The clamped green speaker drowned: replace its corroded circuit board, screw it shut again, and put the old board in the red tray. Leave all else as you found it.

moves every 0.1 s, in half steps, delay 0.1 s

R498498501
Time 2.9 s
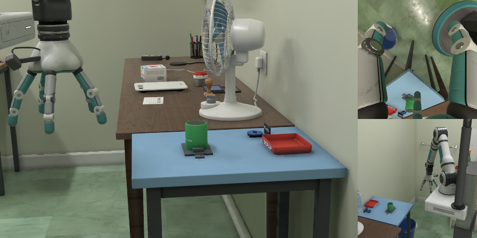C514 R439556498500600500499500600158t500410647i585472647m553573647r447573647l415472647e399411544

Ri502499499l498499499
Ri510497495l490497495
Ri519494489l481494489
Ri518494489l482494489
Ri516495489l484495489
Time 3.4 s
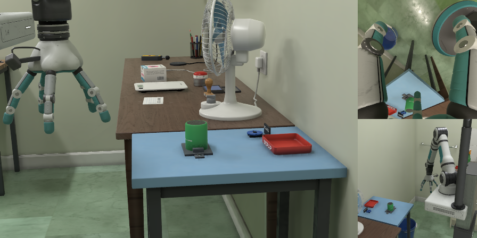C514 R439556498500600500499500600158t500410647i600467639m553573647r447573647l400467639e399411544

Ri512496490l488496490
hold
Ri505499496l495499496
Ri502500499l498500499
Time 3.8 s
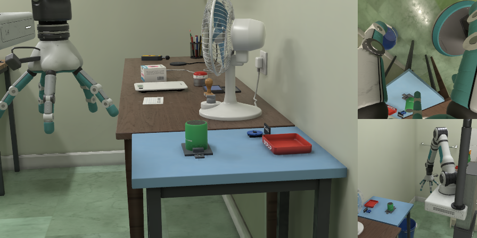C514 R439556498500600500499500600158t500410647i612464629m553573647r447573647l388464629e399411544

Ri501500500l499500500 B504498500
B513494500
R502500499 B525489500
B536485500
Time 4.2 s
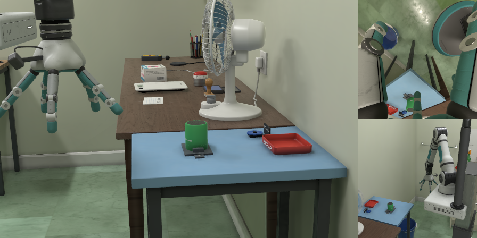C514 R444555496500600500499500600158t500410647i613464629m553573647r447573647l387464629e405411541

B542483500
B543482500
B539483500
B531487500
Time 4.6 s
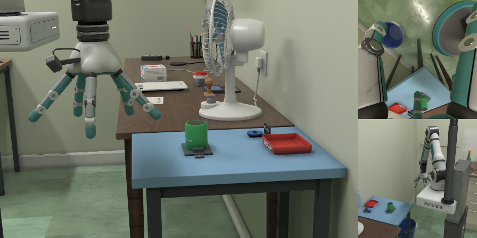C514 R464556488500600500499500600158t500410647i613464629m553573647r447573647l387464629e424411533

B520492500
hold
hold
hold
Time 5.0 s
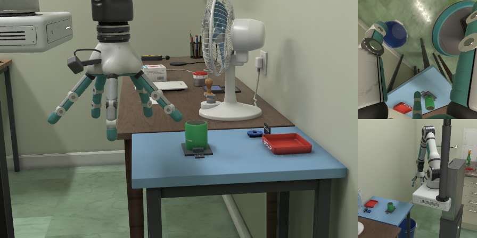C514 R468555486500600500499500600158t500410647i613464629m553573647r447573647l387464629e428411532

hold
hold
hold
hold
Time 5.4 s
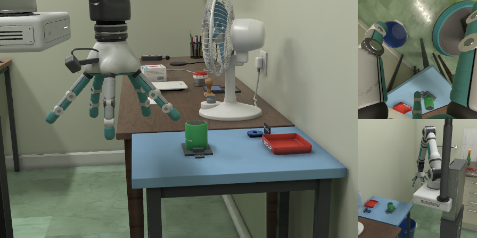C514 R468556486500600500499500600158t500410647i613464629m553573647r447573647l387464629e429411532

hold
R505498514500518500500t500502500m499499500r501499500
R514498528500538500500t500505500m497496500r503496500
R523498542500558500500t500508500m495493500r505493500
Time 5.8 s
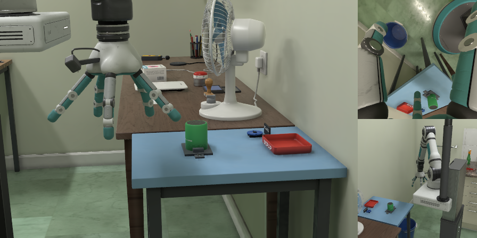C514 R470556489500600500513500599158t500412647i613464629m552571647r448571647l387464629e429411533

R528498554500576500500t500510500m494492500r506492500
R529498560500584500500t500510500m494491500r506491500
R531498561500584500500t500508500m494491500r506491500
R531500559500584498500t500506500m494491500r506491500
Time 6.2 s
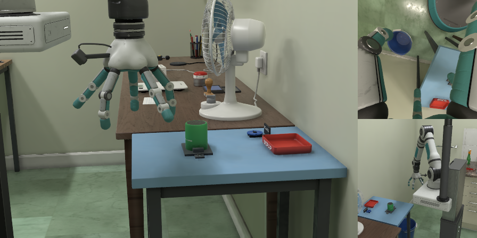C514 R478556503500600500574500568132t500425647i613464629m543559647r457559647l387464629e432410539

R531500559500586498500t500505500m494491500r506491500
R529498558500586500500t500506500m493491500r507491500
R529498558500584500500t500507500m493491500r507491500
R532498557500584498500t500508500m493491500r507491500
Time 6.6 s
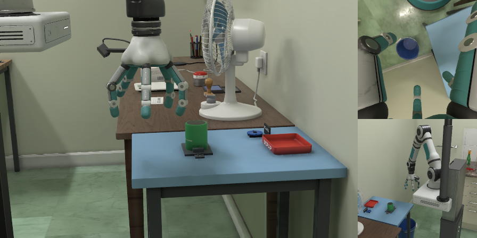C514 R485556516500600499600500509109t500433647i613464629m536549647r464549647l387464629e436409545

R532498557502584499500t500508500m493491500r507491500
R529498558502586499500t500508500m497496500r503496500
R529498558500586500500t500508500m497496500r503496500
R529498558500584500500t500508500m498497500r502497500
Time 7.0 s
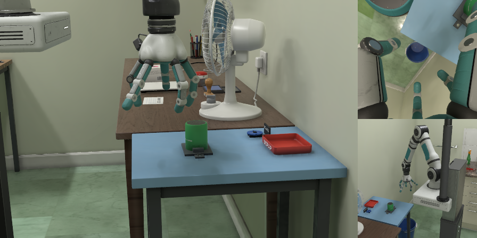C514 R492556529499600499584500446092t500443647i613464629m531543647r469543647l387464629e439409551

R529500558502584499500t500504500
R532498557502586499500t500505500
R532498557500586498500t500502499m499498499r501498499
R530498556500584500500t500509498i498500501m496494498r505494498l502500501
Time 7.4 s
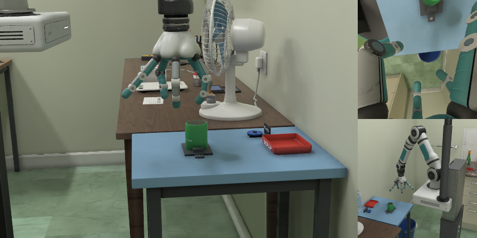C514 R500556542500600499534500406084t500448647i613464629m529540647r471540647l387464629e442410557

R529498558500584500500t500502500i500499500m500500499r500500499l500499500
R529500558500584498500t500501500i501500499m501501500r499501500l499500499
R523500559500584498500m502503501
R514500561502586499500
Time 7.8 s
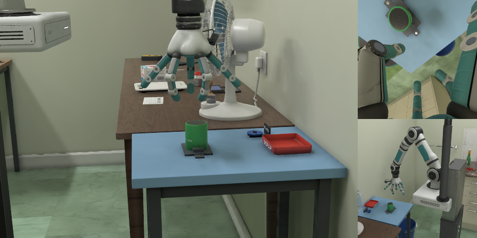C514 R505556554500600499478499402082t500450646i613464629m529540646r471539646l387464629e446411563

R514502561502586499500
R519508560500584500500
R522516557500584500500
R521526550500582498500
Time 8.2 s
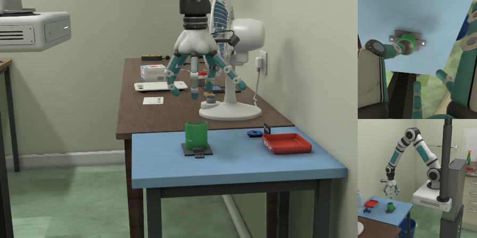C514 R510559569500600499418499442083t500450646i613464629m529540647r471540646l387464629e449413569

R516530537502572499500
R508526520502554500500
R503518507500532500500
R498508500500514498500
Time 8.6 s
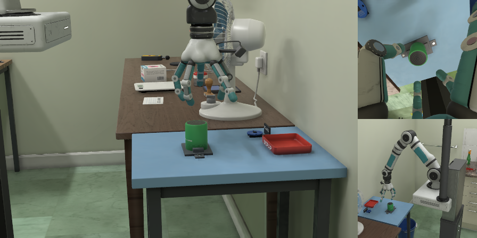C514 R512564573499600500404499473083t500450646i613464629m529540647r471540646l387464629e454418572

hold
hold
hold
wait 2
R497498497
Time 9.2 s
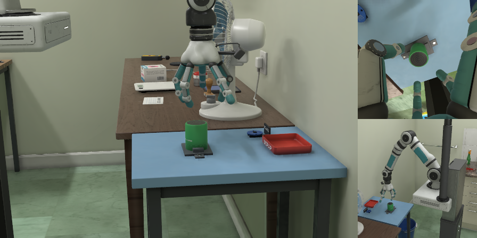C514 R512564573500600500403500474083t500450646i613464629m529540647r471540646l387464629e454418572

hold
hold
R490500500m499499500
R483506502t500504500m497496500r503497500
R481518502
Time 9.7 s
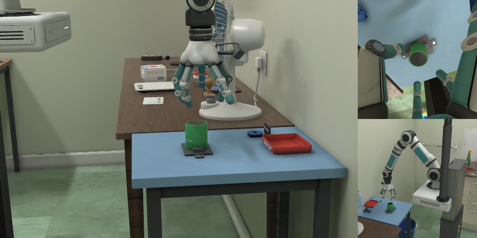C514 R511565573500600500403500474083t500450646i613464629m529540647r471540646l387464629e454417572

R485530503t500504500m497496500r503497500
R487542501500502500500t500504500m498497500r502497500
R492550500t500507499i498500502m496494499r504495499l502500502
R496554499t500500501i500499500m499499500r500499500l500499500
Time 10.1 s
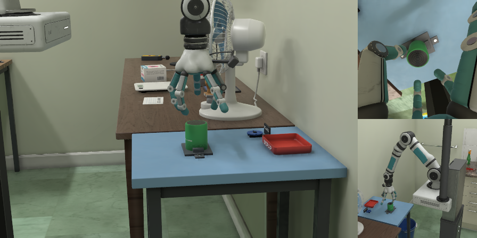C514 R508573574500600500403500475073t500455646i613464629m526536647r474536646l387464629e459422572

R499552498t500501500m499499500r500499500
R499540498t500499501m501501501
R499524498m501501500
R498510500
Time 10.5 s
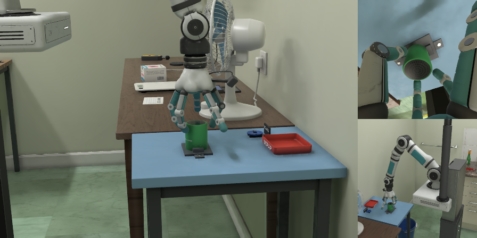C514 R508583574500600500403500475070t500457647i613463629m525534647r475535646l387463629e464428572

hold
hold
Rt500502500m499499500r501500501
Rt500506500m497496500r503497501
Rt500509500m495493500r505494500
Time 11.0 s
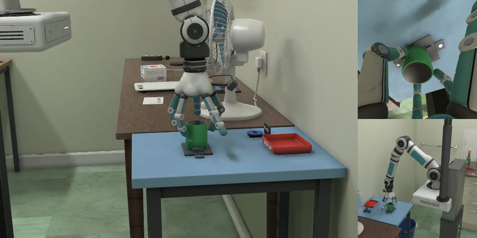C514 R508584574500600500403500475065t500460647i613463629m524533646r476534647l387463629e465429572

Rt500506500m494492500r506491500
Rt500506500m497496500r503495500
Rt500501500m499500500r503496500
Rt500507497i499501501m497496498r502497498l501501501
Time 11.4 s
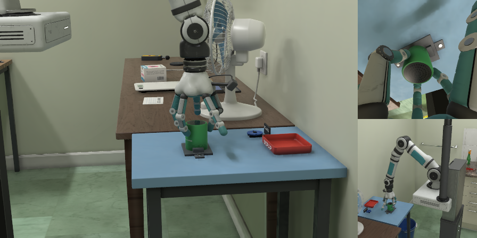C514 R508584574500600500403500475054t500465647i613463629m521529647r480528647l387463629e465429572

Rt500517492i497501503m491487494r508489494l503501503
Rt500526487i494502506m487481490r513483490l506502506
Ri494502505m487481490l506502505
Rt500526487i494502505m486480489r513482490l506502505
Ri494502505m486479489l506502505
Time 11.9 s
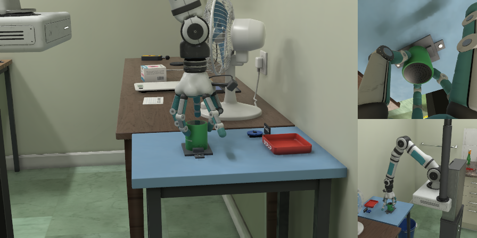C514 R508584574500600500403500475051t500467646i606465635m520528646r481527646l394465635e465429572

Rt500527486i494502505r514482490l506502505
Ri494502505l506502505
Ri496501503l504501503
R497496497
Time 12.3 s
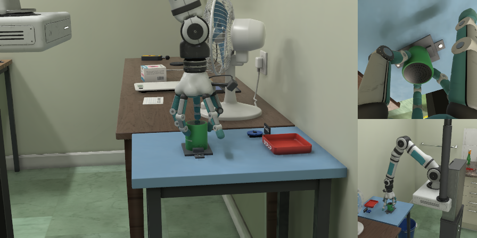C514 R508584574500600500403500475051t500467646i600467640m520528646r481527646l400467640e465429572

hold
hold
R497496497500456500500
R497496497500412500500
R498496500500396500500t500526487m489478490
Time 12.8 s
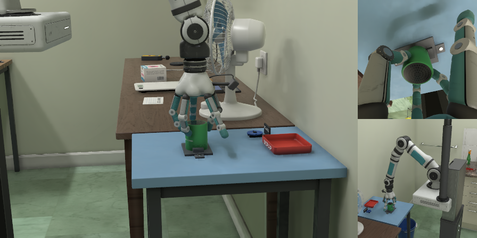C514 R508584573500600500416500446051t500467646i600467640m518529646r479526646l400467640e465429572

R498496500500394500500
R498496500500394500500
R499496498500396500500
R499496498500398500500t500525488r513483491
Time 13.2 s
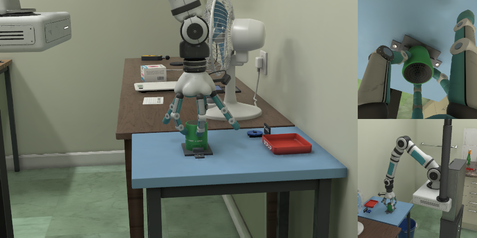C514 R508584574500600500481500402051t500467646i600467640m520528646r481527646l400467640e465429572

R498496500500398500500
R498496500500396500500
R498496500500396500500
R498496500500396500500t500523489m488480490r512483491
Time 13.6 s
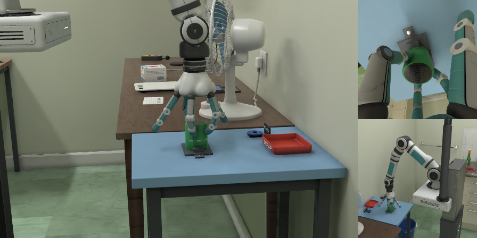C514 R508584573500600500564499423051t500467646i600467640m520528646r481527646l400467640e465429572

R498496500500396500500
R498496500500398500500
R498496500500398502500r513484491
R498496501500396502500
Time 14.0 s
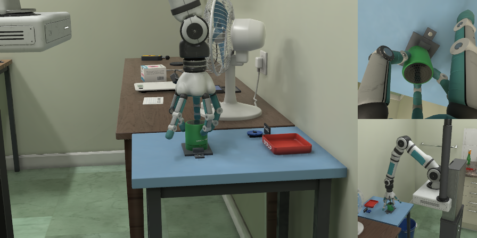C514 R508584573500600500598500482051t500467646i600467640m520528646r481527646l400467640e465429572

R498496501500396500500
R498496501500398500500m489480490
R496496501500398500500
R496496501500396500500
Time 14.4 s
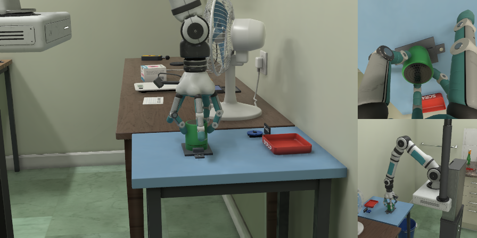C514 R508584573500600500582500557051t500467646i600467640m520528646r480527646l400467640e465429572

R496496501500396500500
R496496501500398502500
R496496501500398502500
R496496501500396500500
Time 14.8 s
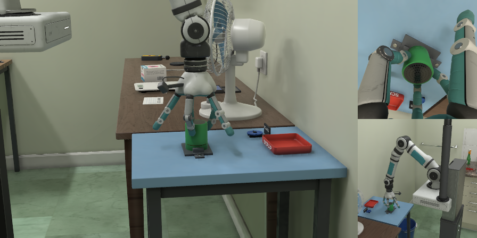C514 R508584573500600500517500599051t500467646i600467640m520528646r480527646l400467640e465429572

R496496499500396500500
R494496499500396500500
R494496499500398500500
R494496499500398500500
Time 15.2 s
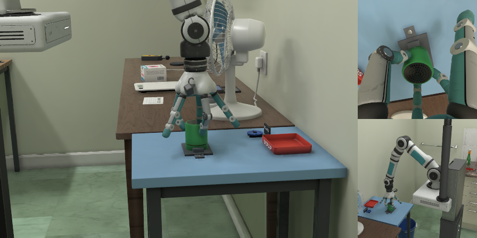C514 R508584574500600500434500575051t500467646i600467640m520528646r481527646l400467640e464429572

R496496499500396500500
R496496499500398500500t500522490m490481491r513486492
R496496499500424500500t500511496m495490496r506493497
R497496497500466500500t500499500m499500500r499500500
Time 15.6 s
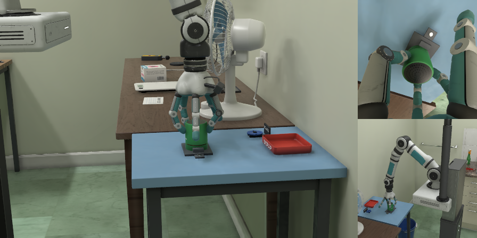C514 R508584574500600500403500523051t500466646i600467640m521528646r481527646l400467640e464428573

Rm500501500
Rr499501500
Rt500500499m501501500
Rm501501500r500501500
Rt500495500i502500499m503504500r497505500l498500499
Rt500491500i506498495m505506500r495507500l494498495
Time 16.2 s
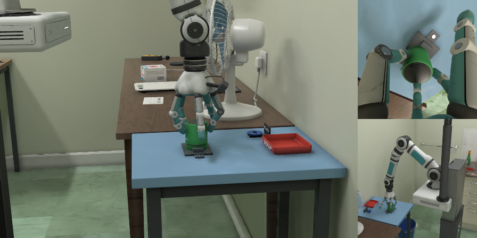C514 R508583574500600500402500520058t500463646i600467640m522531647r479529646l400467640e464428572

Ri509498493l491498493
Rt500495500i507498495r497504500l493498495
Rt500499500i506498495l494498495
Ri504499497l496499497
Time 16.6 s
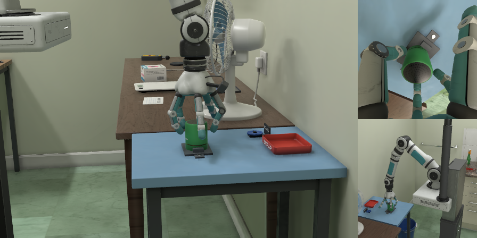C514 R508583574500600500402500520072t500455646i607465635m526536647r474535646l393465635e464428572

R498498500500528500500i506498495l494498495
R498498500500570500500i505498495l495498495
R499498498500596500500
R499500498500602500500i503499497l497499497
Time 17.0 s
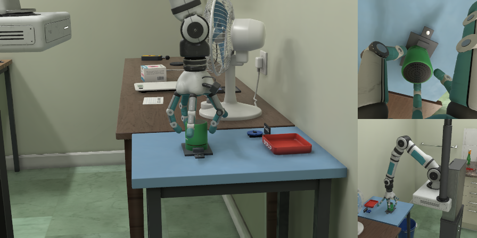C514 R508583574500600500421500561073t500455646i610464632m526536647r474536646l390464632e464428572

R498500500500602500500i502499498l498499498
R498498500500602500500
R499498498500604500500i503499497l497499497
R499498498500604500500
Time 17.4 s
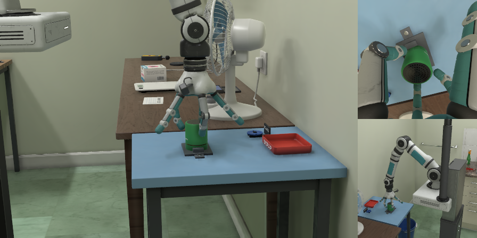C514 R508583574500600500488500599073t500455646i610464632m526536647r474536646l390464632e464428572

R498498500500602500500
R498498500500602498500i503499497
R499498498500604498500
R499498498500604500500
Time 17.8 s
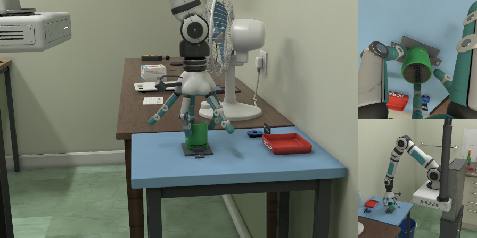C514 R508583574500600500562500578073t500455646i611464631m526536647r474536646l389464631e464428572

R499498498500602500500
R498498500500602500500
R498498500502602500500t500501500i502500498m499499500r501499500
R498498500502602500500t500504500m498497500r502498500
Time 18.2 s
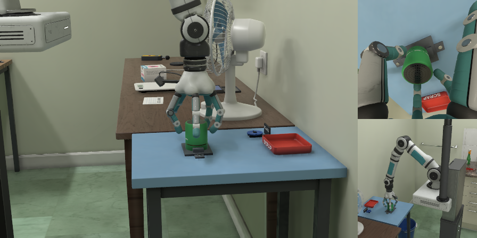C514 R508583574500600500599500511072t500455646i611464631m526536647r474536646l389464631e464428572

R499498498500604500500t500507499i501500499m496495499r504495499l499500499
R499498498500604500500t500501500i502499498m499499500r501499500l498500498
R499498498500602500500t500503499m498497499r502497499
R499498498500572500500t500499501i503499497m501501501r499501501l496499496
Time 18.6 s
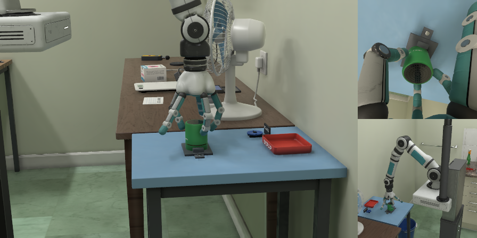C514 R508583574500600500573500432064t500460646i611464631m523532646r477532646l390465632e464428572

R498500500500528498500l496499496
hold
R498498500500500500500
hold
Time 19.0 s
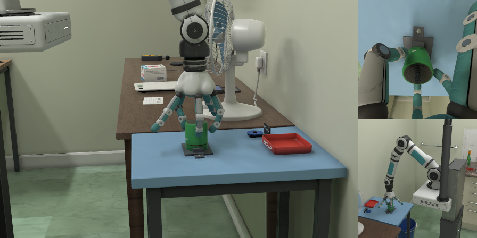C514 R508583574500600500568500427066t500459647i611464631m524533647r476534647l390465632e464428572

R499498498
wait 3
R498500500
hold
hold
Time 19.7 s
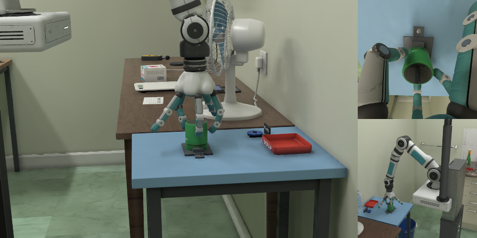C514 R508584574500600500569500427066t500459647i611464631m524533647r476534647l390464632e464429572

R499498498t500501500m499498500r501499500l498499498
Rt500505500m497496500r503496500
Rt500505500m496495500r503495500
Rt500505500m496495500r503495500
Rt500505500m496495500r504495500
Rt500505498i501499498m497496498r503496498
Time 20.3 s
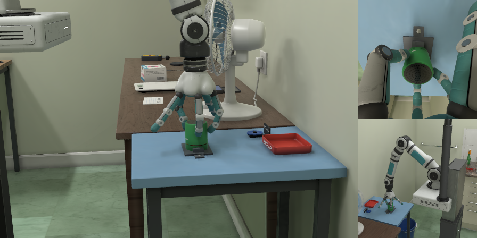C514 R508584574500600500569500427055t500465647i611464631m521529648r479529647l389464631e464429572

Rt500515494i499500501m491488494r509488495l501500500
Rt500524488i496501503m486481489r513482490l504501503
R498498500500498500500t500522489i494502505m487482490r512483491l506502505
R498498500500468500500t500522490i494502505m487482491r513483491l505502504
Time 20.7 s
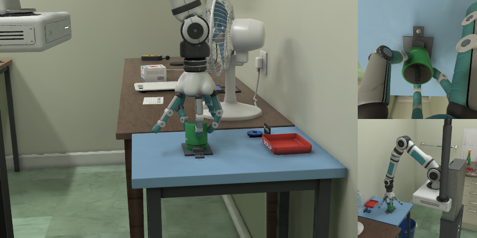C514 R508584574500600500569500428051t500467646i607465635m520528646r480528646l396466637e465429572

R499496498500426500500t500523490i494502505r513482491l503501502
R499496498500404500500t500523489i494502505m487481490r514482490l502501501
R498496500500398500500i496501503
R498496500500396500500
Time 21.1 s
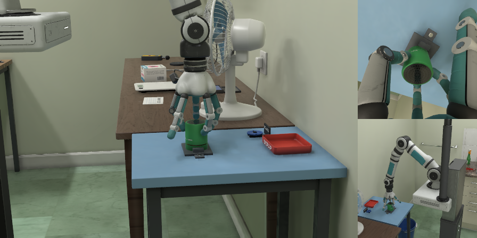C514 R508584574500600500600500495051t500467646i600467640m520528646r479528646l404469642e465429572

R498498500500396500500
R498496500500396500500t500522490m488482491r513483491l496499498
R498496500500396500500
R498498500500396500500
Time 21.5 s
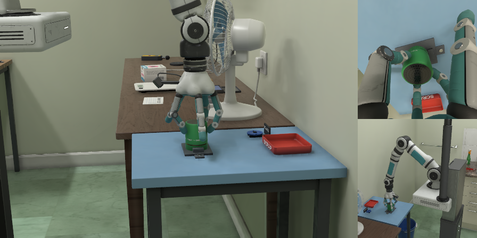C514 R508584574500600500580500561051t500467646i600467640m519528646r479527646l402469641e464429572

R498498500500398500500
R498496500500398500500t500522490i500501500l501500500
R498496500500396500500
R498498500500396500500m489483492r514484491l502500501
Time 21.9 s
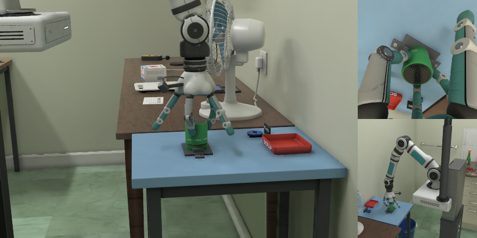C514 R508584573500600500513500599051t500467646i599468640m519527646r479527646l402469641e464428572

R498498500500396500500i499500501l504501502
R498498500500396500500t500521490i497501501l505501503
R498498500500398500500
R496498499500398500500
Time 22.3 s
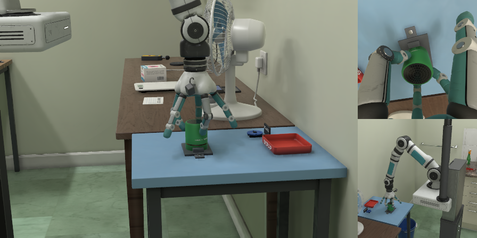C514 R508584573500600500431501572051t500467646i596469642m520527646r480527646l407469644e464428572

R496498499500396500500t500522490i496501502m488484492r512484492
R496498499500400500500t500519491i495501503m489486493r511486493
R496498499500432500500t500508497i498501501m495494498r505494498
Rt500499500i502499499m501500500r500501500
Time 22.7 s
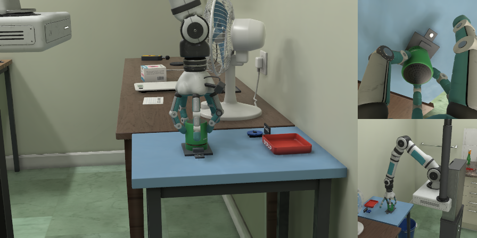C514 R508583573501600500402501522052t500466646i593470644m520527646r480527646l407470644e464428572

R496498499502496500500
R498498500m501501500r500501500
R498498500500500500500t500500499i501500499r500501500
Rt500499500m501502500r499502500
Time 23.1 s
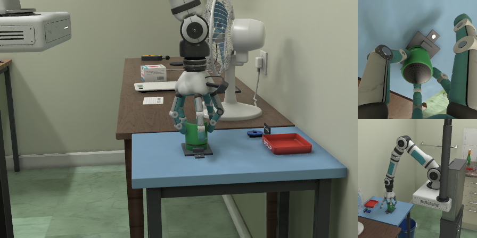C514 R508583574500600500402500520055t500464646i596469642m522528647r479529647l407470644e464428572

Rt500495500i504499497m503505500r496505500l495498497
Rt500491500i510497493m505507500r495507500l489497493
Ri511496492m504506500l485495490
Rt500496500i510497493l486496490
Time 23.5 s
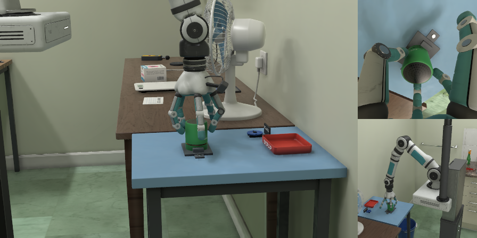C514 R508583574500600500402500520071t500455646i604466636m526535647r475535647l396466637e464428572

Ri507498495
R499498498500502500500i505498496l494498495
R499498498500536500500i505498496l496499496
R499498498500578500500l497499497
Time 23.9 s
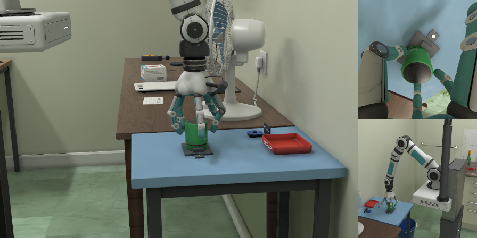C514 R508583574500600500408500539073t500455646i612464630m526536647r474536647l389464631e464428572

R499498498500598500500
R498498500500602500500
R498498500500604500500
R499500498500604500500
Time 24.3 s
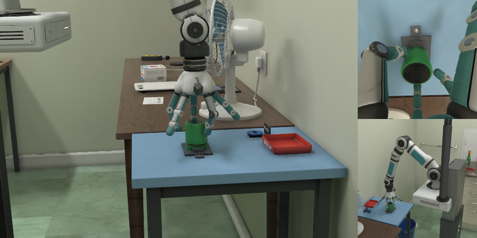C514 R508583574500600500454500589073t500455646i613463629m526536647r474536647l388464630e464428572

R499500498500602500500
R498498500500602500500
R498498500500602500500
R499498498500602500500
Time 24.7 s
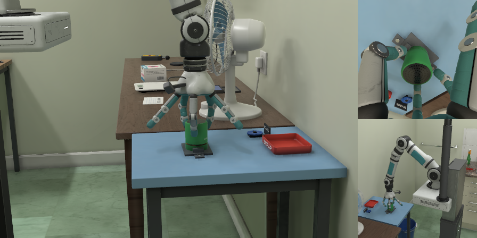C514 R508583574500600500531500595073t500455646i613463629m526536647r474536647l388464630e464428572

R499498498500604498500
R498498500500604498500
R498498500500602500500t500502500m498498500r501498500
R500498498502602500500r501499500
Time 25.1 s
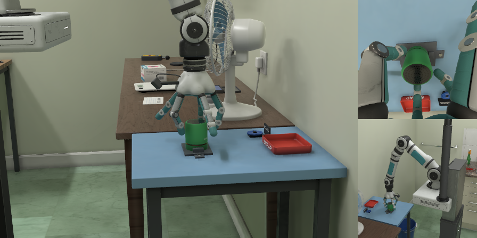C514 R508583574500600500589500545072t500456646i613463629m526535647r474536647l388464630e464428573

R499498498502602500500t500510498i498501502m494492498r505493498l502501502
R499498498500604500500t500502500i500501500m499499500r501498500l499500499
R498498500500596500500t500507498i499501501m495494498r504494498l501500501
R498498500500558500500t500497501i501500499m502502501r499501501l499499499
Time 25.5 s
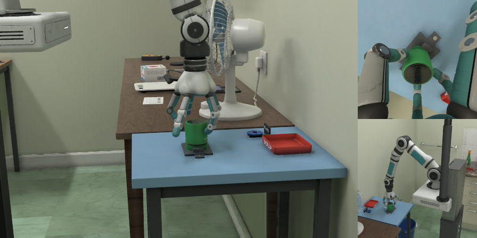C514 R508583574500600500594500465059t500462645i612464630m522530646r477531646l388464630e464428572

R499498498500520500500t500498501i501499499
Rm502503501
Rt500501500m499499500r501499500
Rt500505500m497496500r503496500
hold
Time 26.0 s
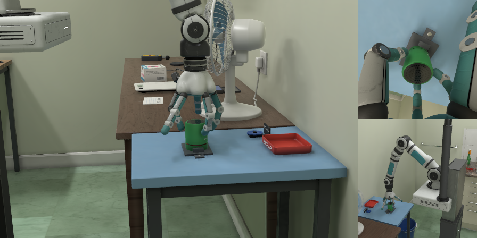C514 R508583574500600500592500461063t500460646i613463629m523532647r477532647l387463629e464428572

Rt500504500m497496500r503496500
Rt500505500m499498500r503496500
Rt500506498m496495498r503496498
Rt500518492i497501503m489486493r510486493l503501503
Rt500528485i494502505m483477487r516478487l506502505
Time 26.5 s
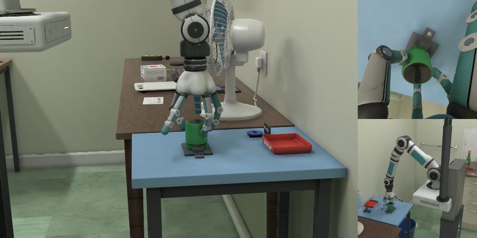C514 R508583573500600500592500461054t500466646i613463629m521529647r479528647l387463629e464428572

R498498500500492500500i493502506l506502506
R498498500500456500500i494502505l506502505
R498498500500418500500i494502505r516480489l506502505
R498498500500400500500t500526487i494502505l506502505
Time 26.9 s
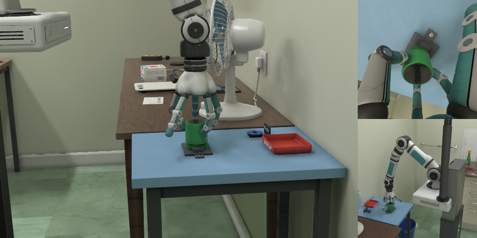C514 R508583574500600500599500484051t500467646i606465635m520528646r479527646l394465635e464428572

R498498500500396500500i494502504l506502505
R498498500500396500500t500525487m486479489
R498498500500398500500r517481489l502501501
R498498500500398500500i495502503
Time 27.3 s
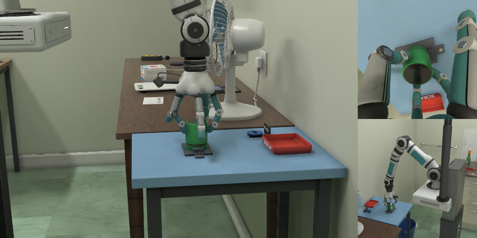C514 R508583574500600500581500559051t500467646i599468640m520528646r479527646l400467640e464428572

R498498500500396500500i494502504l501501500
R498498500500396500500l504501502
R498498500500396500500i496501502l505502503
R496498499500396500500i499500500l506502503
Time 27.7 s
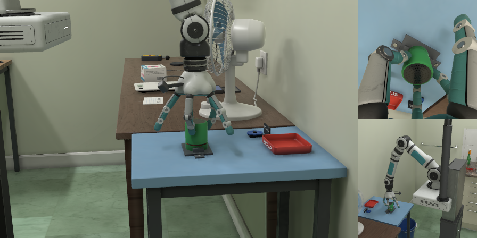C514 R508583573500600500514500599051t500467646i594469643m520528646r480527646l403468641e464428572

R496498499500398500500
R496498499500398500500i499501500l504501502
R496498499500396500500i497501501r516482489l504501502
R496498499500396500500
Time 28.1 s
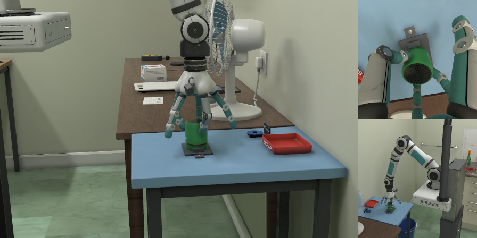C514 R508583573500600500440500580051t500467646i592470644m520528646r480527646l408470644e464428572

R496498499500398500500
R496496499500410500500
R496494499500450500500
R496492499500486500500
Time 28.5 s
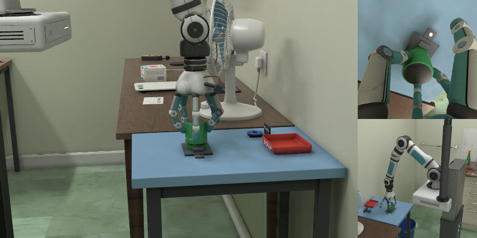C514 R508583574500600500402500522051t500467646i590471644m521528646r481527646l411471645e464428572

hold
R500496498500500500500
hold
hold
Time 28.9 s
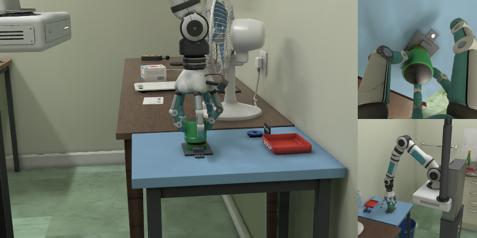C514 R508582574500600500402500520051t500467646i590471644m521528646r481528646l411471645e464428572

R498484500
R498468500
R499454498
R496448501500504500500i499500501m484480488
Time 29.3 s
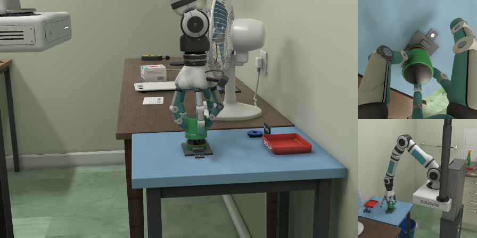C514 R508578574500600500402500520051t500467646i590471644m521528646r481528646l411471645e460423572

R484454517500526500500
R470466538500550500500
R458486556500564500500
R449508568502572500500
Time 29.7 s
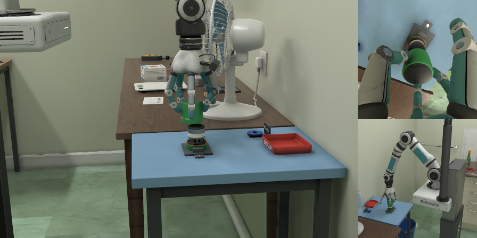C514 R502569581500600499414501551051t500467646i589471645m521528646r481528646l411471645e453417577

R449528568502576500500
R453544559500576500500
R466556541500568500500
R477560525502560500500
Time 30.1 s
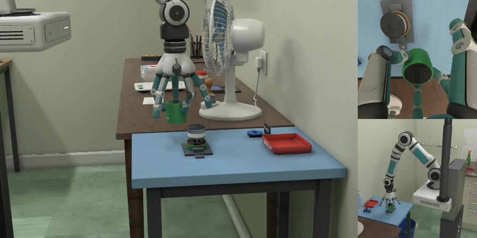C514 R493579595500600499454501589051t500467646i589471645m521528646r481528646l411471645e456421586

R489552512502550500500
R495540505500536500500
R498526501500518500500
R499514498t500519491m487484492r511485493
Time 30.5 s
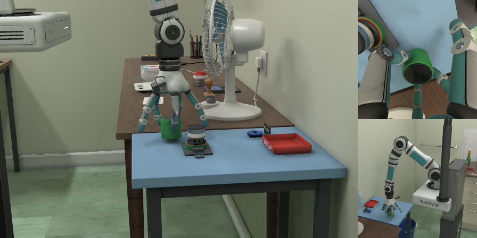C514 R491588597500600499480501598051t500467646i589471645m521528646r481528646l411471645e462428589

R499506498t500507498m495494498r504495498
Rt500499500m501500500r500501500
Rm501501500r500501500
Rr500501500
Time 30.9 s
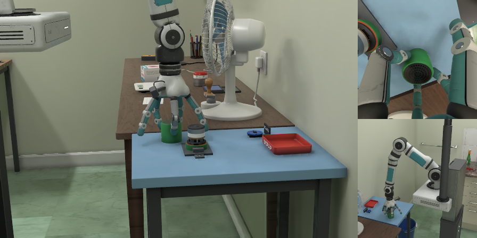C514 R491589597500600500480500598055t500465646i589471645m522529647r480529646l411471645e463429589

Rt500500499m500501500
Rt500498500m501502500r499502500
Rt500492500i508498496m504506500r496506500l492497496
Rt500489501i513496492m505507500r494508500l487496492
Rt500493501i513496492m503505500r495505501l487496492
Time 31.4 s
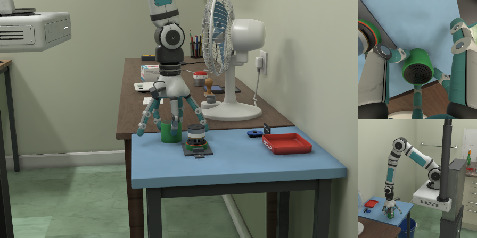C514 R491590597500600500480500598067t500459646i595469643m525534647r477534646l405469642e463429589

Ri513496491l487496491
Ri512496491r499500500l488496491
Ri510497492
Rl494498495
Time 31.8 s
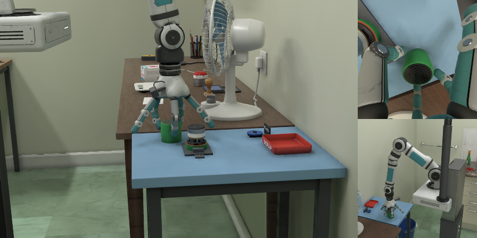C514 R491589597500600500480500598072t500456647i611464631m526536647r474536647l390464632e463429589

Ri503499497
hold
Rl499500499
R499496498
R499486498
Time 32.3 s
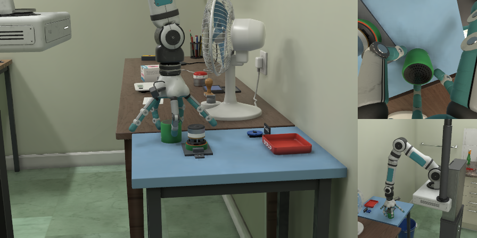C514 R491589597500600500480500598072t500456647i613463629m526536647r474536646l388464630e463429589

R499472498
R497456497
R502446492t500502500m499498500r501499500
R522456466t500505500m497496500r503496500
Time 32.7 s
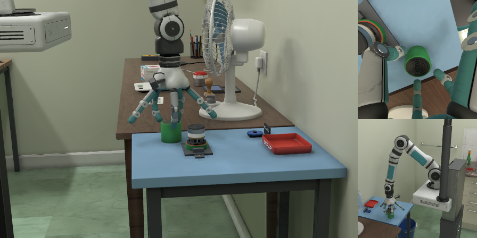C514 R492581596500600500480500598072t500456647i613463629m526536647r474536646l387464629e457422587

R544474436t500505500
R556488419t500505500m497496500r503496500
R558496419t500501500m499499500r501499500
R549504432t500507498i498501502m496494498r504495499l502500501
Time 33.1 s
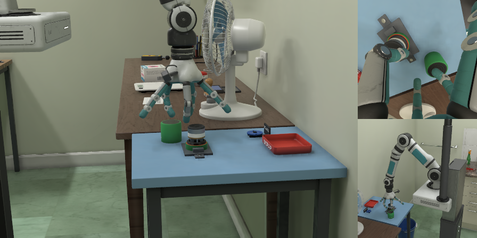C514 R505577579499600500480500598061t500462647i613463629m523532647r477531646l387464629e459423576

R535510449500500498500t500501500i501500500m499499500r501499500l499500500
R517516471t500504499i500500501m498497499r502498499l499500500
R504518491t500509497i496501503m495493498r505494498l503501503
R498516500t500499501i500500499m500500501r500500501l500499500
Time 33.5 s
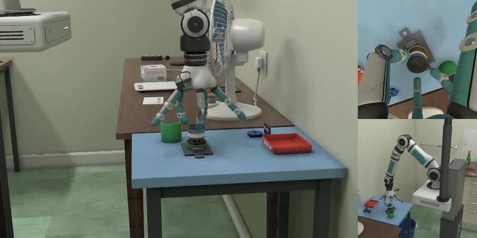C514 R508581573500600500480500598053t500467645i611464631m521528646r480529645l387464629e463427572

R498512500i502499499r499501501l500500499
Rt500494502
Rm501502500
Rl496499496
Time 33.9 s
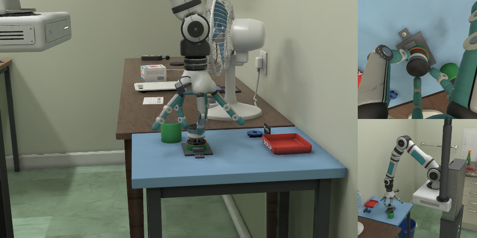C514 R508583573500600500480500598056t500464646i613463629m521529646r479529646l390464632e464428572

Rl496499496
Rt500502500m499498500r501499500l497499497
Rt500505500m497496500r503496500
Rl497499497
Rt500505500m497496500r503496500
Rt500505500m497496500r503496500
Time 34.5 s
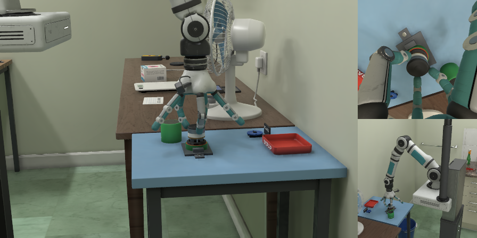C514 R508583573500600500480500598046t500469646i613463629m518525646r482525646l390464632e464428572

Rt500501500m499499500r500499500l497499497
Rt500504499i498501502m498497499r502496499l498499498
Rt500507497i495502504m496494498r504495498l502500501
Rt500509496i494502505m496494497r505494497l505501504
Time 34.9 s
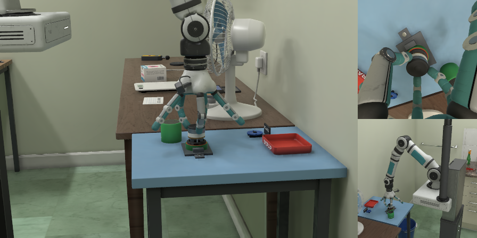C514 R508583573500600500480500598042t500471646i611464630m517524646r483523646l391464633e464428572

R498490500i494502505m495493497r505494497l506502505
R497480497t500508497i494502505l505502504
R489472487i494502505
R475472474i494502504l502501501
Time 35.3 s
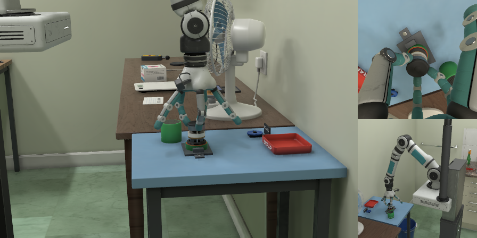C514 R507579573500600500480500598040t500472646i604466636m517523646r483523646l399467639e462425572

R461484456i494502504
R448500440i494502504
R442518433i493502504r504494498
R442532435i493502504
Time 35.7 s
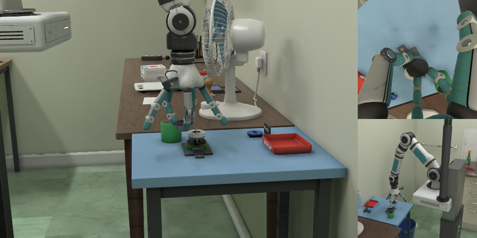C514 R497579561500600500480500598040t500472646i597468641m517523646r483523646l404469643e459422564

R452548450i493502504l496499497
R467558465
R482552481i496501502
R492542492
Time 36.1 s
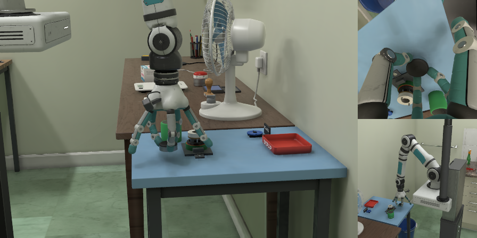C514 R490591553500600501480499598040t500472646i591470644m517523646r483523646l405469643e464429557

R497528497
R499514498t500506498m497495498r503496498l496499498
R500504498t500502499m499498499r501499499l499499499
R498500500t500499500i501500500m500501500r500501500l501500500
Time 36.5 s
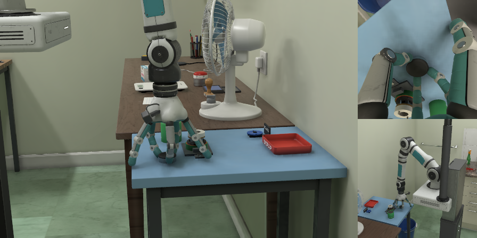C514 R490595552500600500480500598041t500472646i589471645m517523646r483523646l404469642e466433556

Rl501500501
Rt500499500m501501500r499501500
Rm501501500
Rt500497500i504499498m502503500r498503500l498500499
Rt500493500i510497494m504505500r496506500l492498495
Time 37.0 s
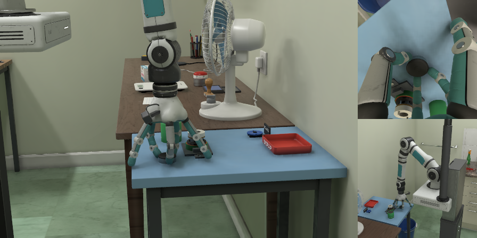C514 R489595552500600500480500598047t500469646i592470644m518526647r481525647l403469642e466433556

Rt500492500i513496492m505506500r495507500l491497494
Ri515495490l488496491
Rt500497500i512496491
Ri509497492l495498496
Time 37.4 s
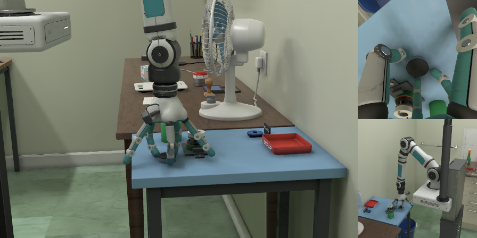C514 R489595552500600500480500598060t500462646i607465635m523531647r477531647l393466635e466433556

Ri506498495l496499497
Rl496499497
Ri502499498l496499496
hold
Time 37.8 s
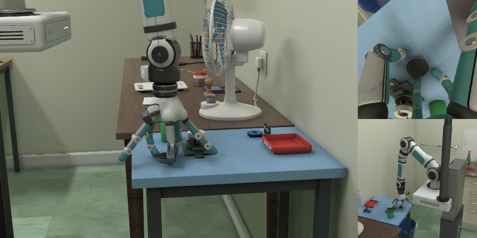C514 R489595552500600500480500598061t500461647i613463629m523531647r477531647l390465632e466433556

Rl497499497
R498496500
R498484500i502499498
R500470500t500502500i504499496m499499500r501499500
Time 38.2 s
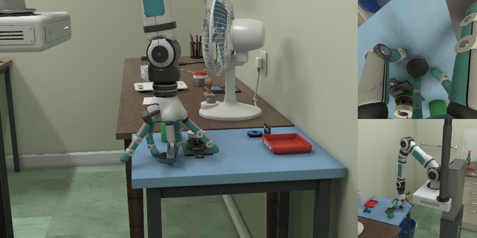C514 R489594552500600500480500598061t500461647i609464633m523531647r477531647l387464629e466432557

R505452505i504499497l501500500
R511438515t500506499i502500498m497496499r503496499l504501503
R530440536t500501500i503499497m499500500r501500500l500499500
R548450557m499500500r501499500
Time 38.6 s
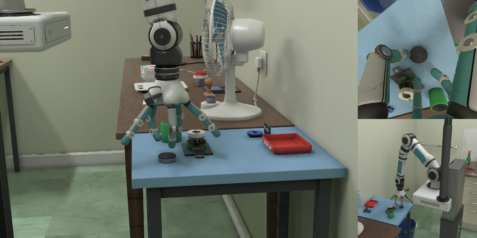C514 R493582556500600500480500598055t500465646i611464631m521529646r479529646l389464631e459423561

R558466567i502499498
R558484569
R548506557
R535524541
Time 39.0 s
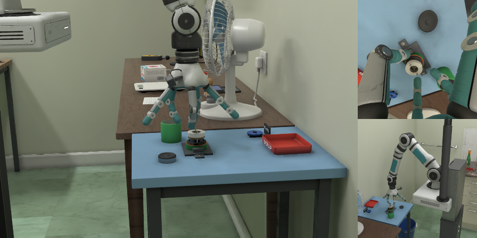C514 R505578571500600500480500598056t500464646i612463629m521530646r479530646l387463629e461424571

R520528521
R505526505
R497520497
R497514495
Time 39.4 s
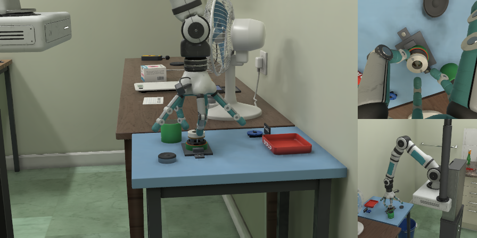C514 R508584574500600500480500598056t500464646i612463629m521530646r479529646l387463629e465429572

R499506498
hold
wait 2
Rt500503500m499497500r502497500
Rt500505500m498496500r502496500
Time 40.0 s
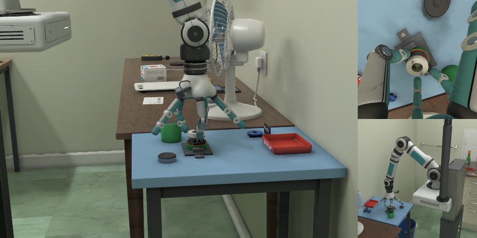C514 R508585574500600500480500598056t500464646i612463629m521530646r479529646l387463629e466430572

Rr502496500
Rt500505500m497496500r503496500
Rt500504500m497496500r503496500
hold
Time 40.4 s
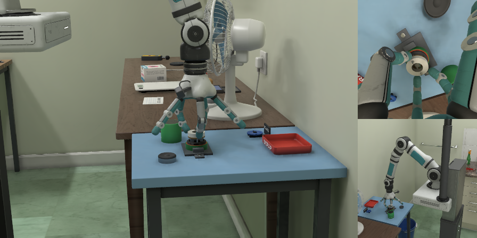C514 R508585574500600500480500598044t500470647i612463629m518525646r482524646l387463629e466430572

Rt500502499i500500501r501498499l500501500
Rt500505497i496502504m498497498r503497498l503501502
Rt500508496i494502505m496495497r504495497l506502505
Ri492503507l506502505
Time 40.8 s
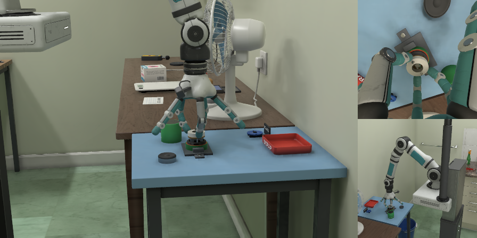C514 R508585574500600500480500598041t500472645i607465635m517523646r483523646l391464632e466430572

R499494498i493502505m496495498r504495498l506502505
R499486498i496501503l506502505
R498480500i498501501l506502505
R498476500l506502504
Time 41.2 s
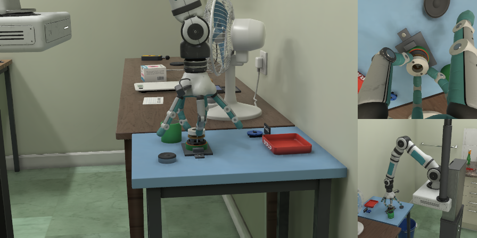C514 R508583574500600500480500598040t500472645i599468641m517523646r483523646l397466637e464428572

R504474493i501500499l506502504
R517470481t500507498l506502504
R537476466l507502504
R559490450
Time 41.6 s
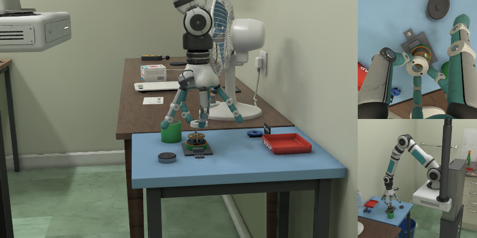C514 R514577568500600500480500598040t500472646i595469643m517523646r483523646l405469643e462426570

R570508440
R573522435m496494497l503501502
R565536442
R552550455
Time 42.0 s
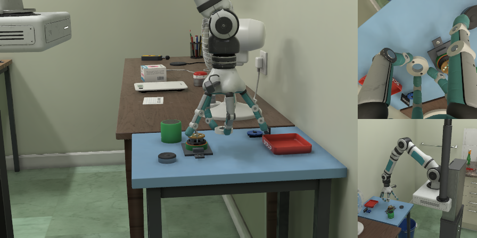C514 R528582557500600501480499598040t500472646i595469643m517523646r483523646l408470644e470437563

R534556469
R516552485m496495498l499500499
R505538495
R500522498
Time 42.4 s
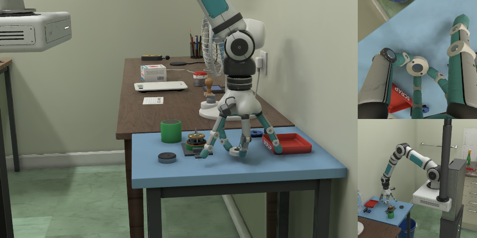C514 R534594552500600500480500598040t500472646i595469643m517523646r483523646l408470644e475448560

R498510500t500504499i502499499m498497499r502497499l500500501
Rt500499500i501500500m500499500r500499500l501500501
R498498500m501500500r500501500
Rm500501500r500501500
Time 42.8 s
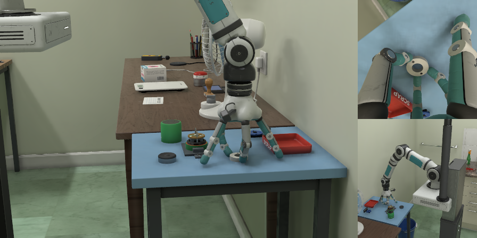C514 R534595552500600500480500598043t500470647i595470643m518524646r483524646l409470645e476449560

Rt500500499m500501500r499501500
Rt500498500i502499499m501502500r499501500l498499499
Rt500494500i505498497m503504500r497504500l495498497
Rt500491500i510496493m505507500r495507500l487496491
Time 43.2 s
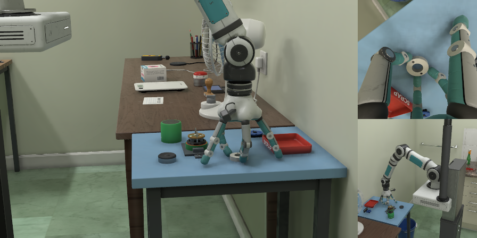C514 R534595552500600500480500598049t500467646i597469642m519527647r481526646l407469644e476449560

Rt500493500i513495490l486496490
Rl485496489
Ri505498496l489497492
Ri504499496l493498494
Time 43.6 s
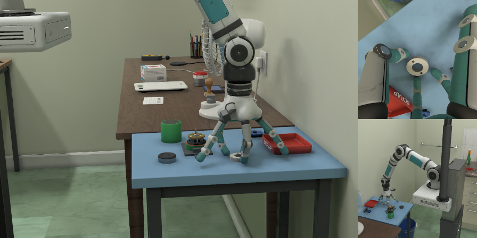C514 R534595552500600500480500598061t500462646i607465634m523531647r477531646l392465633e476449560

Ri504499496l496499496
hold
Ri506498495l498499498
Rl498499498
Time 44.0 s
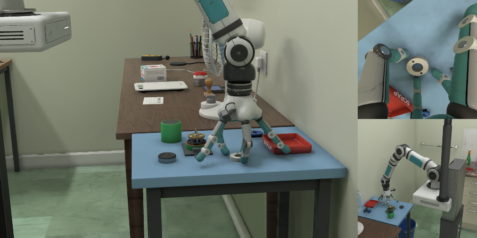C514 R534595552500600500480500598061t500462646i607465634m523532647r477531647l391465633e476449560

hold
R498488500l496499496
R498470500i503499497
R493452504t500503500i502500498m498497500r502497500
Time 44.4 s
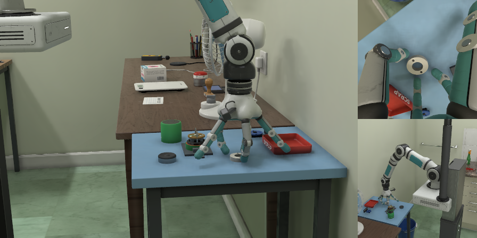C514 R534592552500600500480500598061t500462646i611464631m523532647r477531647l391465633e475446560

R483438512t500502499i501500499m499498499r501498499l497499497
R465438527t500505499i499500501m497495499r503496499l499499499
R442448544t500501500i502499498m499499500r501499500l496499496
R429464557t500501500m499499500r501499500l496499497
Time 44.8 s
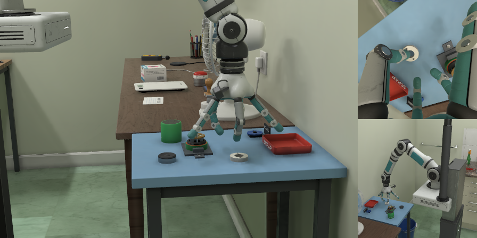C514 R524579560501600500480500598054t500465646i610464631m521528646r479528646l391465632e468433564

R424480562t500499501m500501501r500501501l496499496
R426498559t500501500m499499500r501499500l497499497
R435516550t500504499i500501500m497496499r502497499l501500500
R455532534t500500501i502500498m501500500r500500501l499499499
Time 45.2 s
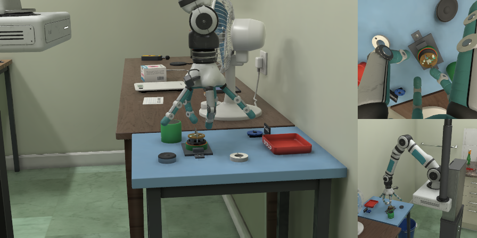C514 R510579572501600500480500598052t500466646i611464631m520528646r480528646l388464630e463426571

R480540514i502499498m501501501r499501501
R496538501m502502501r499502501
R499526498t500499500
R499514498
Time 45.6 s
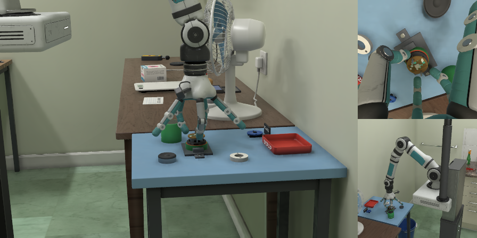C514 R508587574500600500480500598054t500465647i612463630m521528647r479529647l387463629e467431572

hold
hold
hold
Rt500504500m497497500r502496500
Rt500505500m496496500r503495500
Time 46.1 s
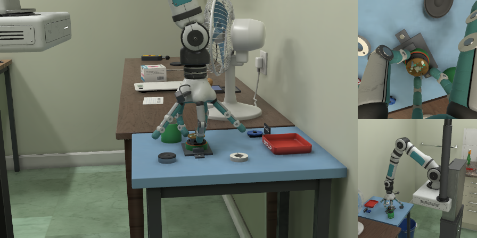C514 R508588574500600500480500598052t500466647i613463629m520528647r480528647l387463629e467432572

Rt500505500m497496500
Rt500501499m499498499r501498499
Rt500505498i499501501m497496498r503496498l502501502
Rt500501500i500501500m499498500r501498500l500501500
Rm499499500r501499500
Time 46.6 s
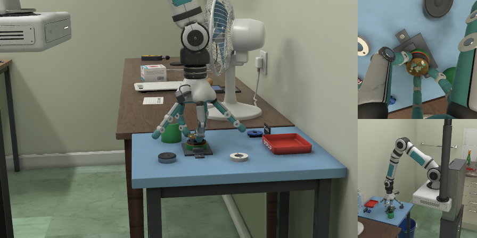C514 R508588574500600500480500598042t500471646i611464631m517524646r483523646l388464630e467432572

Rt500503499i499500500m498497499r502497499l502501502
Rt500506498i496501503m497496498r503496498l506502505
Ri494501505
R498496500t500506498i495501504m497496498r504495498l506502505
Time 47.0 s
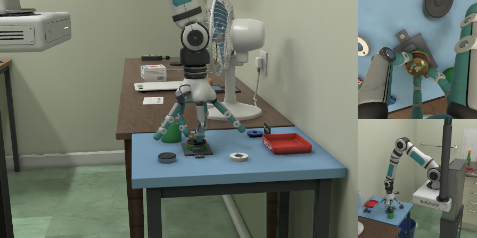C514 R508588574500600500480500598041t500472646i604466637m517523646r483523646l392465633e467432572

R498488500i497501502l506502505
R499482498i498501502l506502505
R499480498l506502504
R499476498i497501502l507502504
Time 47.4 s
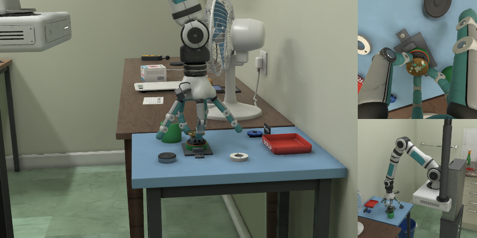C514 R508586574500600500480500598040t500472646i601467639m517523646r483523646l397467638e465430572

R500470500
R513468499500504500500l507502504
R535468498500512500500i498501501l507502504
R562476500500518500500
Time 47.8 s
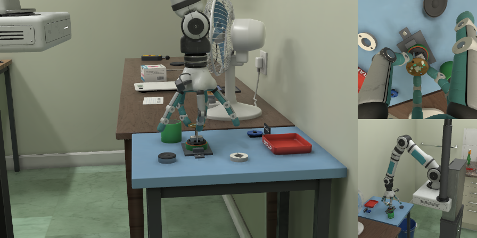C514 R512578574500600500484500599040t500472646i598468641m517523646r483523646l406470643e463426572

R586488500500522500500i498501501l505501502
R598496501500524500500i497501502
R602498502500526500500
R600498501500526500500
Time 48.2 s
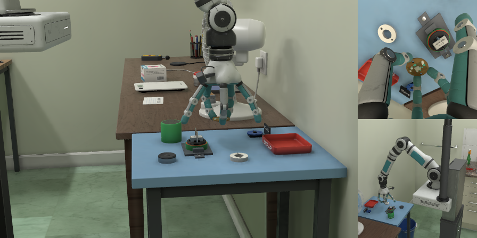C514 R533577574500600500502500600040t500472646i595469643m517523646r483523646l411471645e469435572

R601498499500526498500
R601502499500524498500
R598510501500524498500
R584524501500524498500
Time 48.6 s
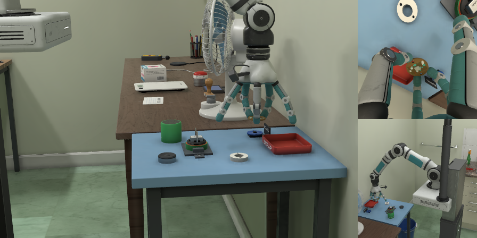C514 R553578574499600500519500598040t500472646i594470643m517523646r483523646l411471645e477451573

R560538500500520498500
R533540500500512498500
R513534499
R500520498500502498500
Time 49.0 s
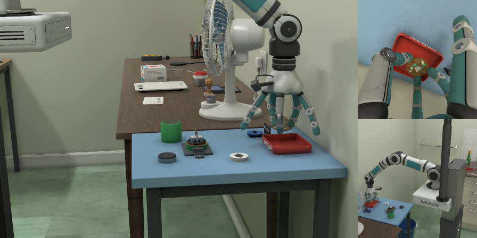C514 R565586575499600500531500595040t500472646i594470643m517523646r483523646l411471645e482465573

R497508497
hold
hold
hold
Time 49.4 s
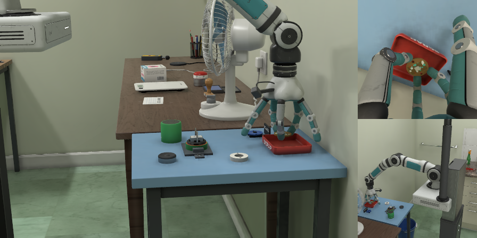C514 R565588575500600500532500595040t500472646i594470643m517523646r483523646l411471645e482466573

R499506498
R499514498
R499520496
R499520494
R499516496
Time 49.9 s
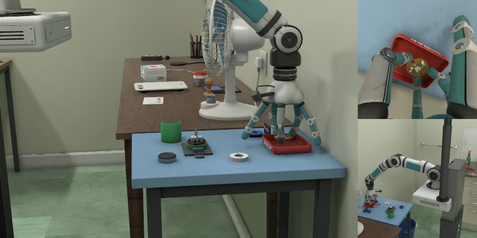C514 R565593574500600500532500595040t500472646i594470643m517523646r483523646l411471645e482469572

R499510498t500504498m498497499r503497498
Rt500501500m499499500r501499500
Rt500499500m500501500r499500500
Rm500501500r499501500
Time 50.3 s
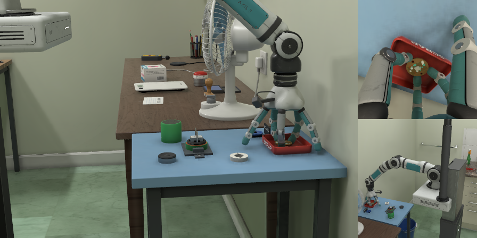C514 R565594574500600500532500595042t500471646i594470643m517523646r483523647l411471645e483471572

Rt500499500m501501500
Rt500499500m501501500r500501500
Rt500497500m502502500r498503500
Rt500496500m502503500r498503500
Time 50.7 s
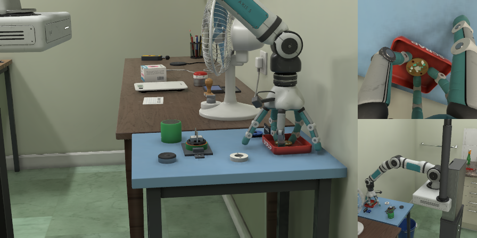C514 R565594574500600500532500595044t500469646i594470643m518525646r482524646l411471645e483471572

Ri508497494m502503500r497504500l489497494
Rt500498500i510497493l484495491
Rt500499500i511496492m501502500
Rt500499500i512496491l488496491
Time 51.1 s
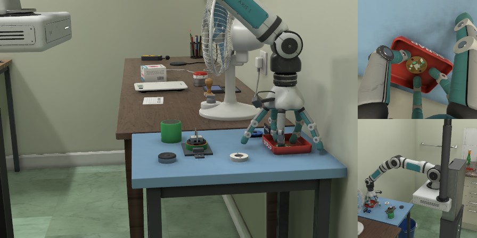C514 R565594574500600500532500595052t500466646i601467639m520527646r480528646l400468639e483471572

Ri509497492m501501500l490497492
Ri507498494
Rl495498496
Ri504499496
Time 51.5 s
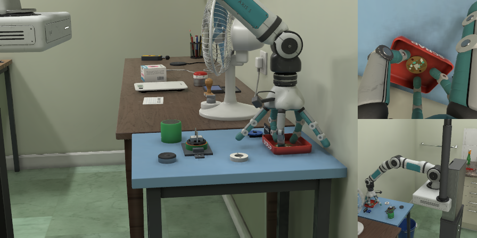C514 R565594574500600500532500595054t500465646i610464631m521529646r479528647l387463629e483471572

hold
R497494497
R497478497
R498458501500498500500i502499498
R489448522500486500500i503499497
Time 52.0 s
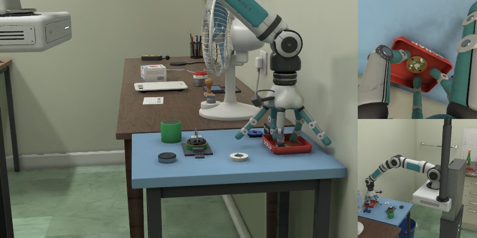C514 R565591574500600500532500595054t500465646i611464631m521529646r479528647l388463629e482467572

R477450544500472500500
R466466564500466500500
R462482575500464500500
R460494581500462500500
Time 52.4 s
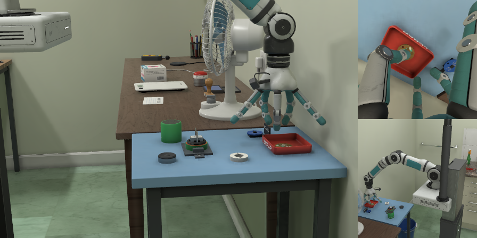C514 R559583585500600500511500599054t500465646i611464631m521529646r479528647l387463629e479456579

R461498579500464500500
R463504569500468500500
R471508555502472500500
R483516529502484500500
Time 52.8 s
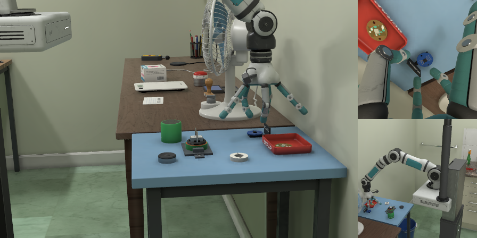C514 R551583602500600499485501599054t500465646i611464631m521529646r479528647l388463629e476452587

R494520507
R499514498
R499504498500500500500
hold
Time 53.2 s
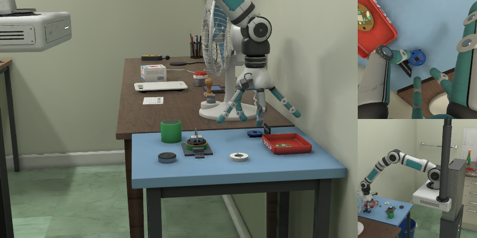C514 R550587604500600500480500598054t500465646i611464631m521529646r479528647l388463629e477455588

hold
R499508498
R499522498
R499528498
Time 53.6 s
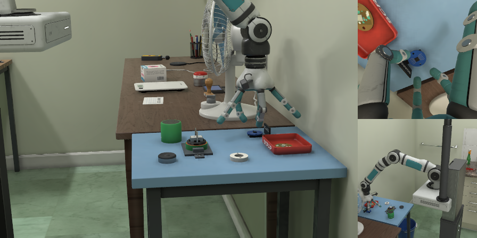C514 R550588604500600500480500598054t500465646i611464631m521529646r479528647l388463629e477457588

R499528498
R499522498
R499516498
hold
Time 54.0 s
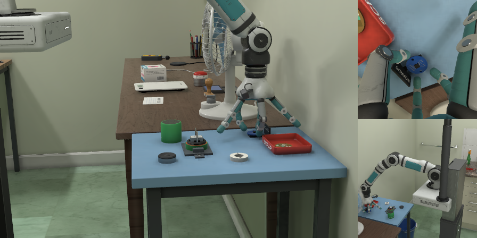C514 R550594604500600500480500598054t500465646i611464631m521529646r479528647l388463629e479461589

hold
hold
hold
R498500500
Rt500501500i502499498m499499500r501499500
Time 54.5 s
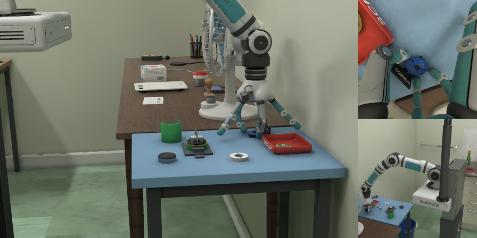C514 R550595604500600500480500598054t500465646i611464631m521529646r479528647l388463629e479461589

Rt500505500m497496500r503496500
R499498498
Rt500505500m497496500r503496500
Rt500501500m499500500r501500500
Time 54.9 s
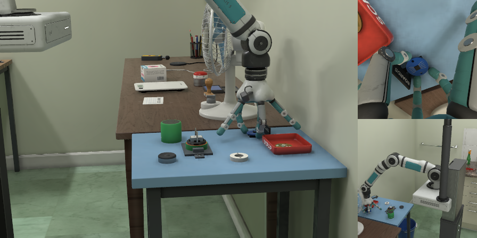C514 R551595604500600500480500598044t500470646i613463629m518525646r482524647l388463629e479461589

Rt500504499i499500501m498497499r502497499l501501501
Rt500507498i495502504m496495498r504495498l504502504
Ri492503507l507502506
hold
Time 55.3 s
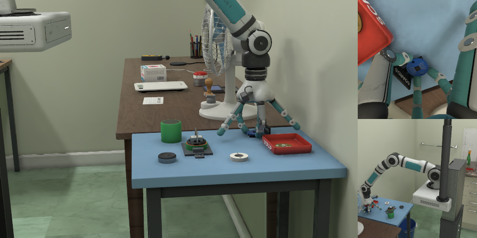C514 R551595604500600500480500598041t500472646i609465633m517524646r483523646l391465632e479461589

R498492500i494502505l506502505
R497484497i494502505l506502505
R493466494i494502504l506502505
R486450489i494502504
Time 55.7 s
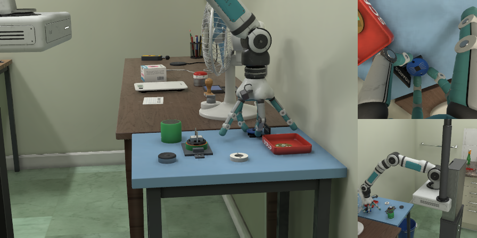C514 R550592604500600500480500598041t500472646i602467639m517524646r483523646l398467638e478458588

R467438476
R446438460i495501503
R430448448
R419462442
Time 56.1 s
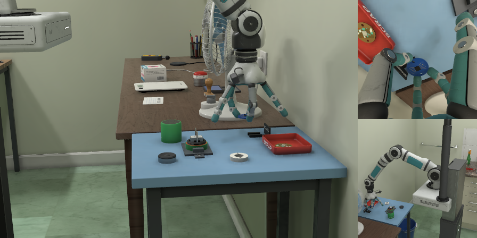C514 R539579596501600500480500598041t500472646i596469642m517524646r483523646l400467640e471441584

R414474438
R410484437
R410490436
R414496436500498502500
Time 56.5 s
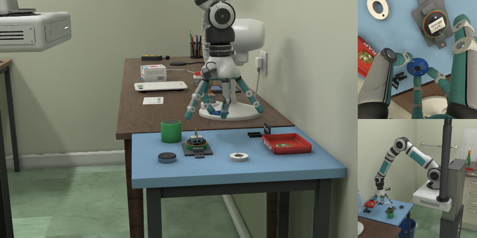C514 R518575580501600500480500598041t500472646i595469643m517524646r483523646l400467640e464428577

R428510448
R446524460
R470532479
R489530493
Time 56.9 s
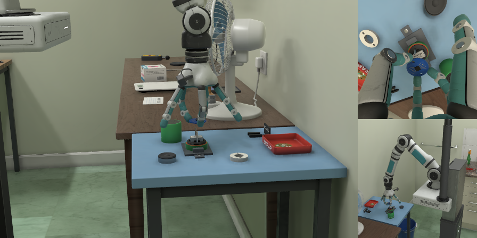C514 R508580574500600500479500598041t500472646i595469643m517524646r483523646l400467640e463426572

R499518498
hold
hold
hold
R498500500
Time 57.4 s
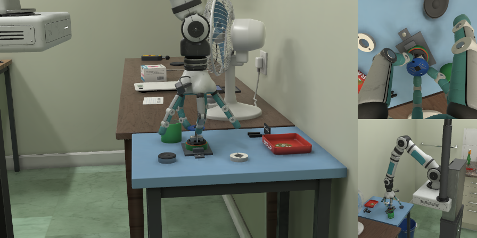C514 R508583573500600500479500598041t500472646i595469643m517524646r483523646l400467640e464428572

R500502500
hold
R499500498
R499502498
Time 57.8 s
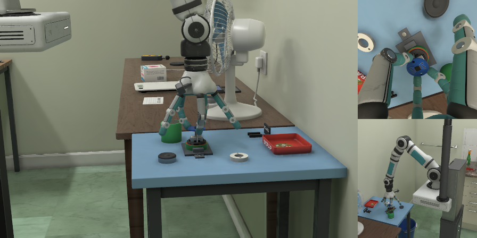C514 R508583574500600500479500598041t500472646i595469643m517524646r483523646l400467640e464428572

R498502500
R498502500
hold
hold
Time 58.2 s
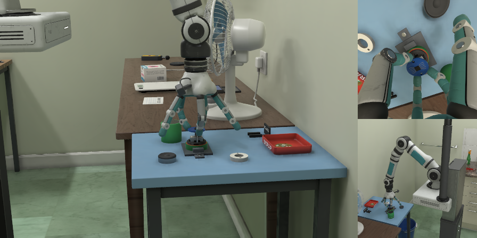C514 R508584574500600500479500598041t500472646i595469643m517524646r483523646l400467640e465429572

R498500500
hold
hold
R499502498
R499508498
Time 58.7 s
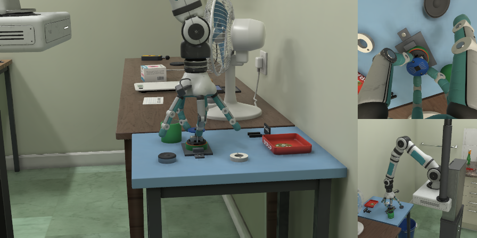C514 R508585574500600500479500598041t500472646i595469643m517524646r483523646l400467640e465429572

R498510500
R498510500
R499510498t500506497i499501501
R499510498t500505498m498497499r502498499
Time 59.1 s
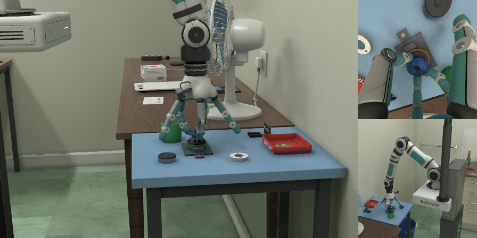C514 R508587574500600500479500598041t500472646i595469643m517524646r483523646l400467640e467431572

Rt500501500i499500500m499499500r501499500
R498500500t500499500i500499500m500500499r500500499
Rt500499500i501499499m500501500r499500500
Rt500499500m501501500r499501500
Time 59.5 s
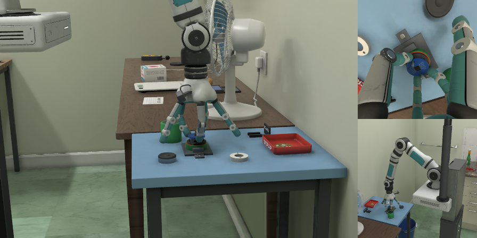C514 R508588574500600500479500598042t500471647i594469643m517524646r483523646l400467640e467432573

Rt500499500m501501500
Rt500497500m502503500r498503500
Rt500492500i506498496m504505500r496506500l496499497
Ri511497492m504505500r496506500l493498495
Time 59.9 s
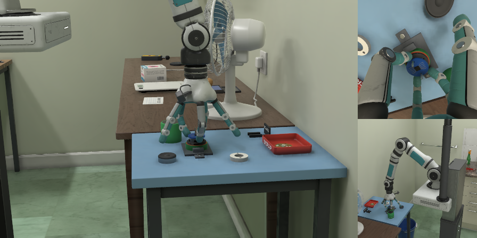C514 R508588574500600500479500598049t500467647i595468642m519527646r481526646l400467640e467432573

Ri512497492
Ri512497491l494498495
Ri509497493l496499496
hold
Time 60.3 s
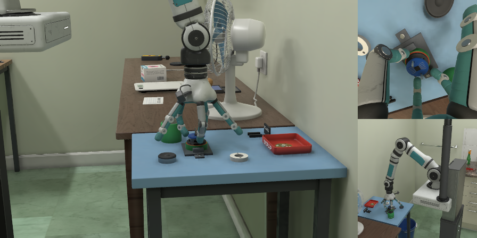C514 R508588574500600500479500598059t500462647i609465633m522530646r478530646l394466636e467432573

Ri503499497l496499496
hold
hold
R499488498
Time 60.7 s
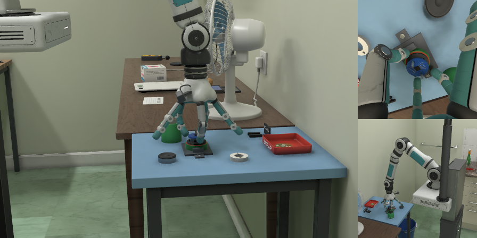C514 R508588574500600500479500598059t500462647i612464630m522530646r478530646l395466636e467432573

R499478498i501500499l495498496
R498468500
R501460496t500501500m500499500r501499500l493497494
R524460477t500503499i499500501m499499500r501498500l495498495
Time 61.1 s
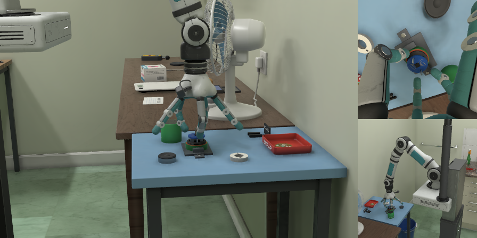C514 R508583574500600500479500598059t500462647i613464629m522530646r478530646l392465634e464427572

R549468456t500501500i500499500r501499500l496499496
R565484443i500499500
R573502437i500500499
R573518437
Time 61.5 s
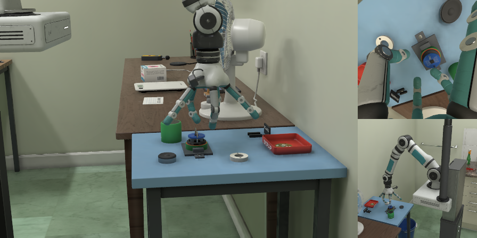C514 R520578564500600500479500598056t500463647i613463629m521529646r479529646l388464629e466431566

R565530442500502498500
R547542460i503499497
R526548475i504499496
R511542490i504499496
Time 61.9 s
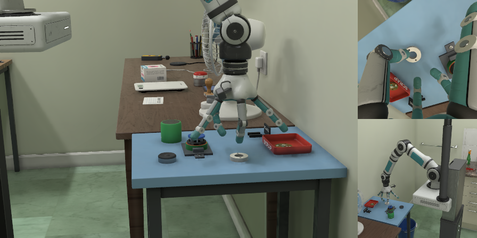C514 R533587553500600501480499598056t500463647i610464632m521529646r479529646l387463629e473443560

R501528496i504499496
R498512500
R498502500
hold
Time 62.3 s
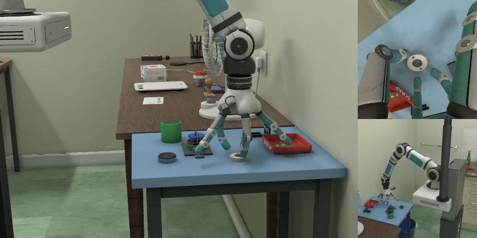C514 R534591552500600500480500598056t500463647i611464631m521529646r479529646l387463629e474446560

Ri503499497
R498500500
R498508500
R498514500
R498516500
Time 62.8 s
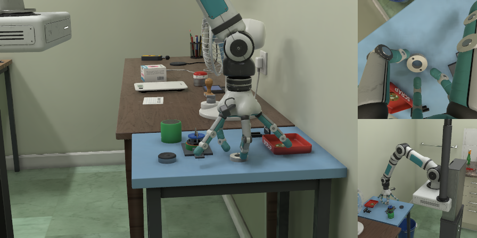C514 R533594553500600500480500598056t500463647i612464630m521529646r479529646l387463629e475447560

R498512500
R498508500
hold
hold
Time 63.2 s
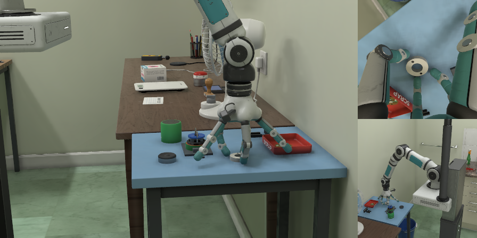C514 R534595553500600500480500598056t500463647i612464630m521529646r479529646l387463629e476449560

Rt500502500i501500499r501499500
Rt500505500m498497500r503496500
hold
Rt500505500
Rt500505500m498497500r503496500
Rm498497500
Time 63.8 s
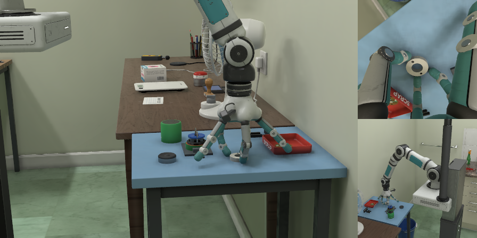C514 R534595553500600500480500598047t500469647i611464631m519527646r482525646l387463629e476449560

Rt500503500
Rt500501500m499499500r500499500
Rt500504499i501499499m499499500r502497499l501500501
Rt500507497i499500501m497496499r503495498l505501504
Rt500509496i495501504m496495498r505493497l506502505
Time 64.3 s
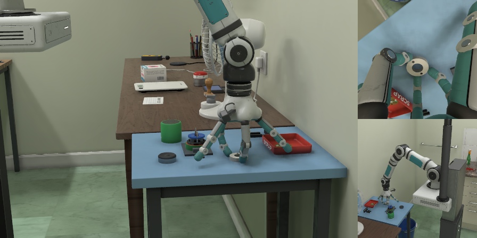C514 R534595553500600500480500598042t500472647i611464631m518524646r483524647l388464630e476449560

Ri493502506l506502505
Rt500509496i493502506m496494497r505492496l506502505
Rt500508497i494502505l506502505
Ri495502504l506502504
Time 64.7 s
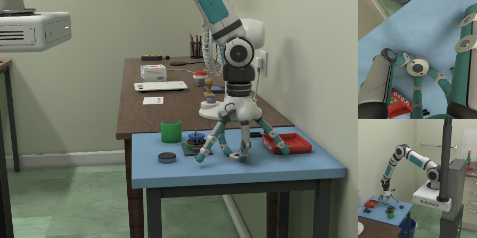C514 R533596553500600500480500598040t500473646i604466637m517524646r483523646l395466636e476449560

R498496500r505493497l506502504
R498492500m496495498l506502504
R498484500l507502504
R496468501l507502504
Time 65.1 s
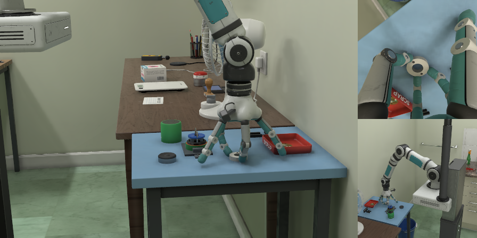C514 R533595553500600500480500598040t500473646i600467640m517524646r483523646l402468640e475447560

R490450506i499500500l507502504
R475436519500498500500l506502503
R457434533
R441446548i496501502
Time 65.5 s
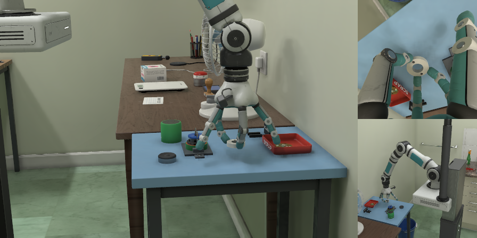C514 R528581557500600500479500598040t500473646i599468640m517524646r483523646l410471644e469435563

R428464559500498500500i494502503
R424480560
R429492555i495502503
R447510541i495502503
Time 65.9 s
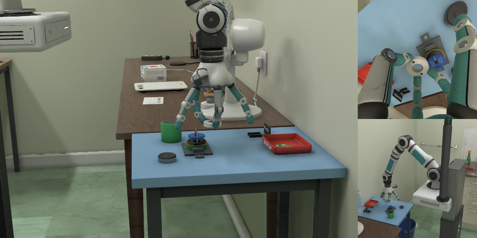C514 R514576568501600500478500598040t500473646i594469643m517524646r483523646l411471645e462425570

R467522525
R483522510501498502500
R494512501
R499504498
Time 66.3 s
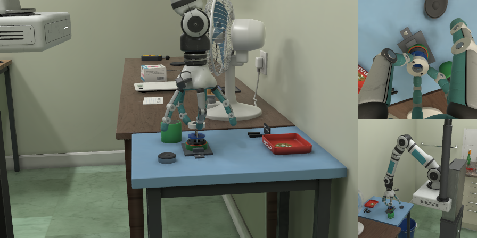C514 R508581574500600500478500597040t500473646i590471645m517524646r483523646l411471645e463427572

hold
hold
R499500498
R499502498
R499502498
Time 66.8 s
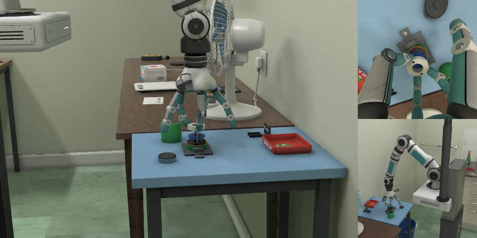C514 R508581573500600500478500597040t500473646i589471645m517524646r483523646l411471645e463427572

hold
R499500498
R498502500
R498502500
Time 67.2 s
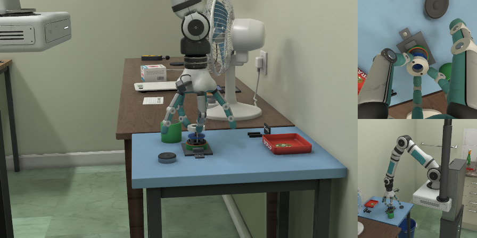C514 R508582573500600500478500597040t500473646i589471645m517524646r483523646l411471645e464428572

R500500498
R500500498
hold
hold
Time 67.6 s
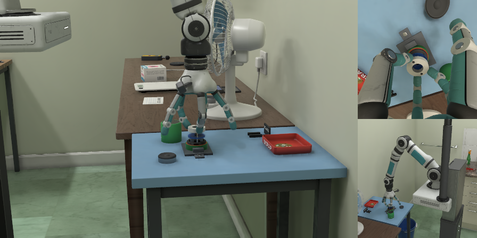C514 R508583573500600500478500597040t500473646i589471645m517524646r483523646l411471645e464428572

hold
R498504500
R499510498
R499512498
R496510499t500506498m497496498r504495498
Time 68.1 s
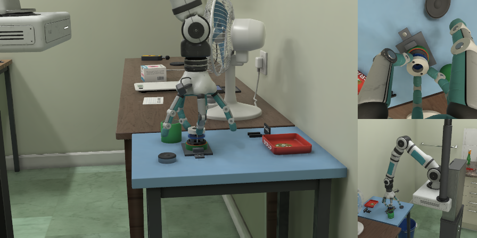C514 R508585573500600500478500597040t500473646i589471645m517524646r483523646l411471645e465429572

Rt500502499m499499499r501498499
R499500498t500499500m500501500r500501500
hold
Rt500499500m501501500r500501500
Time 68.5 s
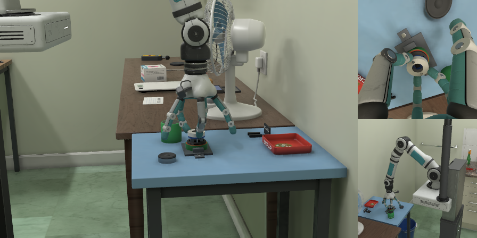C514 R508585573500600500478500597043t500471647i589471645m517525646r483524647l411471645e466430572

Rm501501500r499501500
R498498500t500497500m502503500r498502500
Rt500493500i508497496m504505500r496505500l492498496
Rt500491500i513496492m505506500r495506500l487496493
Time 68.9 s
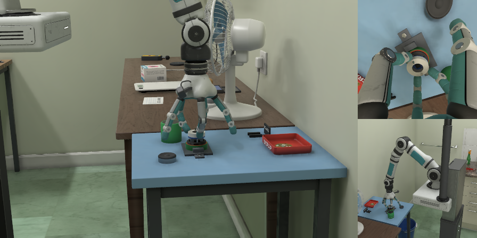C514 R508585573500600500478500597049t500468647i591471645m519527646r481526647l410471644e466430572

Ri516495489l487496492
Ri514496490l487496491
Ri512496491l489496491
hold
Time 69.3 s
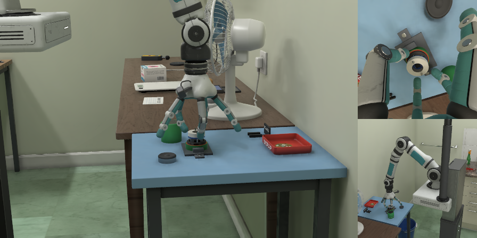C514 R508585573500600500478500597061t500462647i606466635m523531646r477531647l396466636e466430572

Ri504498496l494498495
hold
hold
R499480498i501500499l499500499
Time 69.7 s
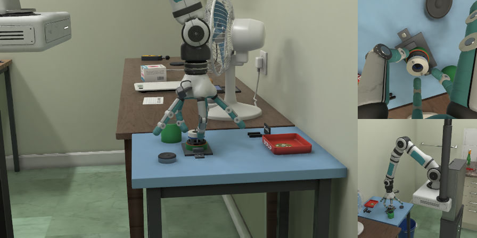C514 R508585573500600500478500597061t500461647i612463630m523532646r477531647l388464630e466430572

R495464495t500502500m499499500r501498500
R482462481m499500500r501499499
R468468464500502500500t500505499i498501502m498497500r503496499l502500502
R451482445t500501500i501500500m499498500r501499500l499500500
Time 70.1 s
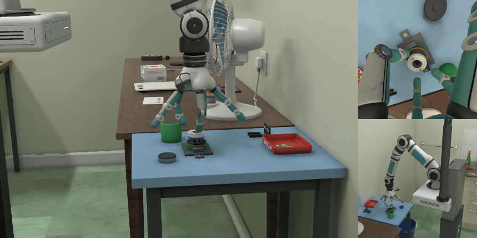C514 R506579571500600500478500597059t500463647i612463629m523531646r478530646l388464629e460424570

R442500435500502500500t500502499i500500501m499499500r501499500l500500501
R440516434t500499500i501500499r500501500l499500499
R444528440500502500500t500499500r500501500
R461540456
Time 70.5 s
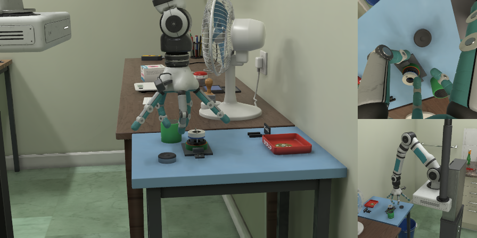C514 R494580557500600501479499598056t500465646i612464630m521530646r479529646l388464630e458422560

R477546474
R490540489l498499498
R497528497
R498514500
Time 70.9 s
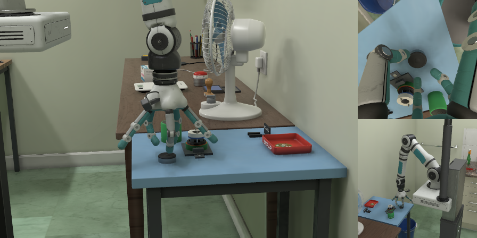C514 R489589552500600501480499598056t500464646i613464629m521530646r479529646l390464632e463429557

Rl496499496
hold
hold
R498508500
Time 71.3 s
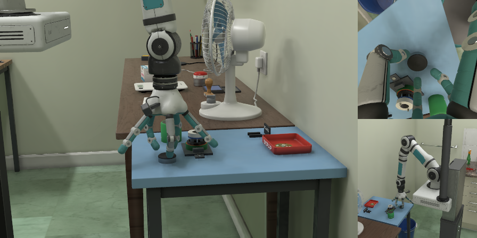C514 R489590552500600500480500598056t500464646i613464629m521530646r479529646l390464632e464429557

R498518500
R498520500
R498516500
R498508500
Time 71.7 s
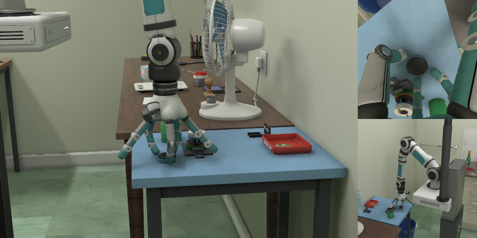C514 R489595552500600500480500598056t500464646i613464629m521530646r479529646l390464632e466433556

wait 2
Rt500501500m500499500r500499500l497499497
Rt500504500m498496500r502497500
Rm496494500
Rt500504500m498497500r502497500
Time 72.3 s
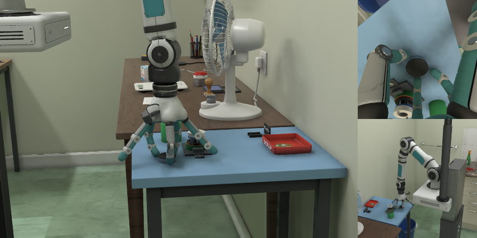C514 R489595552500600500480500598051t500467646i613464629m520527646r480528646l389464631e466433556

Rt500504500m497497500r502497500l498499498
Rt500504500m497497500r502497500
Rt500504500r502497500
Rt500501500m500499500r500499500
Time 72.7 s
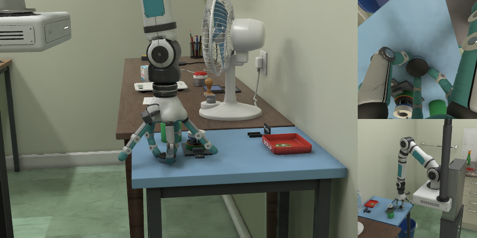C514 R489595552500600500480500598043t500471647i613464629m517524647r482524646l389464631e466433556

Rt500503499i498500502m499498499r502498499l499500499
Rt500507497i494502505m497495498r504495498l503501502
Rt500508496m496494497r504494497l506502505
Ri494502505m495494497r504494497l507502506
Rt500507497i494502505l505502504
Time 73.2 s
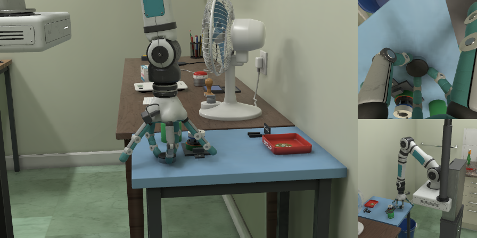C514 R489595552500600500480500598040t500473646i607465634m517523646r483524646l396466637e466433556

Ri494502505l503501502
Ri494502504r504495498
R498496500i494502504l502501501
R498484500i493502504l504501502
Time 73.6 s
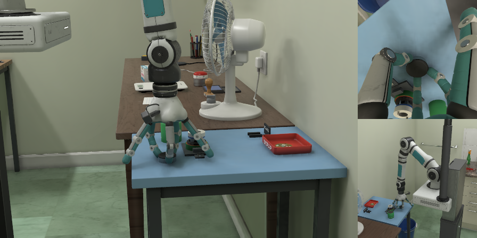C514 R489595552500600500480500598040t500472646i601467639m516523646r483523646l400467639e466433556

R500470500i493502504l504501503
R506452508i493502504l505502503
R514440518i494502503
R534440539i495502502l500500499
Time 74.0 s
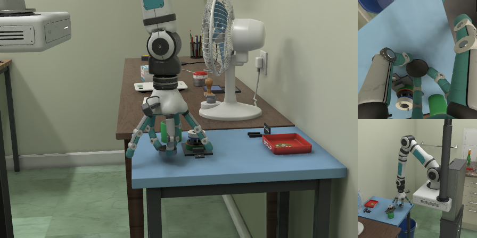C514 R490587554500600500480500598040t500472646i593470643m516523646r483523646l404469643e461425559

R552452560l501500500
R560468568l502501501
R558484567l505501502
R545498554
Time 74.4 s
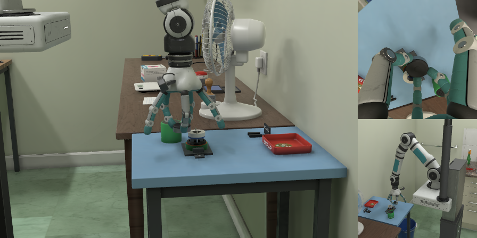C514 R502578567500600500480500598040t500472646i589471645m516523646r483523646l406470643e460423569

R530508536
R517510516l502501501
R503510503
hold
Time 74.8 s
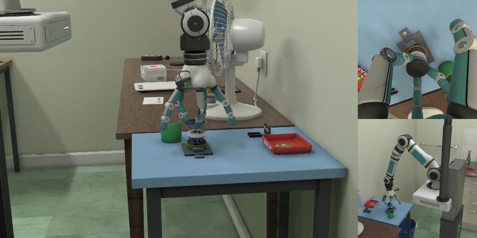C514 R508580574500600500480500598040t500472646i589471645m516523646r483523646l411471645e463426572

hold
hold
R499500498
R499502498
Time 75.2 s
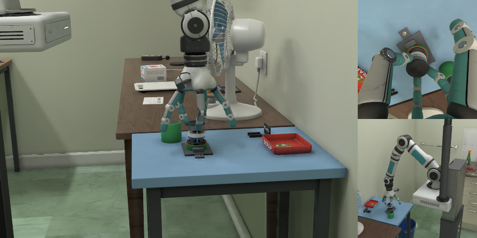C514 R508581574500600500480500598040t500472646i589471645m516523646r483523646l411471645e463426572

hold
R499500498
R499502498
R498502500
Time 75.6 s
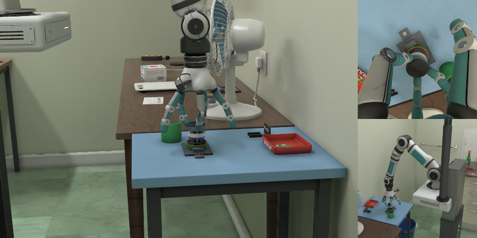C514 R508581573500600500480500598040t500472646i589471645m516523646r483523646l411471645e463427572

R498502500
hold
R499502498
hold
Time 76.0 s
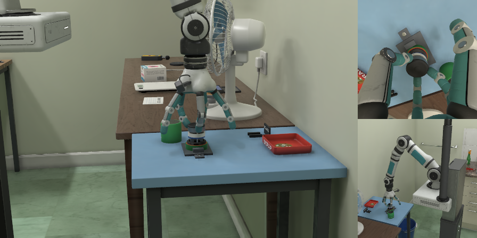C514 R508582573500600500480500598040t500472646i589471645m516523646r483523646l411471645e464428572

hold
R498498500
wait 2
R499500498
R499502498t500505498m497496498r504496498
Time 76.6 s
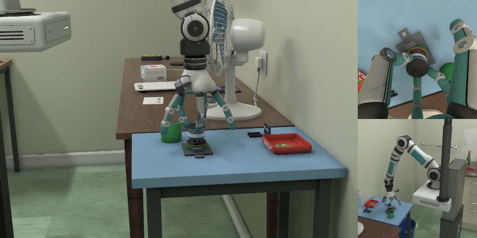C514 R508582573500600500480500598040t500472646i589471645m516523646r483523646l411471645e464428572

Rt500502499m499499499r501499499
Rt500499500m500501500r500501500
Rm500501500r499501500
Rt500499500m500501500
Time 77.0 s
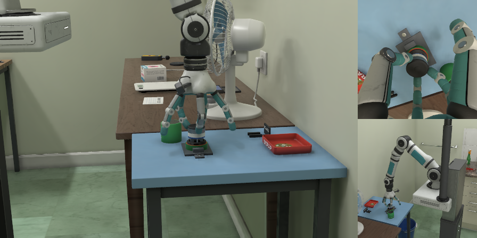C514 R508583573500600500480500598043t500471646i589471645m517524646r482524646l411471645e464428572

Rt500499500m501501500r499501500
Rt500496500i502499499m502503500r498502500l498499499
Rt500493500i509497496m504506500r496505500l491497495
Rt500492500i513496493m505506500r496506500l487496492
Rt500494501i516495490l487496492
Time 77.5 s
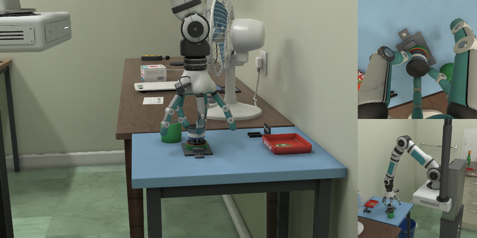C514 R508583573500600500480500598055t500465646i596469642m520529646r479529646l405469642e464428572

Ri513496491l488496492
Ri511496491m501501501l491497494
Ri507497494l492497494
Rl493498495
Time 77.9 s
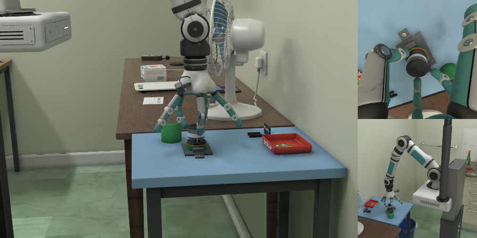C514 R508583573500600500480500598061t500461647i609465632m523531646r477531646l393465634e464428572

hold
Ri501500499
hold
R498496500t500498500m501501500r499501501l498499498
R498484500t500495500m503504500r497504501
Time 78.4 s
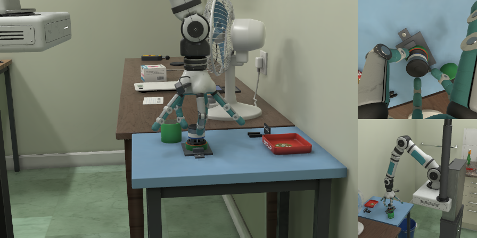C514 R508582573500600500480500598062t500460647i612463629m523532647r477532647l388464630e464428572

R495470503
R483464519l499500499
R468468540
R453482561
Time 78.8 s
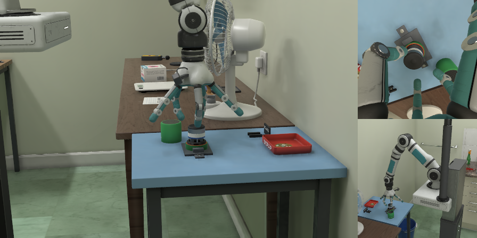C514 R503575580500600500480500598071t500456647i613463629m526535647r475535647l387464629e459422575

R444494573
R446502571
R453510561
R467518542
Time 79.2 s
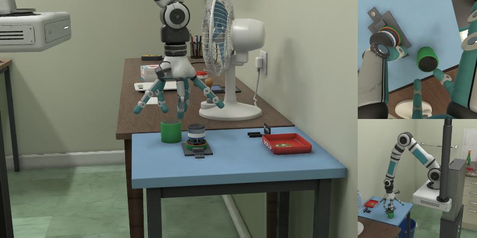C514 R492577595500600500480500598071t500456647i613463629m526535647r475535647l387464629e455420585

R480522522
R492516508
R498506501
R499500498
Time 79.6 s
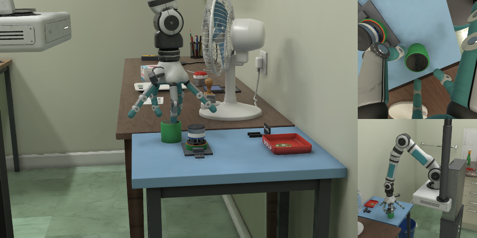C514 R491580597500600500480500598071t500456647i613463629m526535647r475535647l387464629e457422587

hold
hold
hold
R499512498
R499524498
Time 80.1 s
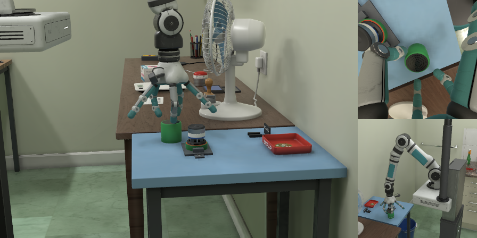C514 R491581597500600500480500598071t500456647i613463629m526535647r475535647l387464629e457423587

R498530500
R500528500
R499522498
R499516498
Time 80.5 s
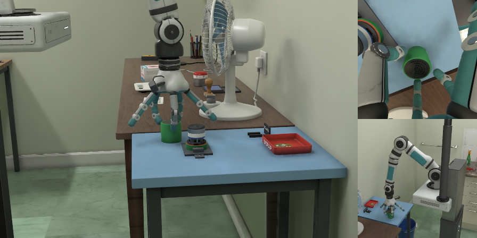C514 R491587597500600500480500598071t500456647i613463629m526535647r475535647l387464629e462428589

R499508498
hold
hold
Rt500502500m499498500r502498500
Rt500506500m496495500r504495500
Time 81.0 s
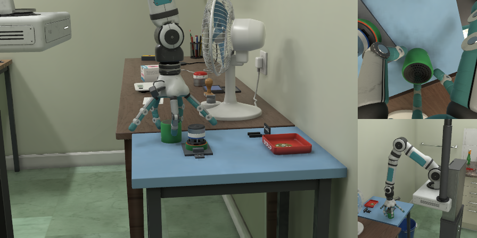C514 R491589597500600500480500598070t500457647i613463629m526535647r475535647l387464629e462429589

Rt500509500m495492500r505492500
Rt500505500m497495500r503495500
Rt500506500m496495500r503495500
Rt500503499m498497499r502497499l501500500
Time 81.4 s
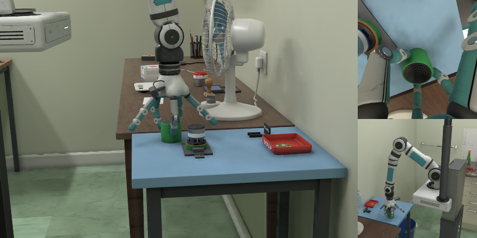C514 R491589597500600500480500598054t500465647i612463629m521529647r479528647l388464630e462429589

Rt500514494i496501503m492490495r508489495l504501503
Rt500523488i494502505m487483490r513482490l506502505
Rt500524488i494502505m487482490r514482490l506502505
Rt500524488i494502505m487481490r514481490l506502505
Rt500525487i494502505m486480489r515480488l506502505
Rt500526487i494502504m486479489l506502504
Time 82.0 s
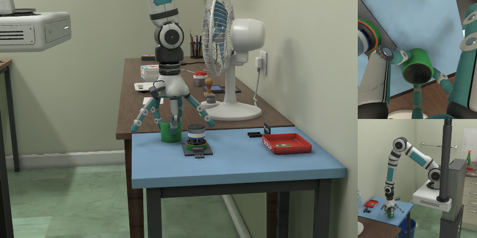C514 R491589597500600500480500598051t500467646i605466636m520528646r480527646l395466636e462429589

Ri494502504r515480489l506502504
R498496500i494502504l506502504
R498484500i493502504m485480489l507502504
R499470498500496500500i493502504l507502504
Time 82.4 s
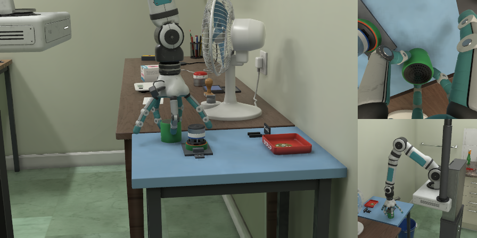C514 R491588597500600500480500598051t500467646i599468640m520527646r481527646l401468640e462428589

R502450492500474500500i493502504r514480489l507502504
R508434485500450500500i494502503l505502503
R522432468500432500500
R534436451500422500500l503501501
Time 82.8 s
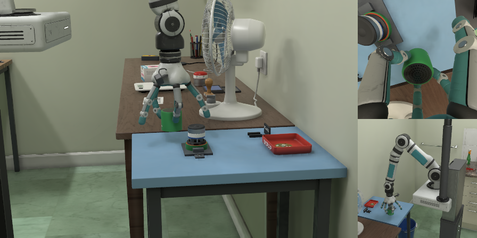C514 R494575593500600500448500585051t500467646i590471644m520528646r481527646l409471644e454419584

R546452437500420500500
R550468428500418500500
R548486429500424500500
R541502440498432500500
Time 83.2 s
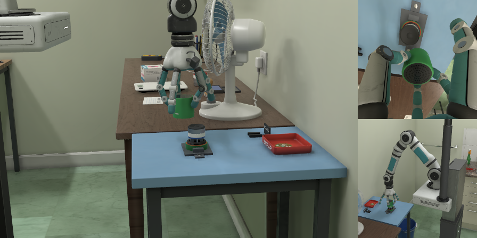C514 R504568579500600501409499541051t500467646i590471645m520528646r481527646l411471645e453417575

R526516459498452500500
R510524482
R500520498500496498500
hold
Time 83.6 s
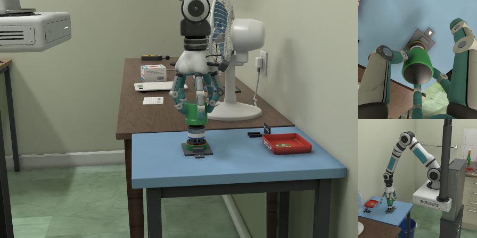C514 R508572573499600500402500520051t500467646i590471645m520528646r481527646l411471645e458421572

hold
hold
R499500498
R499510498
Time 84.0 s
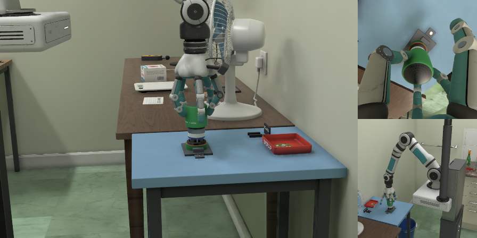C514 R508572574500600500402500520051t500467646i590471645m520528646r481527646l411471645e458421572

R499520498
R499530498
R499536498
R499532498
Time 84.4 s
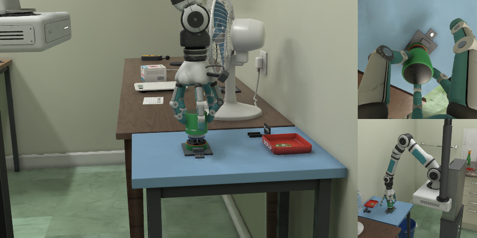C514 R508579574500600500402500520051t500467646i590471645m520528646r481527646l411471645e462426572

R497524497
R499514498
R499508498
hold
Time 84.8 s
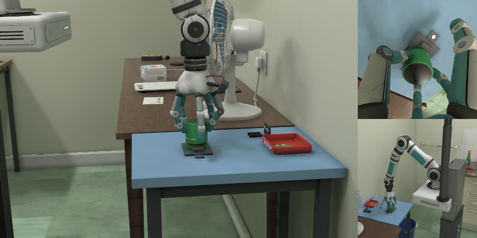C514 R508583574500600500402500520051t500467646i590471645m520528646r480527646l411471645e464428572

R499500498
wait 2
R499500498500544500500
R499500498500588500500
R499500498500604500500
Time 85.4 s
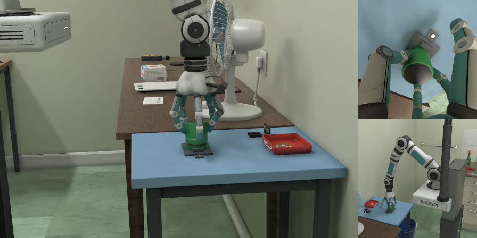C514 R508583574500600500413500550051t500467646i590471645m520528646r481527646l411471645e464429572

R499500498500606500500
R499500498500604500500
R499500498500602500500
R499500498500604500500
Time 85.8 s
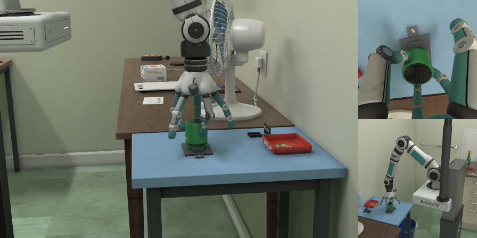C514 R508583573500600500476500597051t500467646i590471645m520528646r481527646l411471645e465429572

R499500498500604500500
R498500500498602500500
R498500500498602500500
R498500500500604500500
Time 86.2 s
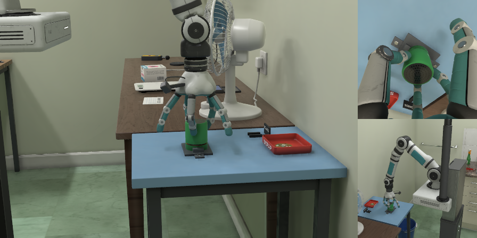C514 R508583573500600500543500590051t500467646i590471645m520527646r481527646l411471645e465429572

R499500498500604500500
R499500498500604500500
R498500500500604500500
R498500500500602500500
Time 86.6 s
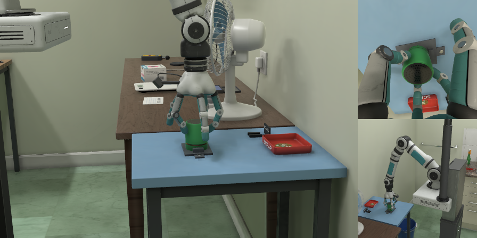C514 R508583573500600500595500532051t500467646i590471645m520527646r481527646l411471645e465429572

R498500500500602500500
R500500500500604500500
R500500500500604500500
R500500500500604500500
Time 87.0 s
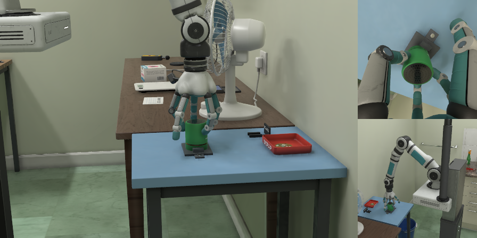C514 R508584573500600500589500455051t500467646i590471645m520527646r481527646l411471645e465429572

R500500498500604500500
R500500498500602498500
R500500498500602498500
R500500498500604500500
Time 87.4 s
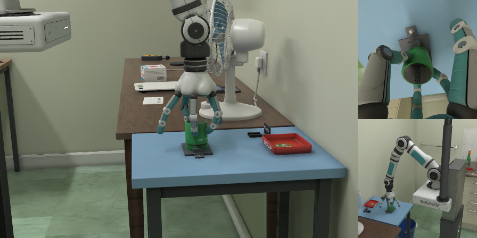C514 R508584573500600500521500402051t500467646i590471645m520528646r480527646l411471645e465429572

R500500498500604500500
R500500498500604500500
R500500498500604498500
R500500498500602498500
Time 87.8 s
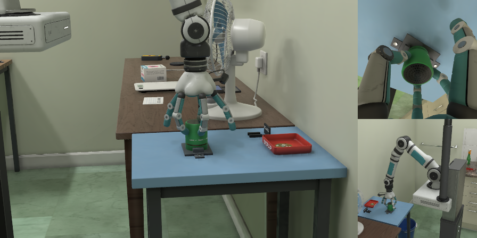C514 R508584574500600500444500417051t500467646i590471645m520528646r480527646l411471645e465429572

R500500498500602500500m486479489
R500500498500604500500t500524488m487480489
R499500498500576500500t500512495m493490496r507490496
R499500498500532498500t500499500m499500500r500499500
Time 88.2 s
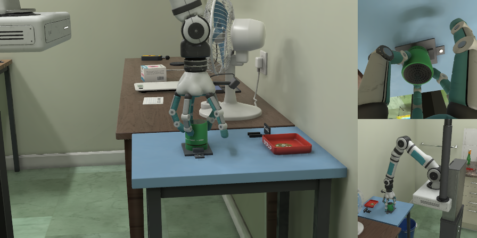C514 R508584574500600500405500469051t500467646i590471645m520527646r481527646l411471645e465429572

Rm500501500r499500500
R500500498500500500500r500501500
Rt500500499m500501500r500501500
Rt500499500i503499499m501501500r499501500l497499499
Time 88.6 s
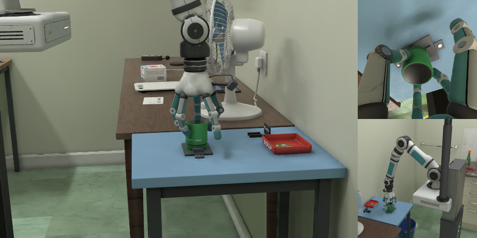C514 R508584574500600500403500476055t500465646i590471645m521530646r479529647l411471645e465429572

Rt500494500i505498497m503504500r496504500l494498497
Rt500490501i512496493m506507500r494508500l488496493
Rt500492501i513496492m505506500r495507500l487496492
Ri513496492r498504500l488496492
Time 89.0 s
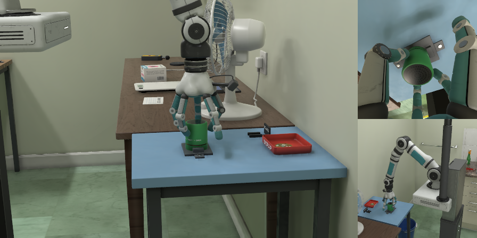C514 R508584573500600500403500476071t500457646i599468639m525535646r474535647l401468640e465429572

Ri510497493m501501500l491497493
Ri509497493l493497495
R499498498500474500500l495498496
R499498498500430500500i504499496l496499497
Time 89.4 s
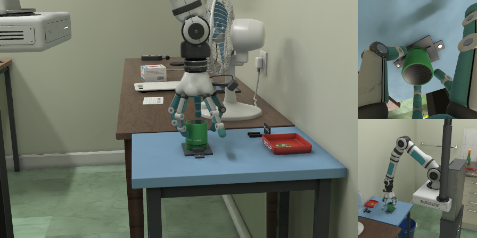C514 R508584573500600500404500473073t500456647i610464632m526536646r474537647l392465633e465429572

R498498500500404500500l496499497
R498498500500398500500i501500499
R499498498502398500500i504499496
R499498498502398500500i504499496
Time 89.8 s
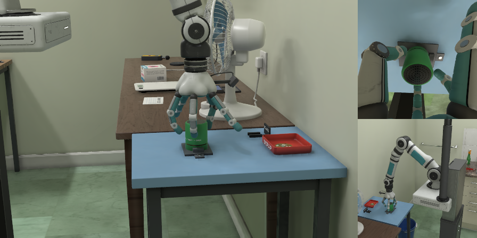C514 R508584574500600500445500416073t500456647i610464632m526536646r474537647l387463629e465429572

R499500498500398500500
R496500499500398500500i503499497
R498498500500398500500i502499498
R499498498500398500500
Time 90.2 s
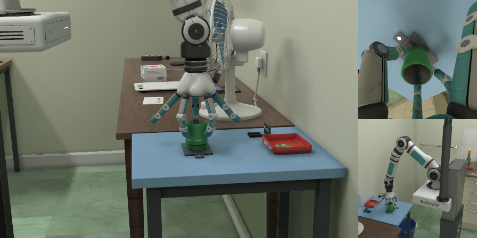C514 R508584573500600500520500402073t500456647i611464631m526536646r474537647l387463629e465429572

R499498498500398500500i503499497
R499498498502400500500
R498498500502400500500
R498498500500398500500
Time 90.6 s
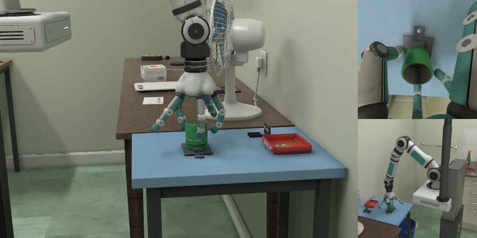C514 R508584573500600500583500445073t500456647i611464631m526536646r474537647l387463629e465429572

R498498500500398500500t500501500i502499498m499499500r501499500
R499498498500398500500r500499500
R499500498500398500500t500507499i500500499m496495499r504494499l501500501
R499500498500398500500t500502500i501500499m499499500r501498500l500500499
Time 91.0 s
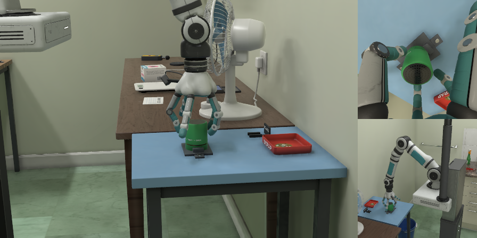C514 R508584573500600500595500530070t500457646i612463630m525535646r475535647l387463629e465429572

R498498500500400500500t500505499m498496499r503496499l501500500
R498498500500430500500t500499500i503499497m500500501r500500501l499500499
R498498500500470500500l496499497
R499498498t500498501l496499496
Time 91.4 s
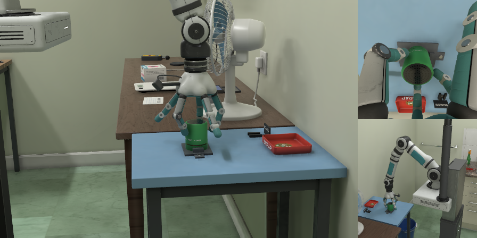C514 R508584574500600500569500573064t500460646i611464631m524533646r476533647l390464632e465429572

Rl498499498
Ri502499498m499499500r501498500
Rt500504500m497496500r503495500
Rt500505500m497495500r504495500
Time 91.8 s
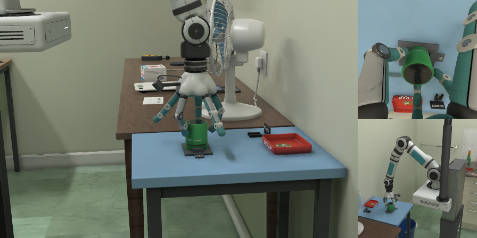C514 R508584573500600500568501573064t500459647i612464630m524533647r477532647l387463629e465429572

Rt500505500m497495500r504495500
Rt500505500m497495500r503496500
Rt500505500m497496500r501499500
Rt500508497i499500500m495494497r505493497l501500501
Rt500517492i497501503m490487493r510486492l503501503
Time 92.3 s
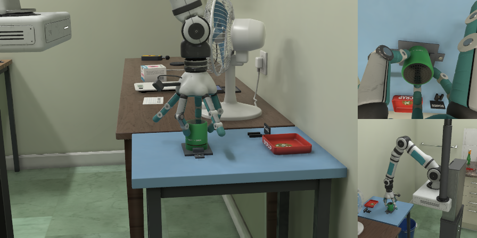C514 R508584573500600500568501573054t500465647i612463630m521528647r480528648l387463629e465429572

Rt500521490i494502506m488484491r513482490l507502506
R498498500500532498500t500518492i493502506m489485493r512484492l507503506
R499498498500574498500t500520491i493502505m488484492r512483492l507502506
R499498498500596500500t500521490i494502505r512483491l506502505
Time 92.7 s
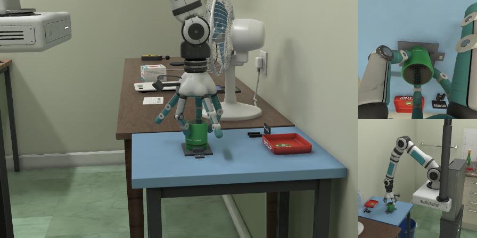C514 R508584573500600500580500560051t500466646i605465636m520527646r481527647l394465635e465429572

R498496500502602500500l506502505
R498496500500602500500i495502504
R499498498500602500500i497501502
R498498500500602498500i499501501
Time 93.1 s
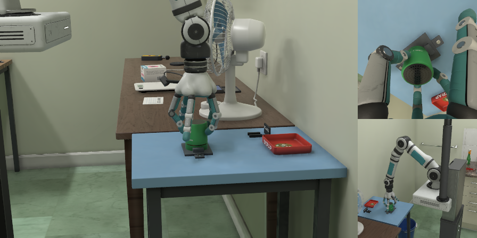C514 R508584573499600500599500487051t500466646i600467640m520527646r481527647l400467640e465429572

R498496500500602498500
R500496498500602500500
R500496498500604500500
R500496500500604498500
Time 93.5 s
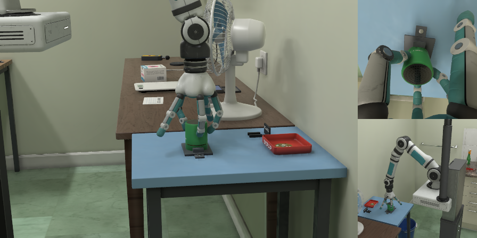C514 R508584573500600500560500420051t500466646i600468640m520527646r481527647l400467640e465429572

R500496500500602498500
R500496498500602500500
R500496498500602500500
R500496498500602500500
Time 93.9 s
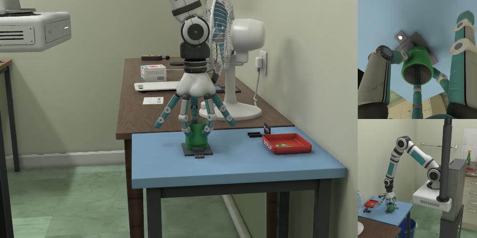C514 R508584573500600500476500403051t500466646i600468640m520527646r480527647l400467640e465429572

R499496498500602500500
R499496498500602498500
R500496498500602498500
R500496498500600500500t500518492m489486493r511485493
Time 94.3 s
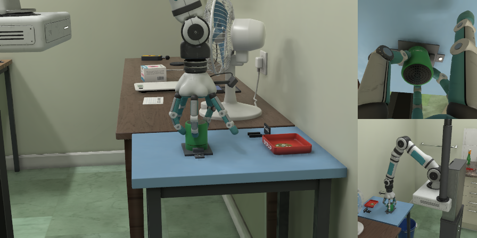C514 R508584573500600500415500448051t500467646i600468640m520527646r480527647l400467640e465429572

R500496498500568500500t500508497m495494497r505493497
Rt500499500m501500500r500499500
R499496498500504500500r499500500
Rt500499500m501500500r500500499
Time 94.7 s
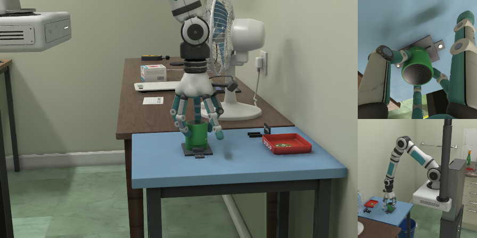C514 R508584573500600500403500476054t500465646i600468640m521529647r479529647l400467640e465429572

Rt500499500
Rt500498500m501502500r499501500
Rt500494500i503499498m504505500r496505500l497499498
Rt500492500i506498495m505507500r494508500l493498495
Ri505498496r495506499l491497492
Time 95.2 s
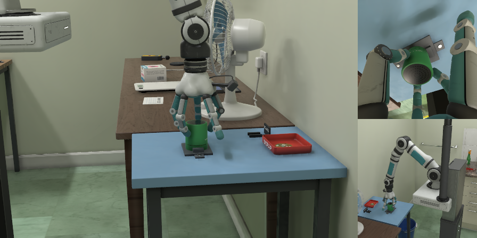C514 R508584573500600500403500476065t500459646i601467639m524533647r476533647l398467638e465429572

Ri509497492r498503500l492498493
Ri510497492l493498494
R498500500500496500500i509497492
R498500500500466500500i506498495l494498495
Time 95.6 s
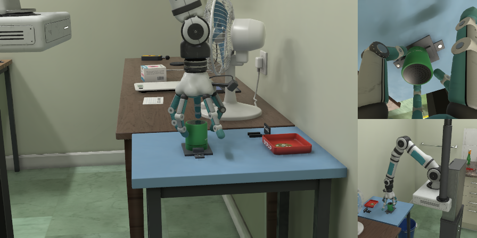C514 R508584573500600500403500476073t500456646i607466635m526536647r473536647l393466635e465429572

R498498500500428500500
R499498498500408500500i504499496l496499496
R499498498500402500500i504499496l498499498
R499498498500402500500i503499497
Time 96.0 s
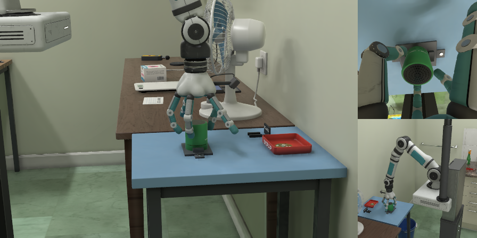C514 R508584573500600500430500428073t500456646i610465632m526536647r474536647l388464630e465429572

R498498500500402500500
R498498500500402500500
R499498498500404500500i503499497
R499498498502404500500i503499497
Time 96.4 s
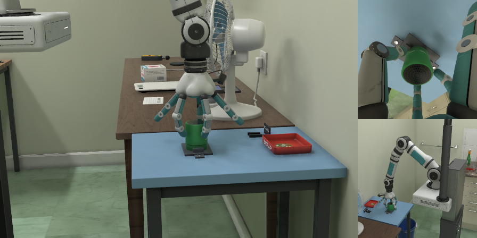C514 R508584573500600499499499400073t500456646i611464631m526536647r474536647l387463629e465429572

R499498498502402500500
R498498500500402500500
R498498500500402500500
R498498500500402500500
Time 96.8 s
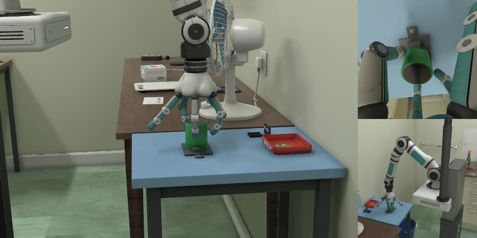C514 R508584574500600500567500426073t500456646i612464630m526536647r474536647l387463629e465429572

R499498498500404500500
R499498498500404500500
R499500498500402500500i501499499m499499500r501499500
R499500498500402500500
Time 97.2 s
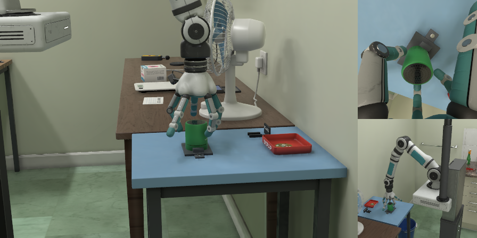C514 R508584573500600500600500492073t500456646i612464630m526536647r474536647l387463629e465429572

R498498500500402500500t500506499i500500499m496495499r504495499l501500501
R498498500502402500500t500500501i501500499m499499500r501499500l500500499
R498498500500406500500t500502501m499498500r501498500
R499498498500438500500t500507498i499500501m495493498r505493498l501500501
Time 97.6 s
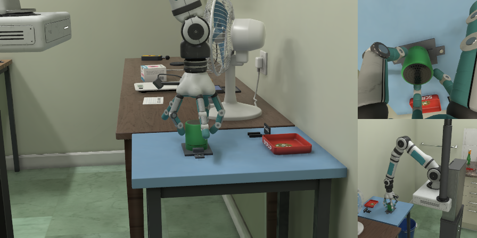C514 R508584573500600500578500562067t500458646i612464630m524533647r476533646l388464630e465429572

R499498498500476500500t500502500i501500500m500499500r500499500l496499497
Rm500501500l496499496
Rt500499501m500501501r499501501l497499497
R498498500t500504500m498497500r502497500l499500499
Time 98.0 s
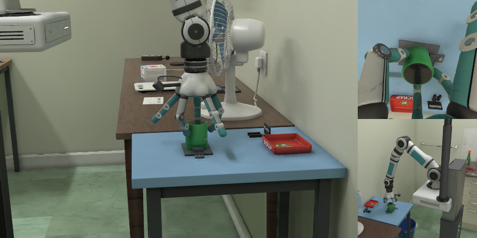C514 R508584573500600500565500576062t500460647i613464629m523532646r477532646l388464630e465429572

Rt500505500
Rt500505500m497496500r503496500
Rt500505500m497496500r503497500
Rt500503499m499498499r501499499
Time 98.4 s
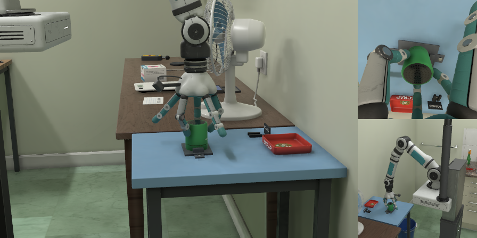C514 R508584573500600500565500576054t500465647i612464630m521529647r479528646l389464631e465429572

Rt500516493i499500501m492488495r508489495l500499500
Rt500527486i496501504m486480489r514481489l503501503
R499498498500502500500t500528485i493502506m485479488r515480489l506502505
R499498498500534500500i492502506m485479488r515480489l507503506
R498498500500576498500t500527486i494502505l507502505
R498498500500596498500i494502505r514480489l506502505
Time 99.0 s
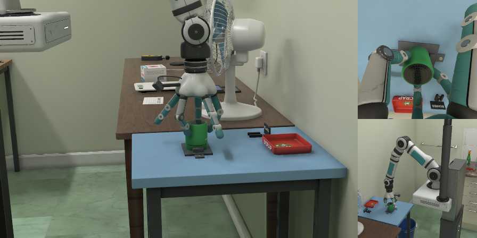C514 R508584573500600500578500562051t500467646i605466636m520528646r481527646l395466636e465429572

R498498500500600500500i494502504l505502504
R500498500500602500500i496501503l505502504
R500498500500602500500l503501502
R500496500500602500500i497501502l500499500
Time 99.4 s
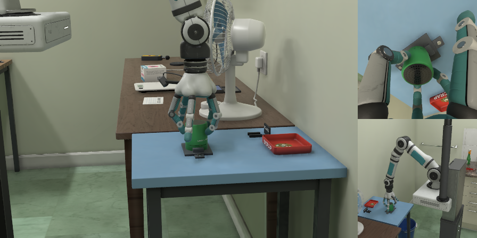C514 R508584573500600500599500490051t500467646i599468640m520528646r480527646l401468641e465429572

R500496498500602498500i500501500l499499499
R500498498500600498500
R500498498500600500500i500500499
R500496498500602500500i498500501l501501501
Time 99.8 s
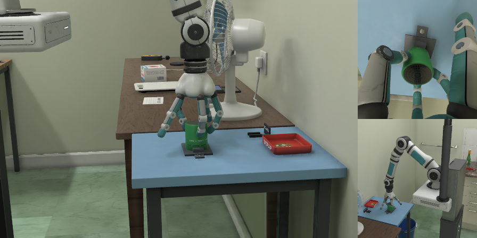C514 R508584573500600500556500417051t500467646i599469641m520528646r480527646l401467640e465429572

R500496498500602498500i497501502l502501501
R500498498500602498500i495501503
R500496498500602500500i497501502l500500499
R500496498500600500500l502501501
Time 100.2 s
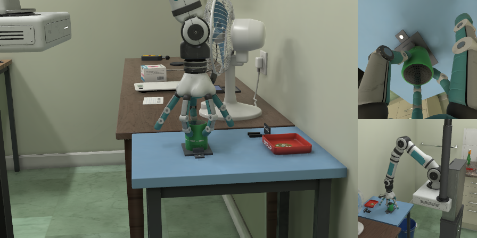C514 R508584574499600500481500402051t500467646i594469643m520528646r480527646l403469642e465429572

R500498498500600498500i499500500l504501502
R500496498500586498500l506502503
R500496498500566500500m483480488r512479489
R501496496500540500500i498501501m481481488r510478489l504501502
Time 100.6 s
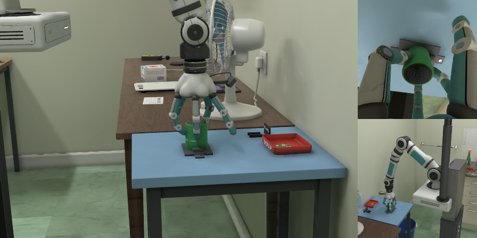C514 R508585574500600500431500428051t500467646i593470644m524525646r485529645l407470644e465429573

Ri497501501m476484488r504476491l503501501
Rt500526487m474485488r501475491
Ri497501501m476487489r503474490
Rt500522490m480488491r504478491
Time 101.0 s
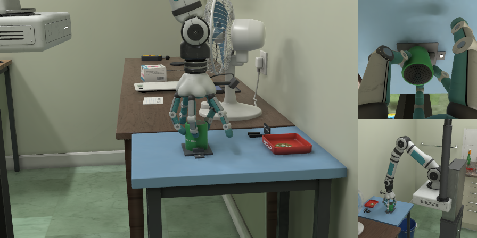C514 R508585573500600500423500436051t500467646i590471645m524524646r485530646l411471645e465429572

Rt500510496i501500500m492495497r502491497
Rt500499500m501500500r501500500
hold
Rt500499500m501501500r500500499
Rr499500500
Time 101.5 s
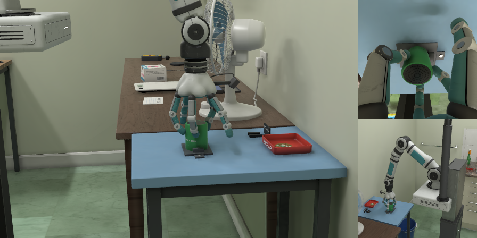C514 R508584573500600500423500436055t500465646i591471645m526525646r485532646l411471645e465429572

Rt500499500m501502500r499501500
Rt500494500i505498497m502506500r495504500l494498497
Rt500489500i512496492m502509500r490507500l488496493
Rt500492500i513496492m501509500r491504500l483494490
Ri515495490l484495490
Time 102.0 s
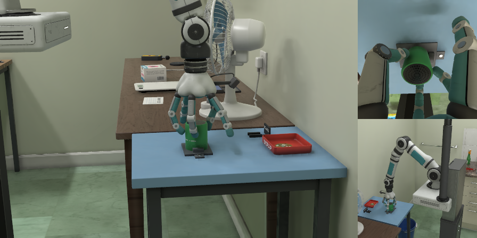C514 R508584573500600500422500437071t500456646i600468639m527532646r477537646l401468640e465429572

Ri512496491m499504500r497499500l487496491
Rt500499500i508497493m500503500r498500500l493498494
R498492500t500495500m502505500r496503500l496499496
R498480500t500492500i503499497m505507500r495506500l497499497
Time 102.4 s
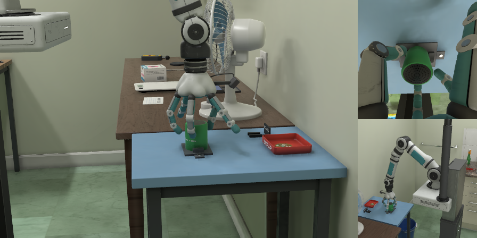C514 R508584573500600500422500437076t500454646i609464632m527537646r473537646l390464632e465429572

R499466498t500489500i502499498m506509500r493508500
R499454498t500489500m507510500r493509500
R496440499t500489500i504499496m507509500r493509500
R492426498l497499497
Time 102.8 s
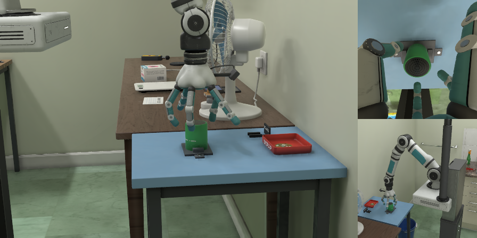C514 R508576573500600500422500437098t500443646i609464632m534546646r467546646l389464631e459422572

R482420498r497504500
R472424497m501502500
R464444498
R459466499
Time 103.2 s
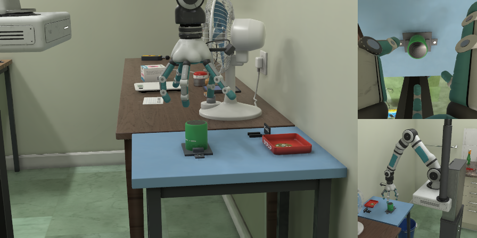C514 R504559573500600500422500437109t500437646i610464632m537550646r463550646l388464630e446411572

R466482498
R474492498
R486498499
hold
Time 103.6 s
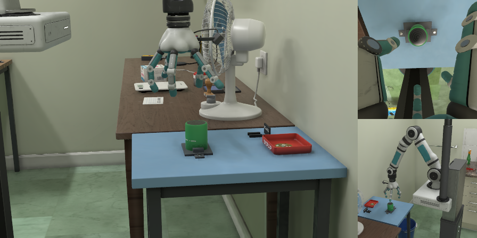C514 R497556573500600500422500437109t500437646i610464632m537551646r463551646l388464630e442408572

R499498498
hold
hold
hold
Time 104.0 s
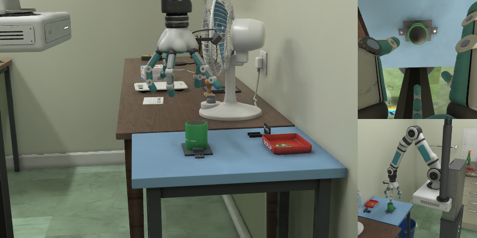C514 R497556573500600500422500437109t500437646i610464632m537551646r463551646l388464630e442408572

hold
hold
hold
hold
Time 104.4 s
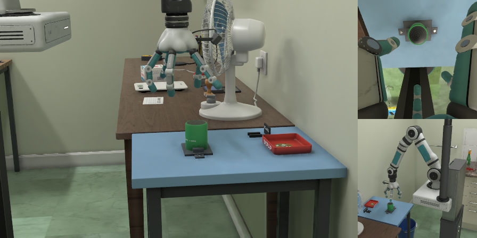C514 R497556573500600500422500437109t500437646i610464632m537551646r463551646l388464630e442408572

done
